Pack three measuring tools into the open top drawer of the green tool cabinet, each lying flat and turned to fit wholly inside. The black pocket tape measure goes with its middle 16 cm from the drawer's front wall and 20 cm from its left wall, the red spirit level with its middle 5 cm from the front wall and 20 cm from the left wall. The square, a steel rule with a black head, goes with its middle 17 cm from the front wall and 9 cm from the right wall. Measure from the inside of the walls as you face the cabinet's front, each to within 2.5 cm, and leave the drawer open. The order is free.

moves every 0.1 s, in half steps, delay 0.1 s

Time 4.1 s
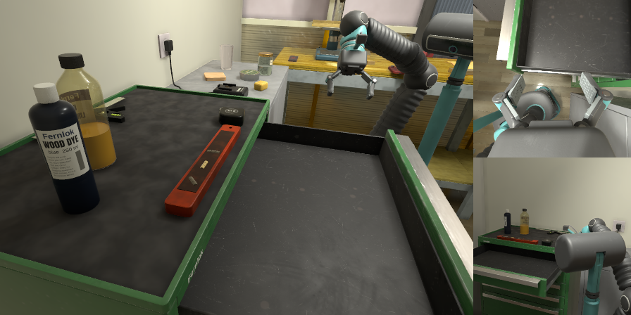C530 R581559444488573433401499516096e670560510

hold
R490496499
R473490496500502497500
R450486494500502494500
R435480492500502494500
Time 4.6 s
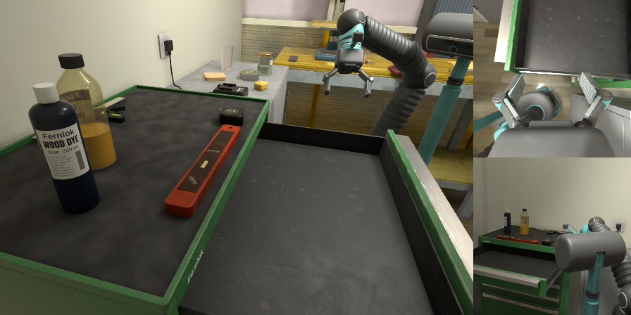C530 R576557443489573433401501517096e664558508

R421474490500502494500
R411470488499502496500
R404470487496500496500
R404470487
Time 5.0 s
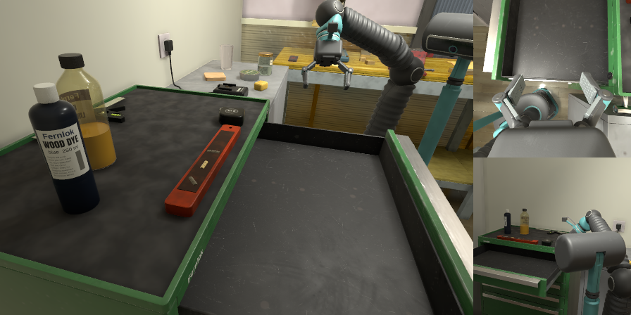C530 R557551441492573432402505517096e645553501

R402472486496500499500
R402472486494498500500
R399474486493498502500
R401476484493498504493
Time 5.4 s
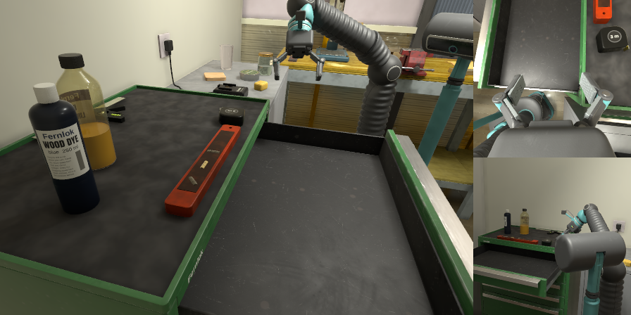C530 R539546439493572431401506516096e628552497

R401480481492496506500
R399484480490496507500
R404492479492498509500
R415500476490498510500
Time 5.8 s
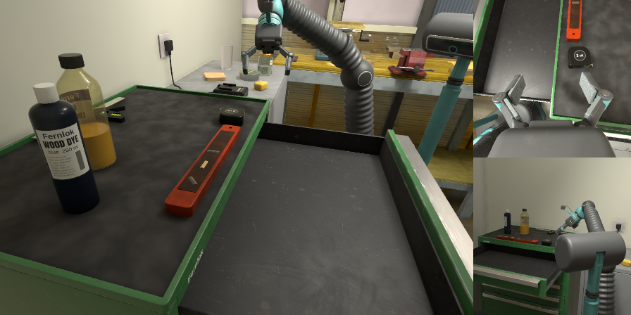C530 R515542434492567426401502513089e598558491

R432512475492498509500
R447520477494500506500
R467520479
R481520485499502501500
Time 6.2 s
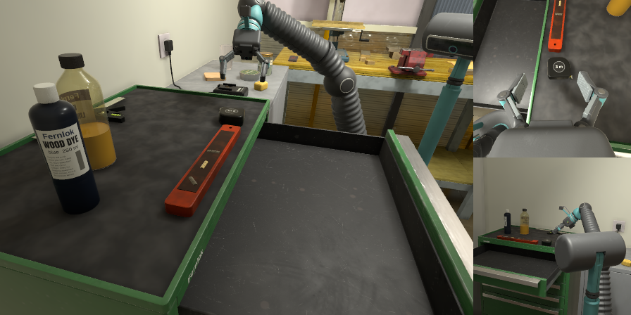C530 R503546429490564424401499512089e588562489

R491514492
hold
R499500499
hold
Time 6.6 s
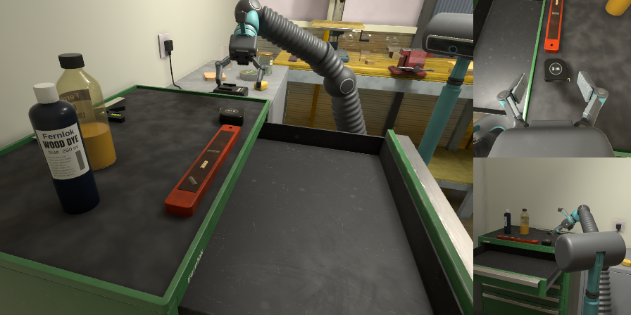C530 R502547428489564424401498513089e589561489

hold
R499506496
R493518487
R488532478
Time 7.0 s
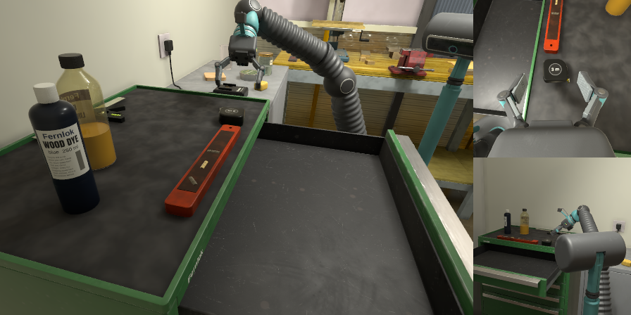C530 R501549427489564424401498513089e589561489

R487540470500498497500
R490544470
R493546473501498499500
R497540477
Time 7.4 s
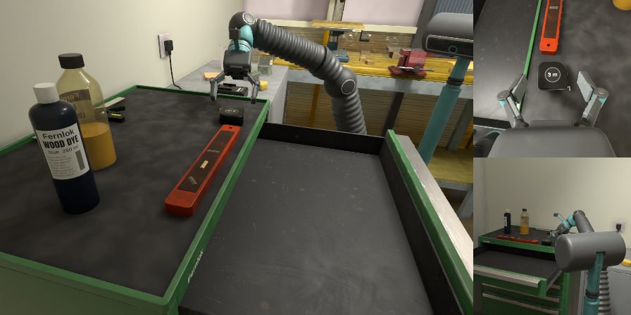C530 R499559420491564424401500512089e589561487

R496536482
R497528486
R498522490500498500500
R500514494
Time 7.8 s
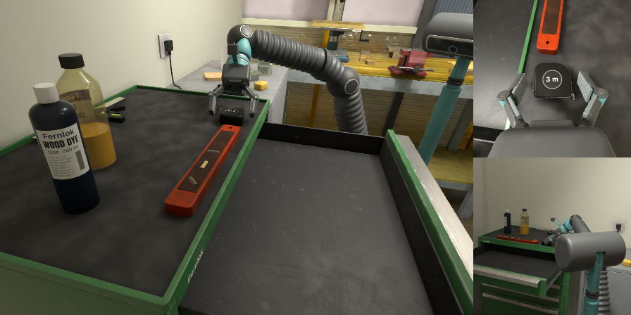C530 R498565417491564424401500511089e590561486

hold
hold
R499500501500500500460
R500500500500500500460
R500500500500500500460
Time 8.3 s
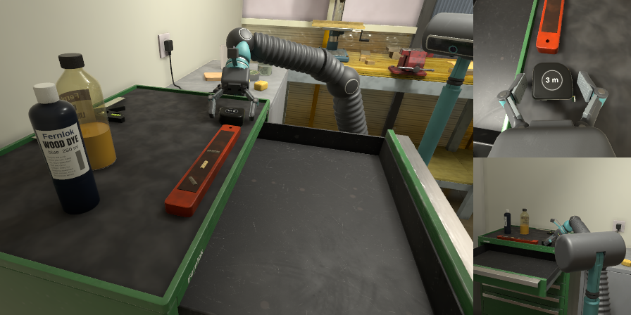C530 R498566417492564424401500511089e590561486

hold
R500498500500500500460
R500500500501500499460
R500500500500500500490
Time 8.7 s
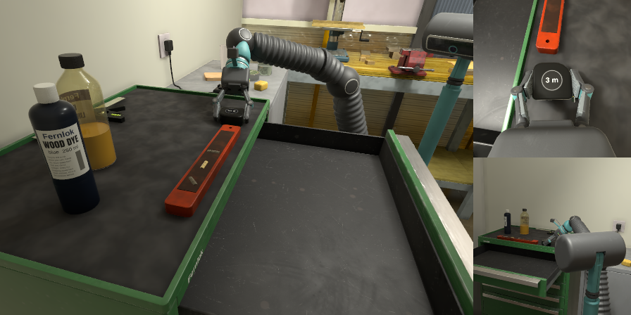C530 R498566417492564424401500511063e590561486

R500500500500500500490
R500500500500500500490
hold
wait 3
R500484500
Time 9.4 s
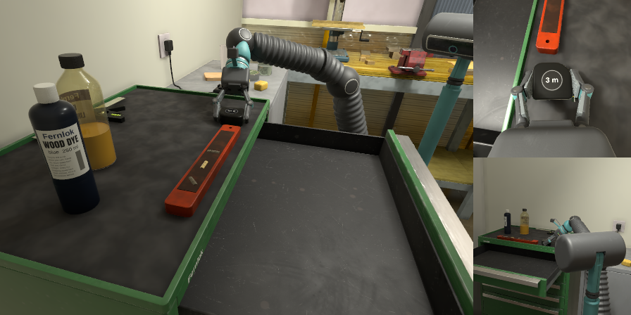C530 R498566417492564424401500511063e590561486

R501466499500502500500
R506454489500508500500
R517452474500514500500
R535460453500516500500
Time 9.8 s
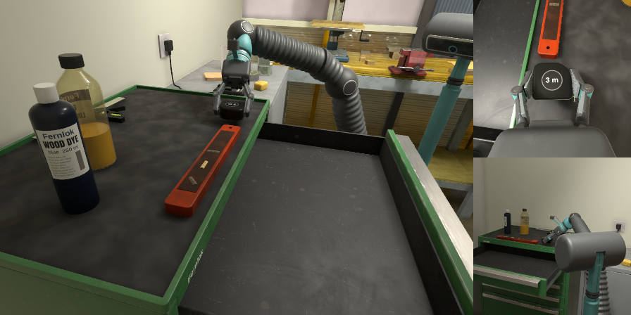C530 R499559415489564424401500515063e590561484

R552474436500518500500
R561490423500514500500
R565500419499510501500
R563512416
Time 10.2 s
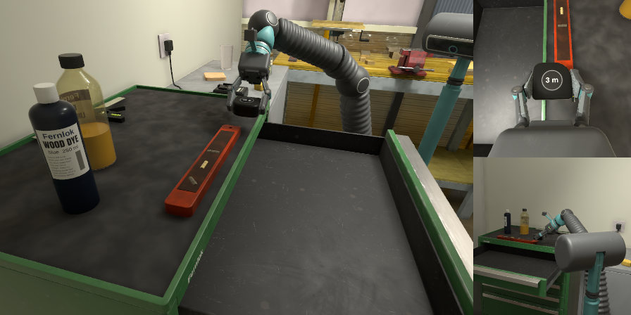C530 R508554403481565426403500525063e598558482

R560516413500498500500
R554524410
R550530412500496500500
R546536410499496499500
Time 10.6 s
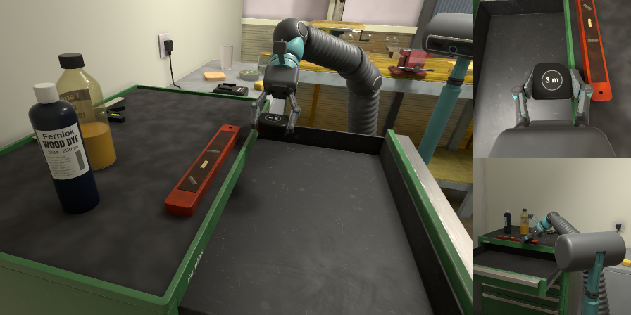C530 R521558384480565426403500526063e605557479

R540540410499496499500
R538544412
R536546415499498501500
R531546419
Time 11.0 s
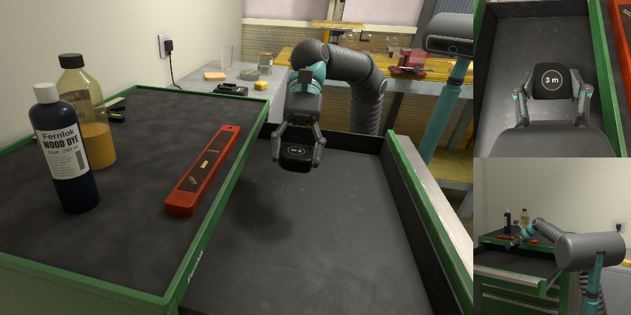C530 R531568362482565426403500523063e606559471

R527546429
R522542443500502500500
R518532456
R512524467500502500500
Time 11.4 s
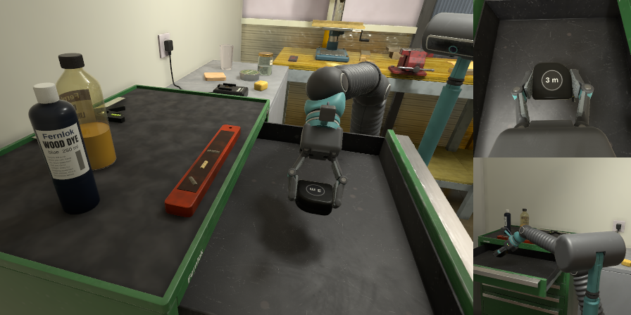C530 R536577349482564426403500524063e606560466

R507518479
hold
R501502499
hold
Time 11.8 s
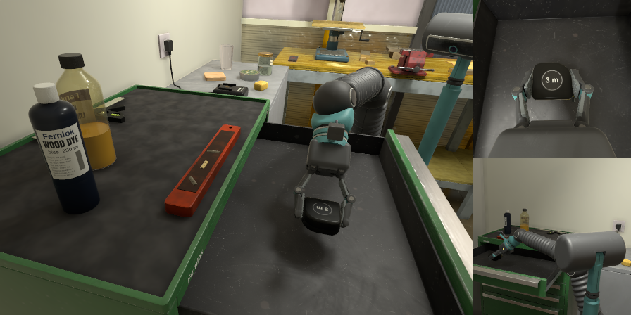C530 R538581343481564426403500525063e606561463

hold
R504510493
R508522483499502499500
R510532481
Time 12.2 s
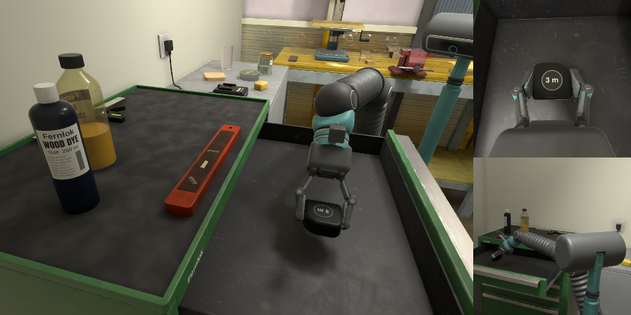C530 R539583342481564426403500525063e606561463

R507532487500502500500
R504530493
R501526496
R501522499
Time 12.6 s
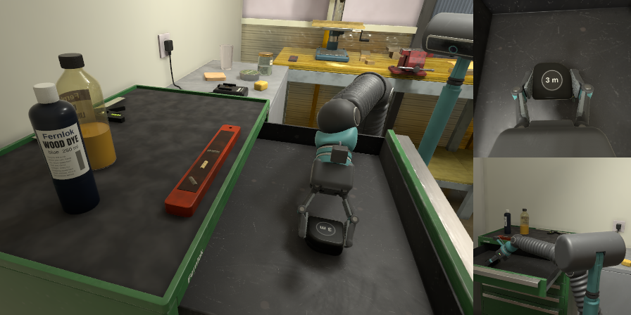C530 R540590339480564426403500526063e606562462

R500516500500500500512
R500508503
hold
hold
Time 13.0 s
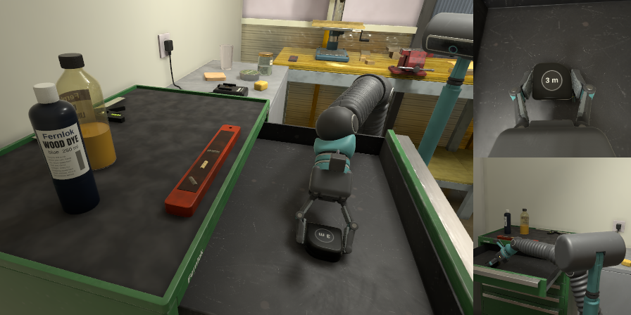C530 R540593339480564426403500526076e606561462

hold
hold
R500480503
R502458507499502501500
R503436514
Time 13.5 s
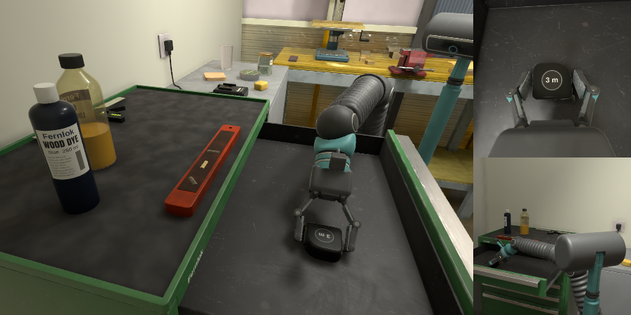C530 R540590340480564426403500526075e607561462

R503422517496500499500
R500408525491498497500
R495402531490498496500
R477408544487500493500
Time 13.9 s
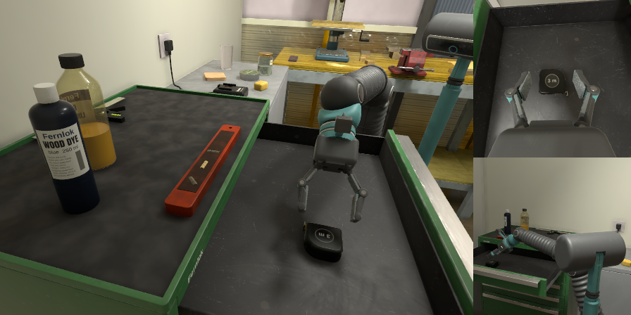C530 R541575343480562424403501526075e607560464

R457424553487502490500
R440438562490504493500
R432450565494504497492
R426460567496504501500
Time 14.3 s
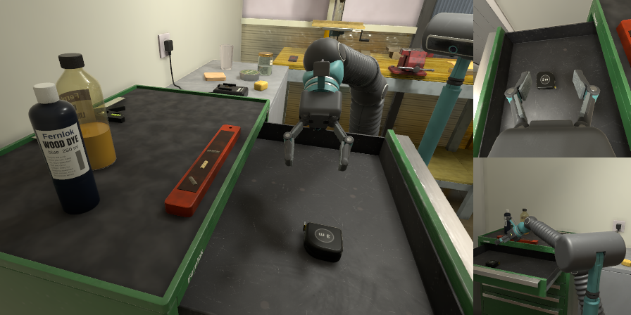C530 R531557356482556419404509527075e602561468

R423466567497504503500
R420470567499504504500
R419476566500504506489
R422480560500502508500
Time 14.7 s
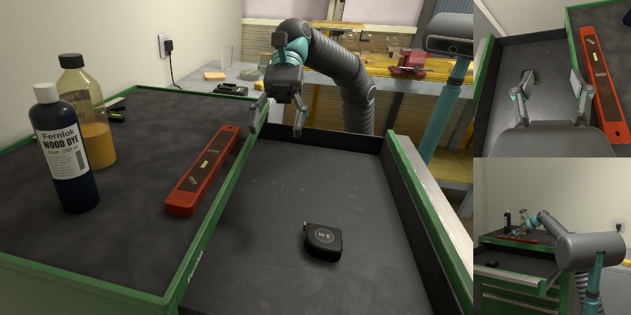C530 R516550369479554419405508529067e595562469

R426488550500500508500
R435498538500498506500
R447506523500498506500
R462512508501498504500
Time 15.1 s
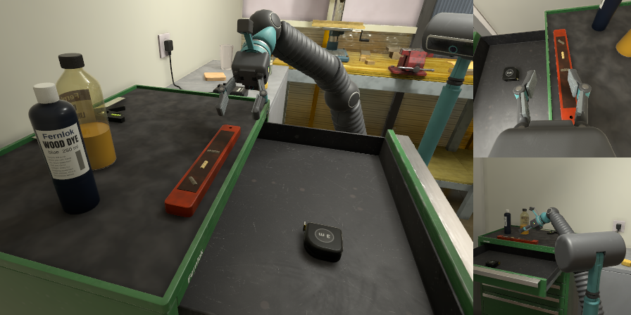C530 R499547381476553419404502529058e582569469

R476514499
hold
R497502500
hold
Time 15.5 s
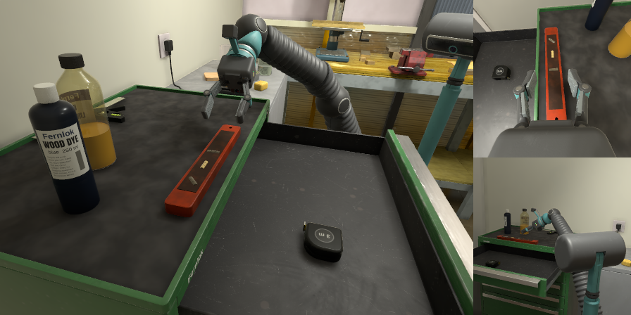C530 R494550381476554419404501528058e578571468

hold
R493514490501498501500
R488530480503498500500
R484546471504496499500
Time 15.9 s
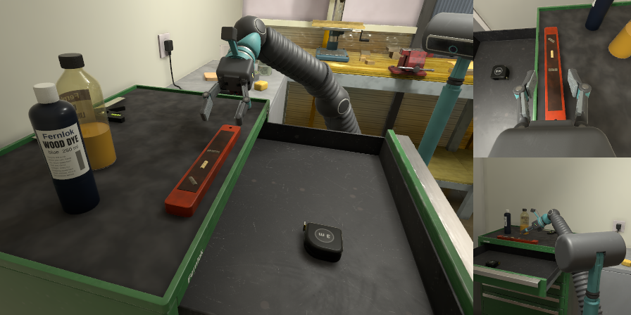C530 R493553379477554419404500528058e577572467

R490546468
R488546466503498500500
R491534472
R491530477
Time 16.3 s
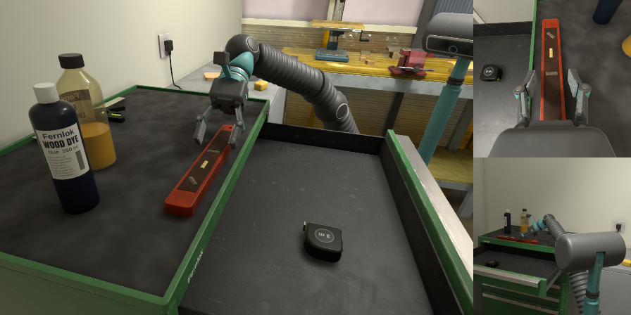C530 R490562372478556420403500526058e575575463

R496522484
R497510492
hold
hold
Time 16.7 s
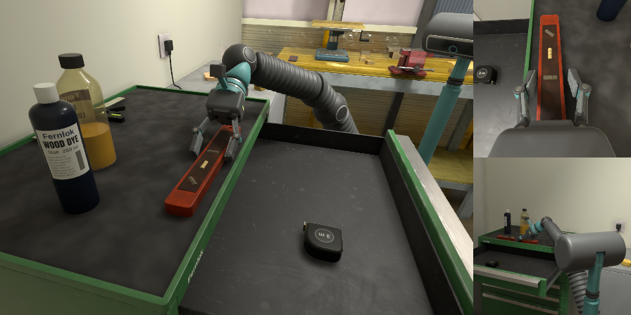C530 R489565370478556420403500526058e575575463

R501500501500500500460
R500500500500500500460
R500500500500500500460
R500500500
R500498500500500500460
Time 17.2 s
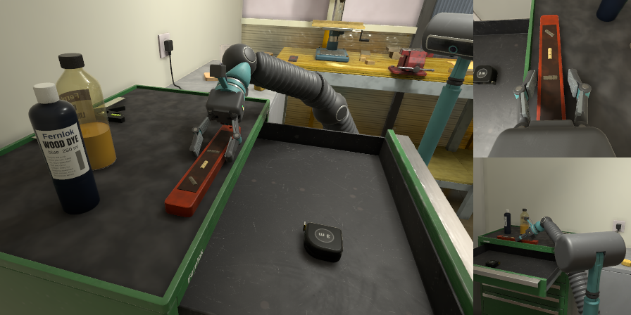C530 R489565370478556420403500526057e575575463

R500500500500500500460
R501500501500500500490
R501500501500500500490
R500500500500500500490
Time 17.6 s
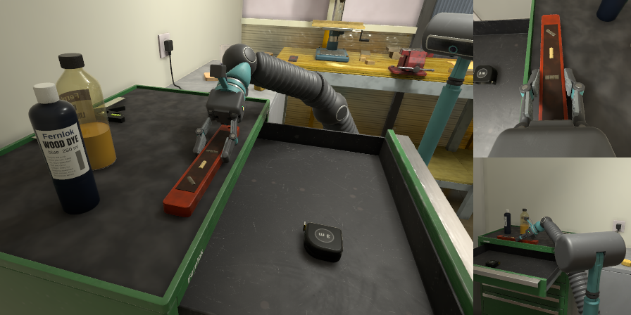C530 R490565370479556420403500526043e575575463

hold
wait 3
R499488501
R497474503499502501500
R506460506499506501500
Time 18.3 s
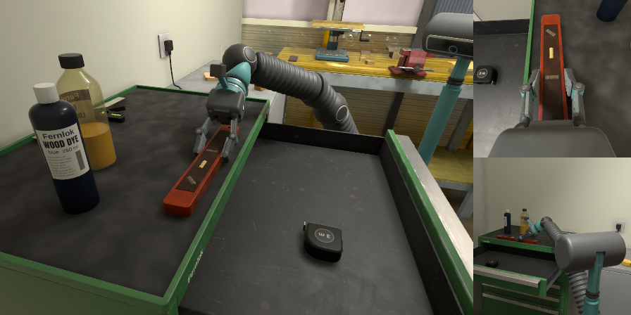C530 R489564370478556420403500526043e574577462

R520452505500512500500
R547462492500512500500
R570476479500508500500
R589492469
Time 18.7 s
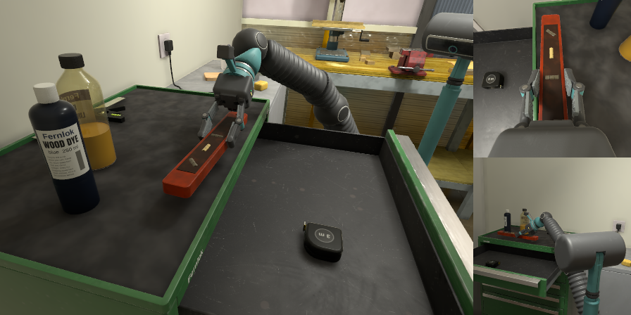C530 R496556369473556422406500533043e583570463

R593508462
R596514459
R594518461500498500500
R591522461500496500500
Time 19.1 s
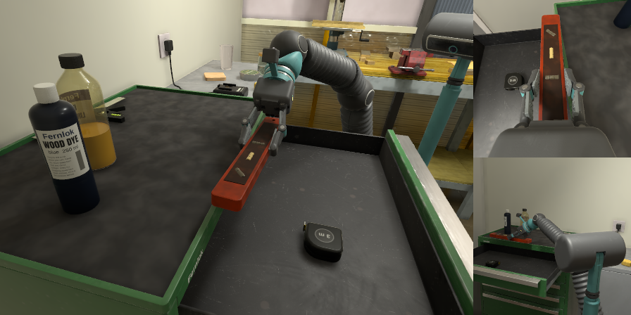C530 R514557362472556422406500534043e596563466

R590526459500494500500
R590530459501492499500
R590532459500492497500
R589534461499494499500
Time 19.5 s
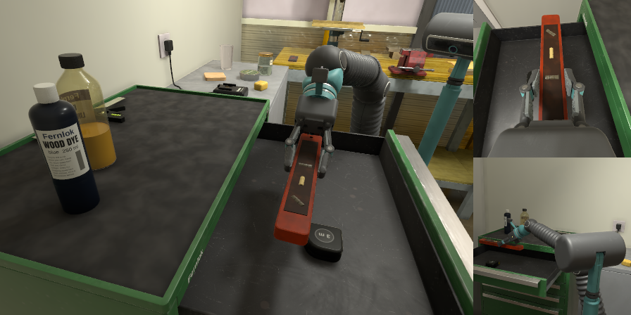C530 R533563353475556421405499530043e607559470

R586536464500494500500
R577538466500494500500
R566538469500494500500
R552536475
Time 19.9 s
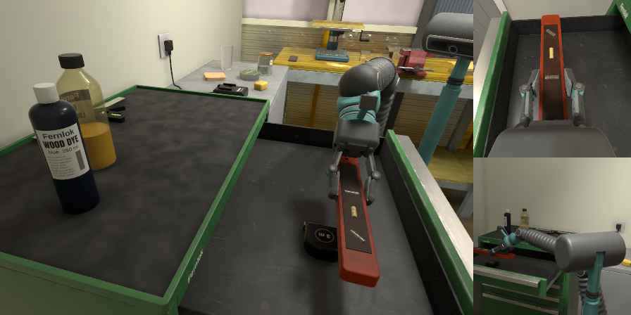C530 R553572344478556420403500526043e616556472

R541534481
R528526488
R517520494
R508510497
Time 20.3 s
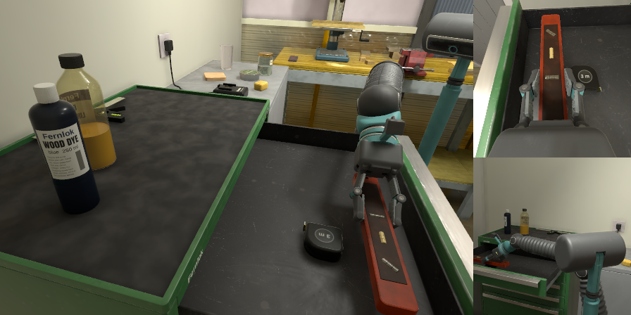C530 R561579340479556420403500525043e618556472

hold
hold
hold
R506512497
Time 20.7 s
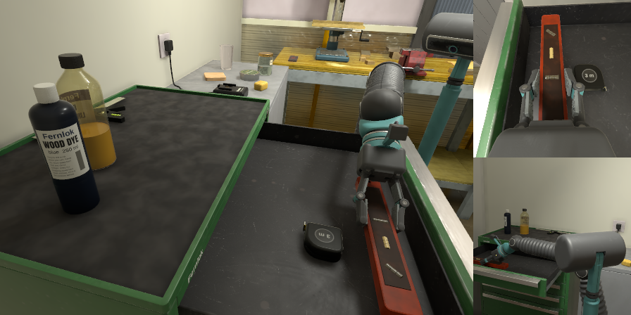C530 R562580340479556420403500525043e618556472

R513528493
R517536491
R514536494500502500500
R510532496
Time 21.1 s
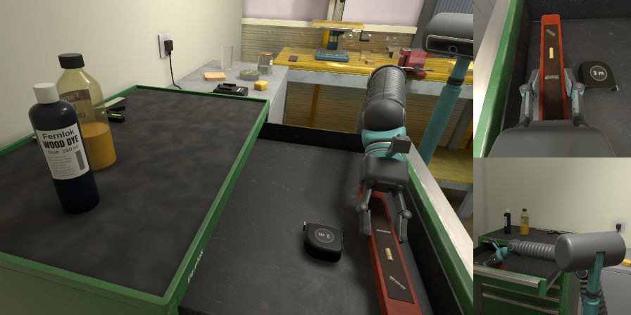C530 R564586339479556420403500525043e619556472

R506528497
R503522500
R503516500500500500512
R501508501
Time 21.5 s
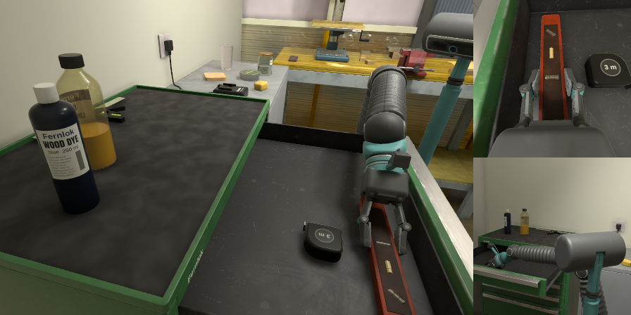C530 R566592338479556420403500526043e619556472

R500502500
hold
hold
hold
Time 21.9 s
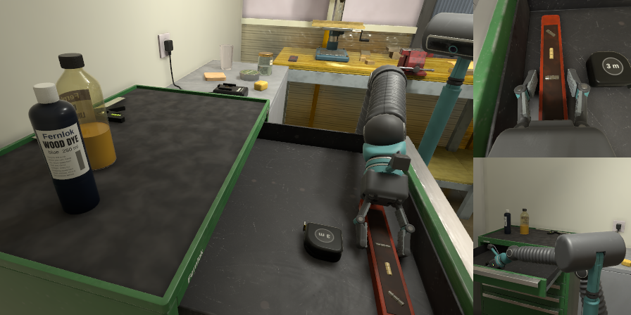C530 R566592338479556420403500526055e619556472

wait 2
R497482506
R494462511
R492440520500500497500
R486432526499500496500
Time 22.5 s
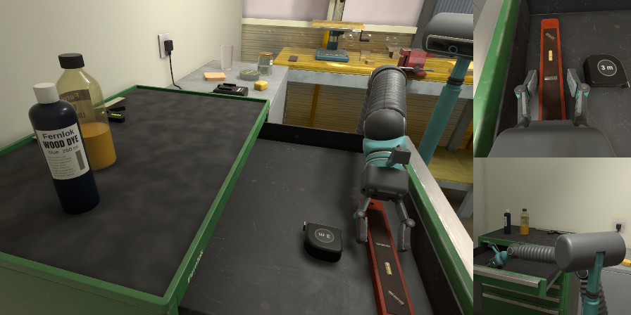C530 R565587340479556420403500526055e619556473

R474422539497500492500
R461424549497502489500
R446434556496506487500
R434446559496506487500
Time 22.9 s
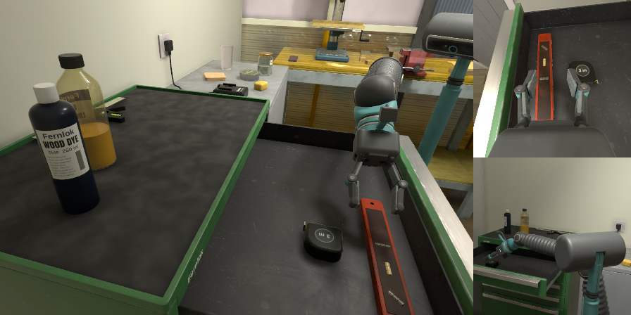C530 R558571348481556419404507527055e618555477

R429456562497508492500
R427460563499508496500
R427466566499510501500
R425472569500512506500
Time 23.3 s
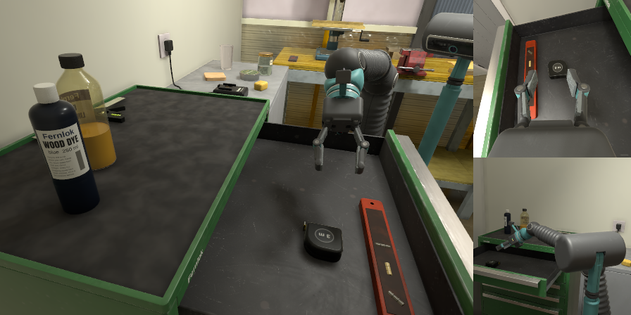C530 R543561362480555419406513532055e615555480

R425474569502512507500
R422478569502514507500
R422482569500514506500
R422484569499516507500
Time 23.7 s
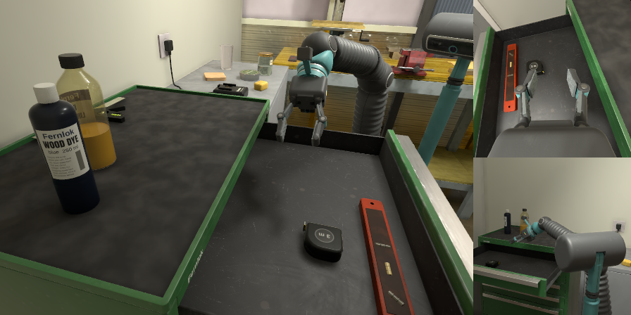C530 R526556377470554421409509541055e613555483

R420488567499516507500
R422488569499516507494
R419490569499516507500
R419490569499518507500
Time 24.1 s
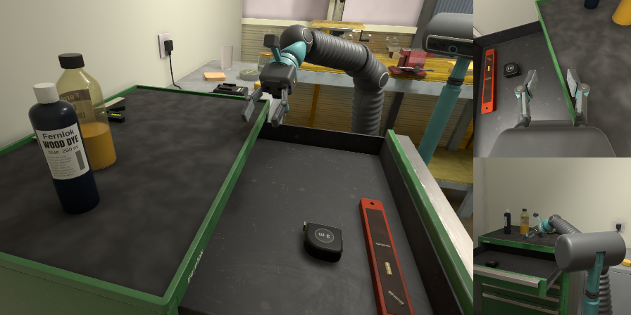C530 R511553390460552424413506549055e611555484

R420492567499518507500
R422490569497518509500
R420494567496518507500
R420496567496518507492
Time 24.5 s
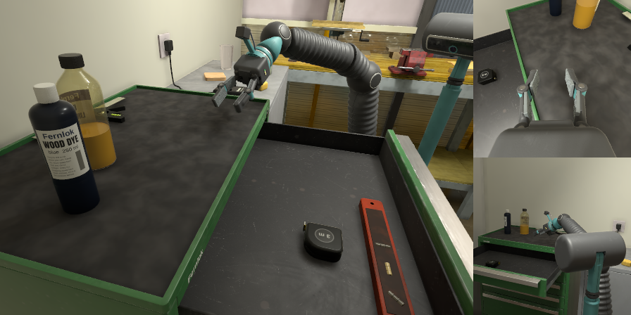C530 R494551405449548429420502560049e606556485

R420496567496518507500
R417496568496518507500
R416500566494518509500
R416500563494518509500
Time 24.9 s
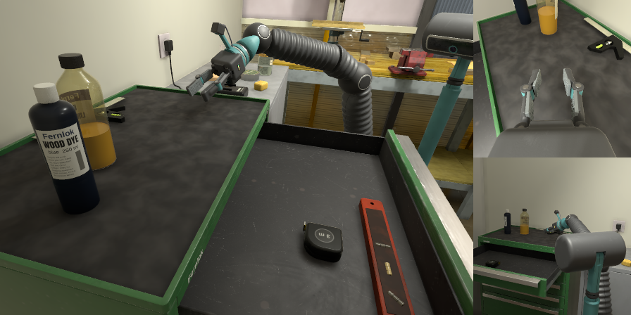C530 R474551421436543436429500570041e597558487

R416502560494518509500
R413506558494516509500
R419508552494514509500
R426510542496512507500
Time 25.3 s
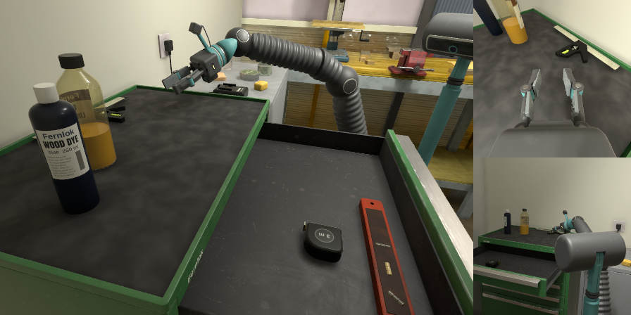C530 R456551434427536442438500578041e586563488

R437512531497510506500
R447514520497508506500
R462514513
R475510506499502501500
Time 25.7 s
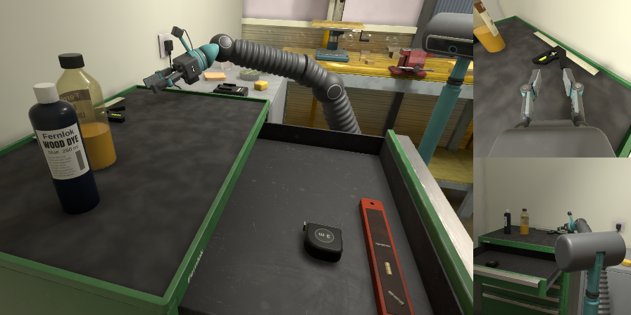C530 R444554440422532446443499582041e578567488

R487504502
R496502499
hold
hold
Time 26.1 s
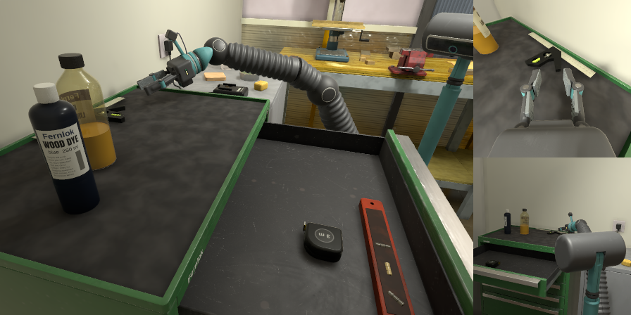C530 R440555441422532447443499582041e575569488

R484508499499500501500
R465518496
R449530489
R447530485499498501500
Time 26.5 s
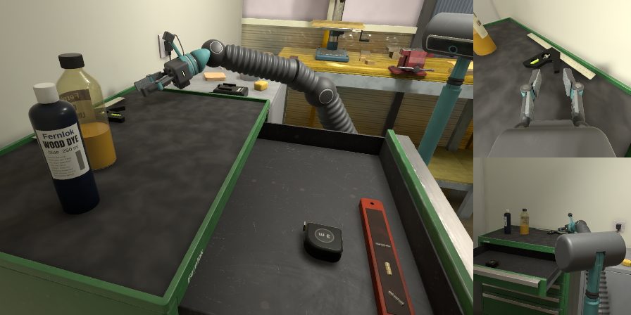C530 R435558440421531446444499583041e569573487

R453532479
R462528479499498499500
R473522482
R480518489
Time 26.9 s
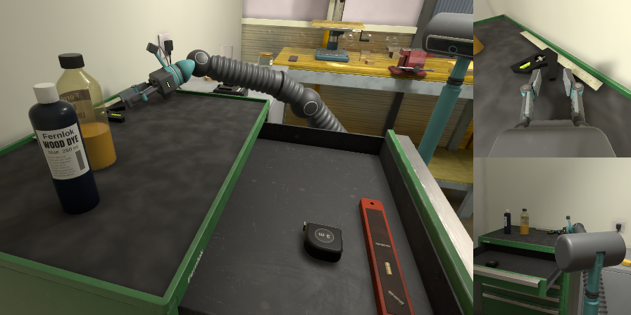C530 R426564436423531445442500582041e558583484

R491506492
R497502497
hold
R499500501500500500460
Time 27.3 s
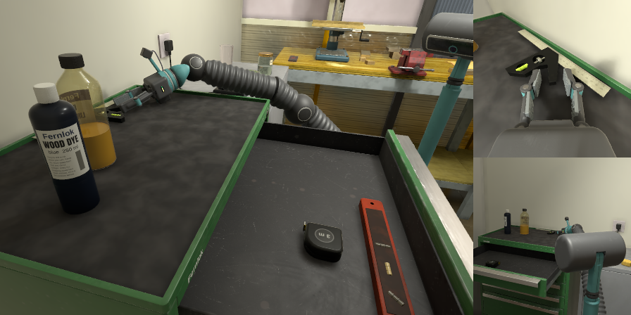C530 R424566435422531445442500582041e557584483

R500500500
hold
hold
hold
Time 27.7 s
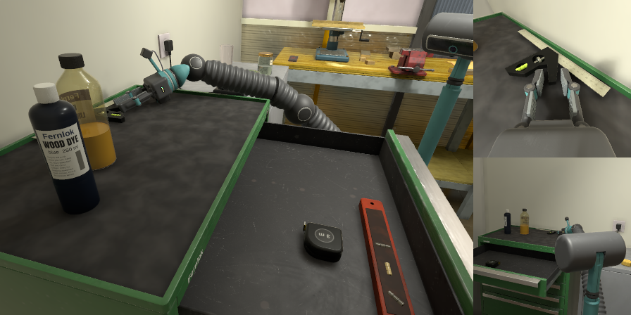C530 R424566435422531445442500582017e557584483

hold
hold
hold
R508498500
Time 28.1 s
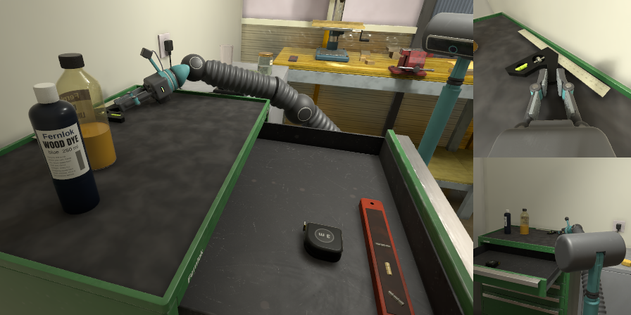C530 R424566435422531445442500582017e557584483

R517498500
R527496498
R535496498
R547496498
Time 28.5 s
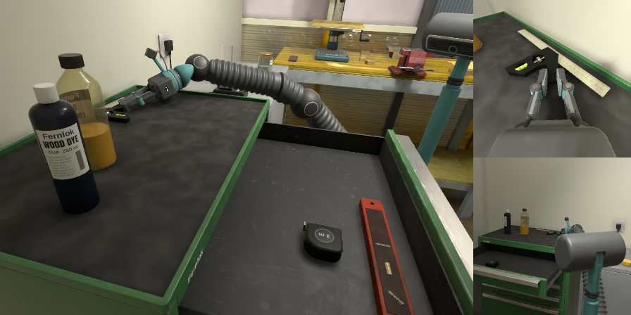C530 R428566434422531445442500582017e561580484

R552496498
R559498496
R564500495
R566498495
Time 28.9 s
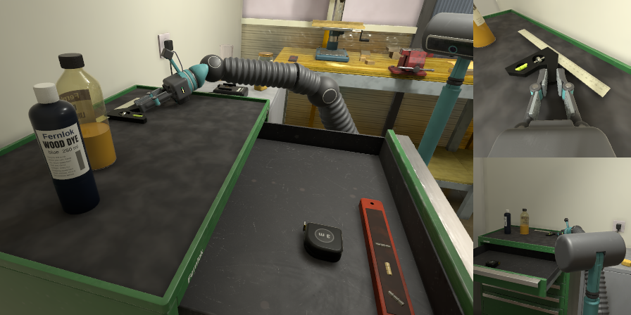C530 R440566434422531445442500582017e575569486

R565498496
R564498498
R565498496
R565498496
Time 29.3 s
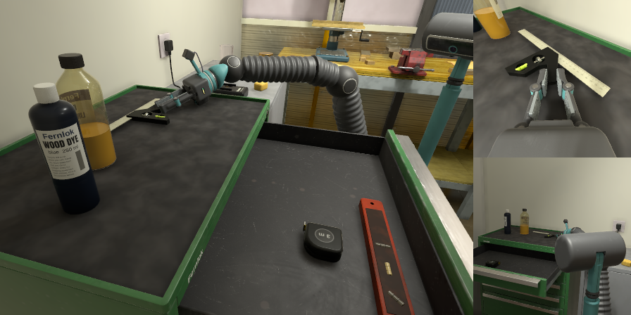C530 R454566433422531445442500582017e590561488

R565498496
R565498496
R565498496
R564498495
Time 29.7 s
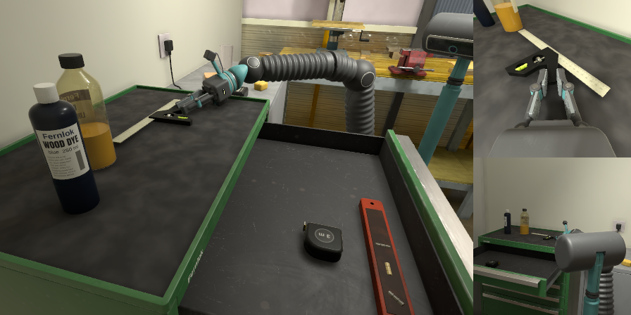C530 R470566432422531445442500582017e607555491

R562500496
R557500496
R549498498
R540500497
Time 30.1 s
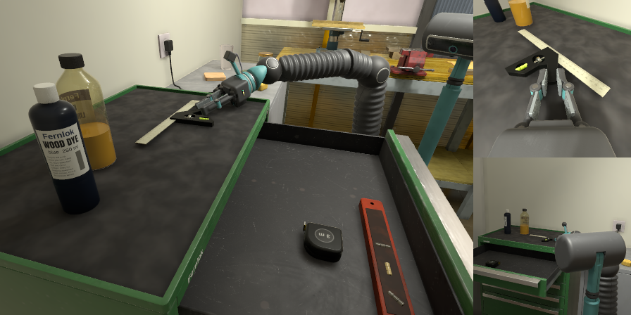C530 R481566431422531445442500582017e616553493

R530500498500500500525
R516502498
hold
hold
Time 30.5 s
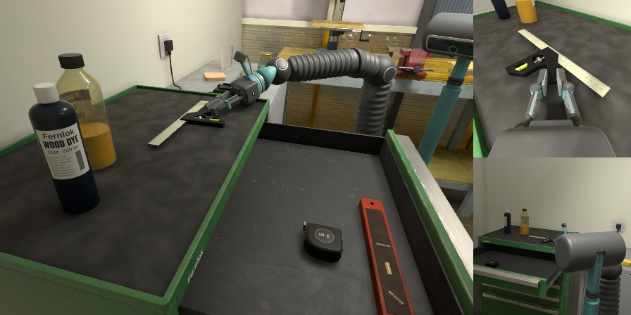C530 R486566431422531445442500582017e622552494

hold
hold
hold
hold
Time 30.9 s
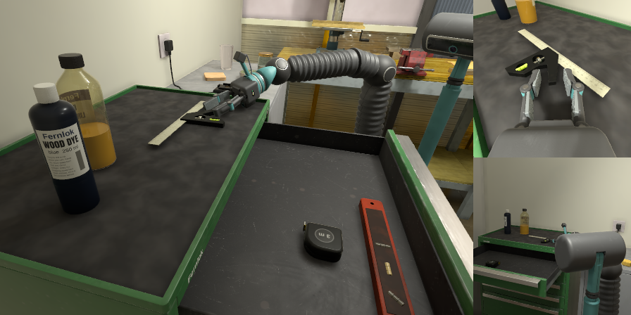C530 R486566431422531445442500582042e622552494

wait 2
R504484504
R509464506
R513442507504500501500
R514434505513496501500
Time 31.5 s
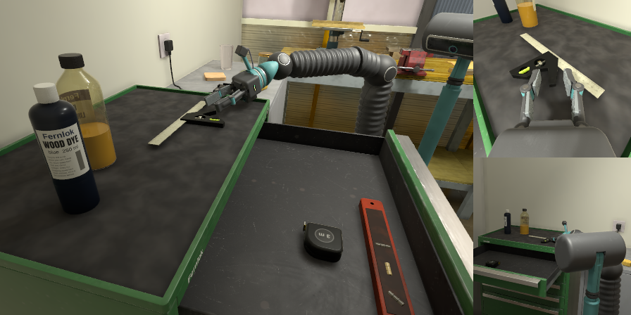C530 R487559432422532446442499582042e623552495

R514436500527490504500
R511450494541486507500
R507468490548484511500
R504480490550482515500
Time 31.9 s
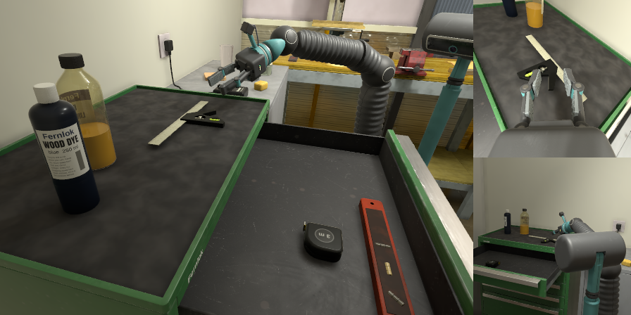C530 R490548431425542449436475572042e620553493

R503488489550480515500
R503490489547480515500
R503492489547480515500
R503494489548480514500
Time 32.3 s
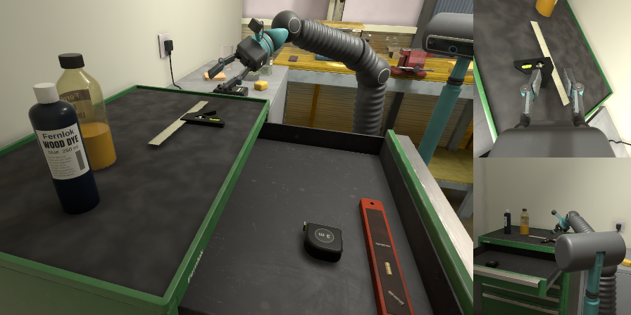C530 R491546429427551454432448551042e616553491

R503494489548480514500
R501496487548478511500
R503496486548478511500
R500498486548478511524
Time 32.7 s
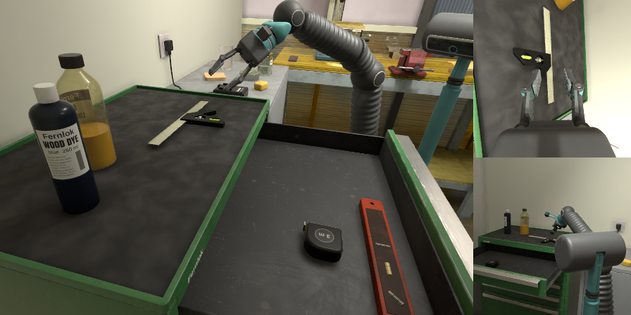C530 R491545426429560464432427512042e609555486

R503498486547476509500
R503500486548476508500
R501500484548476508500
R501502484548476505500
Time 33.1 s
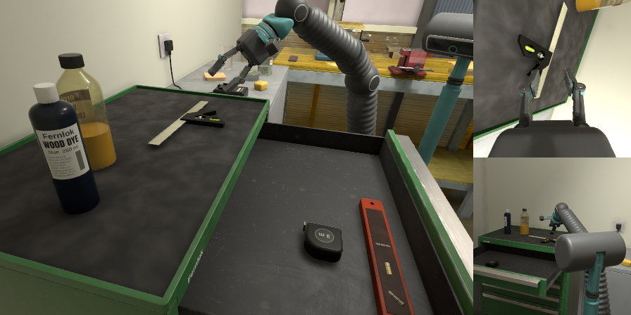C530 R492544423430566473438425478053e604557482

R500504486548476505500
R501506484545476505500
R500506486544476504500
R501506487540478502500
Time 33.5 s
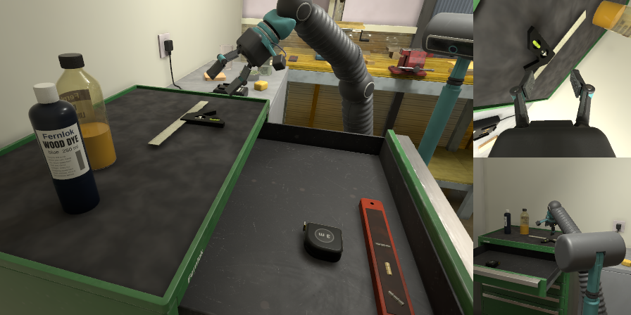C530 R492545420431571484448437443066e597560475

R500506489533482501500
R500504492527486501500
R498506493521490501500
R501502496514492500500
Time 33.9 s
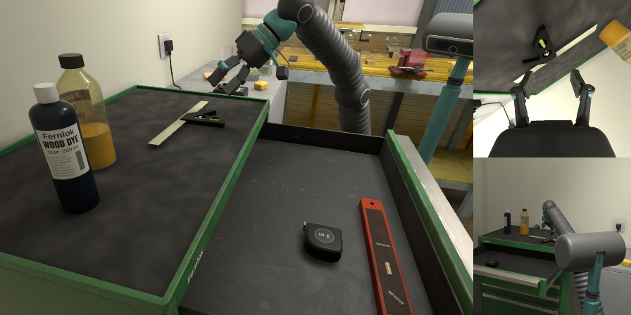C530 R492547418432573493457452423066e592564468

R501500499508496500500
hold
R500500500
hold
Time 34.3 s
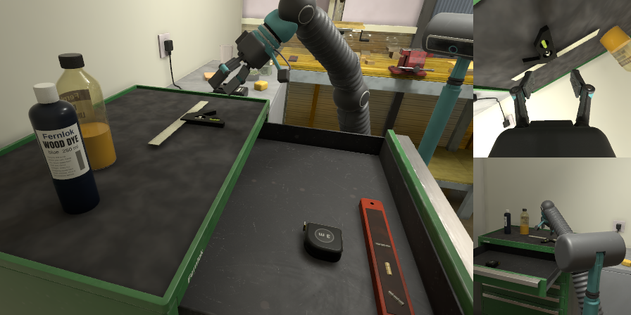C530 R492547417432573495459457420066e591565466

R500500500500500500500
R501500499506496500500
R499504496514492500500
R498506493523490500500
R500510492527488498500
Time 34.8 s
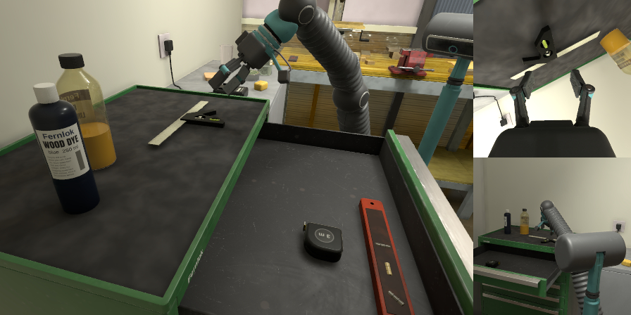C530 R492547417432573497462461416066e590566465

R500514492530486498500
R497518492530488498500
R491526492530490495500
R486536492528490494500
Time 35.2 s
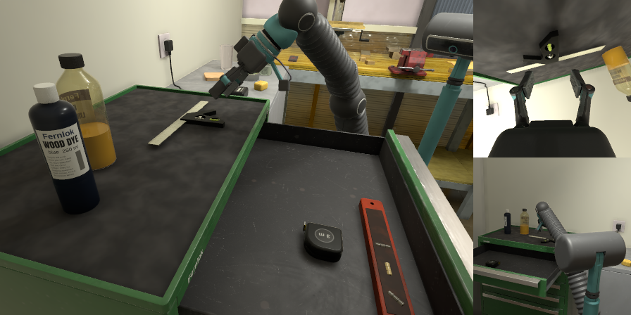C530 R492550415433574506470480407066e587570460

R479544493523494494500
R477546497517500494500
R477548500510502493500
R480538503503502494500
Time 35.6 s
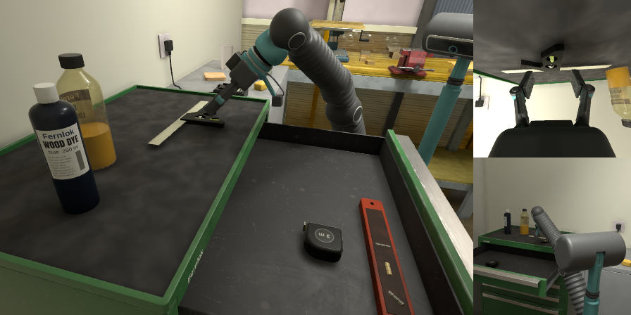C530 R488559414436575516474498404066e583574455

R487522504
R490516502500500497500
hold
hold
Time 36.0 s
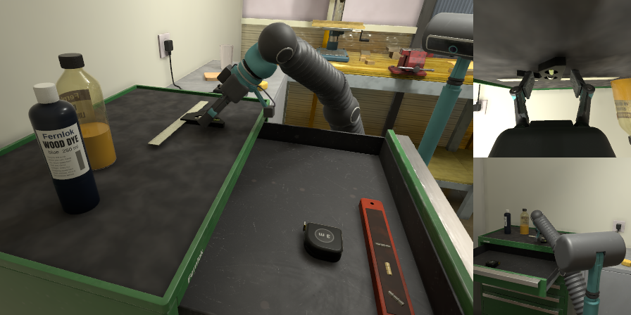C530 R484565414438577518473500404066e581575456

hold
R500500500500500500460
R500500500500500500460
R500500500500500500460
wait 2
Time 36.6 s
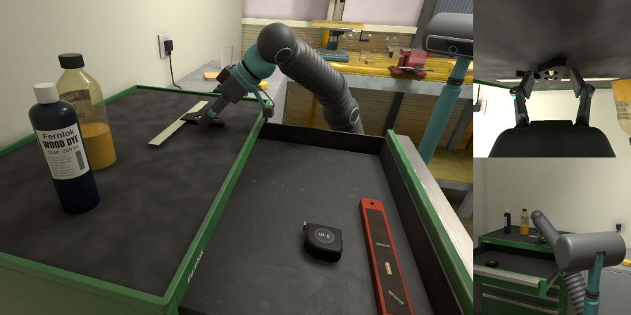C530 R484565414438577517473500404066e581575456

R501500501500500500460
R501500501500500500460
R500500500500500500490
R500500500500500500490
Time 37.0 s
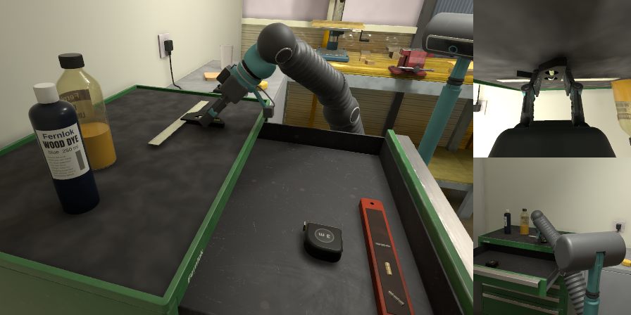C530 R484565414438577518473500404040e582574456

R500500500500500500490
hold
hold
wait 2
R501484501500496503500
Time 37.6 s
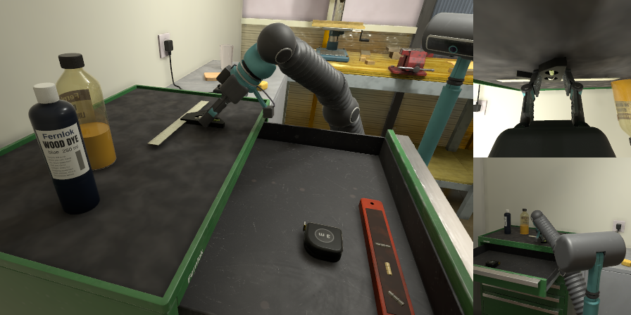C530 R484565414438577518473500404040e582574456

R504470501499494504500
R520456503499490504500
R534454500501484501500
R559456499504482499500
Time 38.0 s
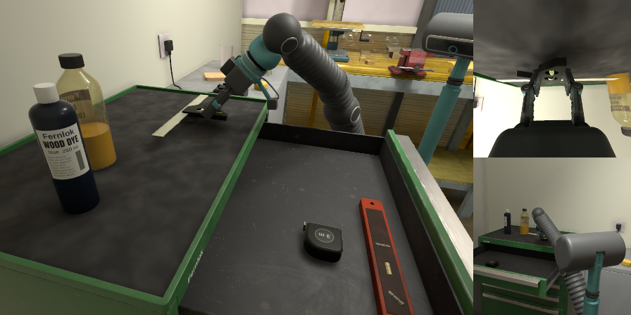C530 R488557415436575512481500402040e584573457

R578470495504482496500
R593474493503484497500
R600480492500486497500
R603486492499488499500
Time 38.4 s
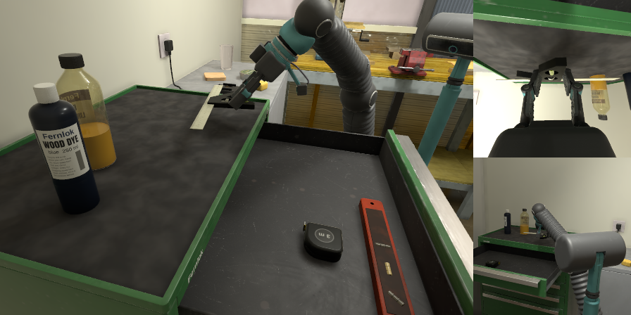C530 R507552413436577506493502400040e600562466

R603492492499488501500
R603498492499486501500
R605502493500482500500
R602506496500478497500
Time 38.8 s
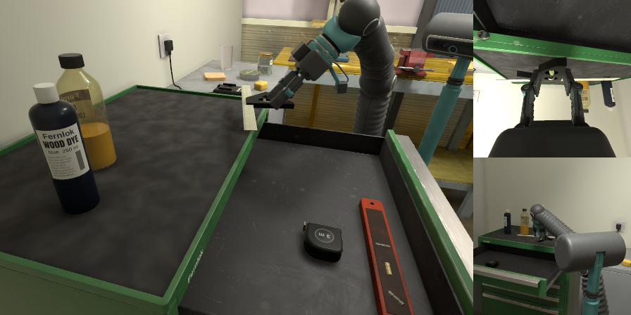C530 R530552411435576499504502400040e618554480

R599510496500474497500
R595516497500472500500
R591522499500470500500
R576526502499466499500
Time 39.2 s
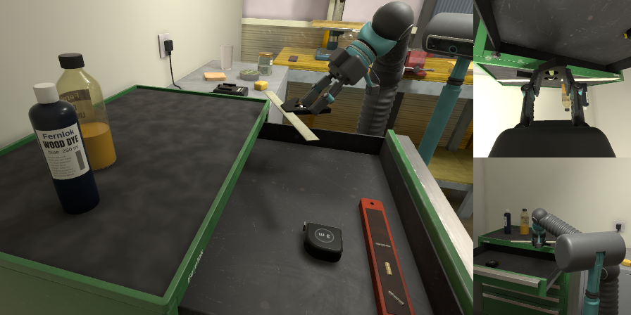C530 R548555410436576488521502402040e627552491

R561528503499464499500
R548532505501464499500
R538536507501464499500
R530540510500466500500
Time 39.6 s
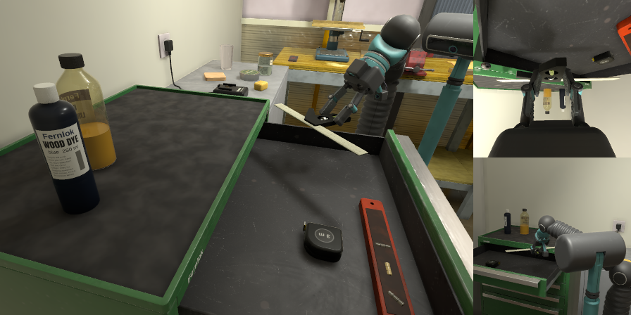C530 R561562411442577472546502411040e635552506

R521542512500466500500
R511544514501464499500
R502546516500464497500
R495542517499468499500
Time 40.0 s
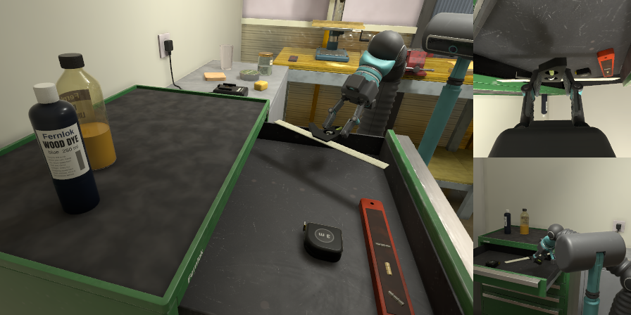C530 R564573414454577456570501429040e644555516

R489536517499472501500
R487526516499476501500
R487520513500480500500
R490512510500484500500
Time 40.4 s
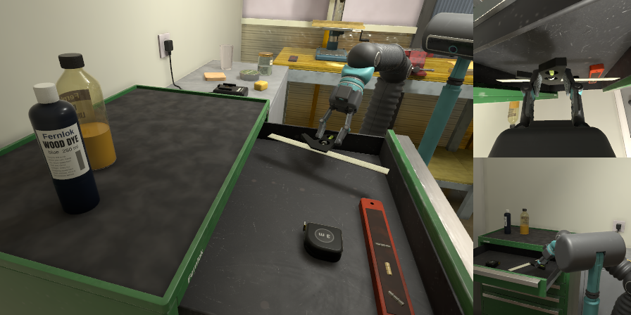C530 R562579417463577447582501443040e649555516

R492508506501490501500
R496504504
hold
hold
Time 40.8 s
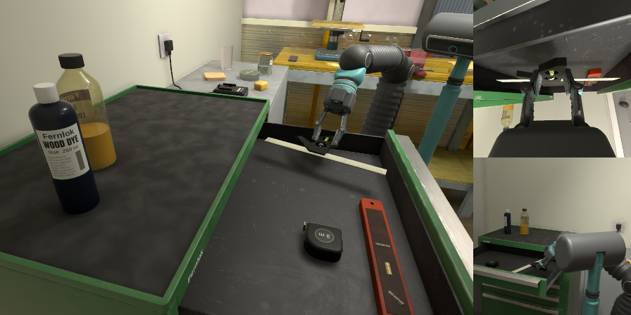C530 R561581418465577446585501447040e649555515

R500498500
R499498501499498501500
R493504504500490500500
R489512509500482500500
R485518510500478500500
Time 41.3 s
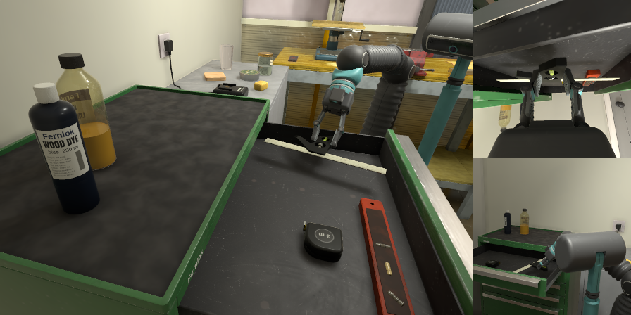C530 R560582419469577444589501453040e649555513

R485520513499476501500
R487524510500476500500
R493526507500480500500
R497528503499486499500
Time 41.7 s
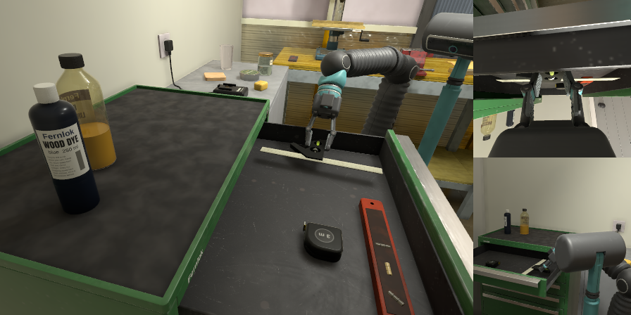C530 R557586421478577440595501468040e649554510

R500528500499492499500
R500522500499496499500
R501514501500498500500
R501508501500498500500
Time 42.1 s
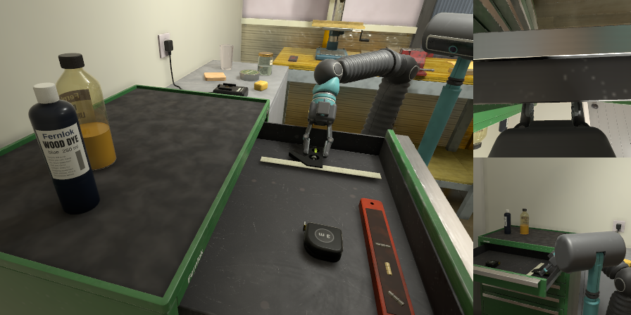C530 R557592421483576438596500473040e648554509

hold
hold
R500500500501500499511
hold
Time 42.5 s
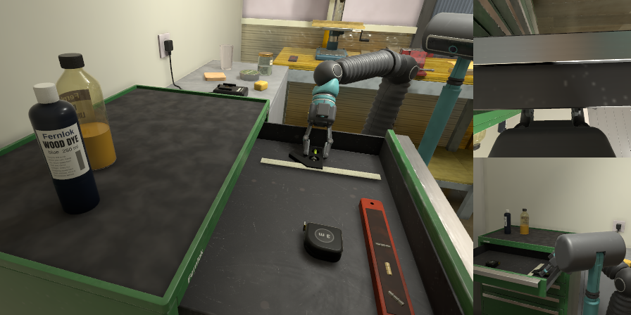C530 R557592421483577438597500474040e648554508

hold
R500502500
hold
hold
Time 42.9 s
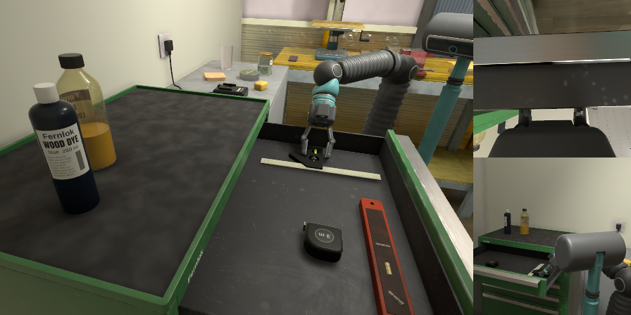C530 R557593421484577438597500474051e648554508

R500496500
R500482503
R502466507
R503448511499500501500
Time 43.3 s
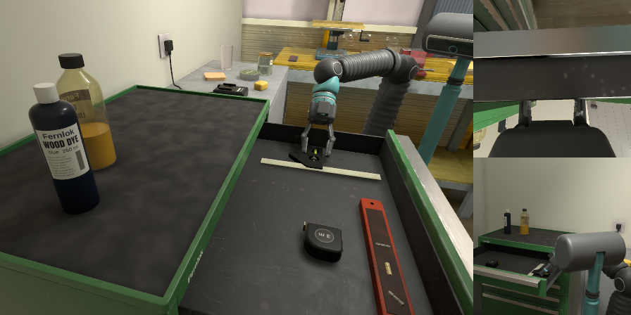C530 R557590421484577438597500474051e648554508

R504430513499500501540
R504416518500500500540
R503412523499498499540
R505416524500498500540
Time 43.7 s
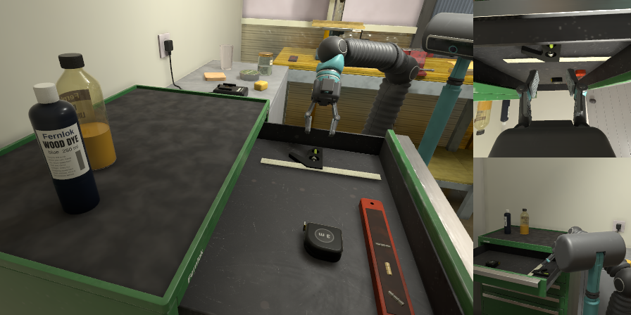C530 R558572426483576437597500474051e649554507

R506426525500498500540
R506440523500500500535
R506452520
R506466514500502500500
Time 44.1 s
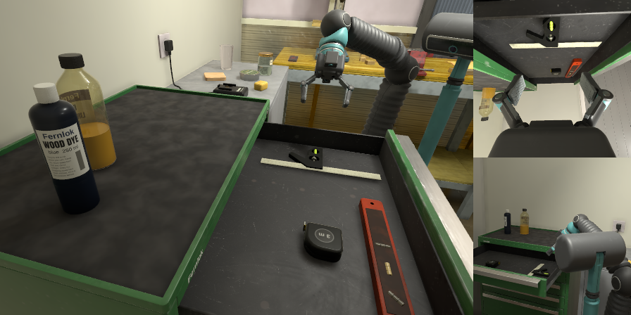C530 R560558431484576438597500475096e648554506

R504478510
R501490504
hold
R500500500
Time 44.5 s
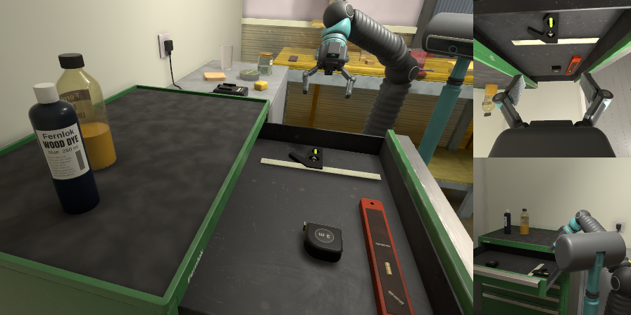C530 R560555432483576438597500474096e648554506

hold
hold
hold
hold
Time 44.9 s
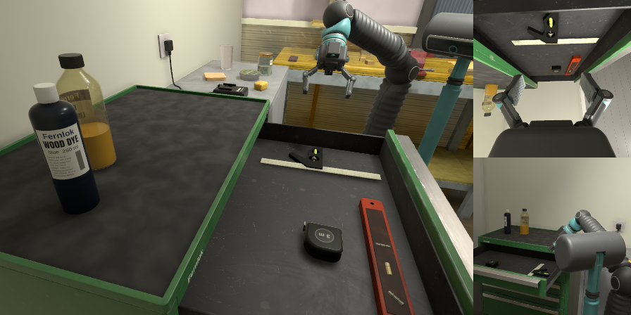C530 R560555432483576438597500474096e648554506

hold
hold
hold
hold
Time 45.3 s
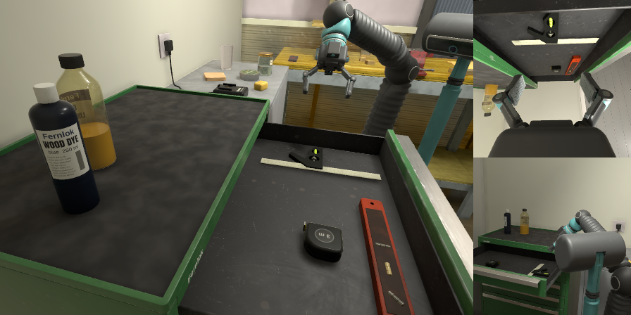C530 R560555432483576438597500474096e648554506

done
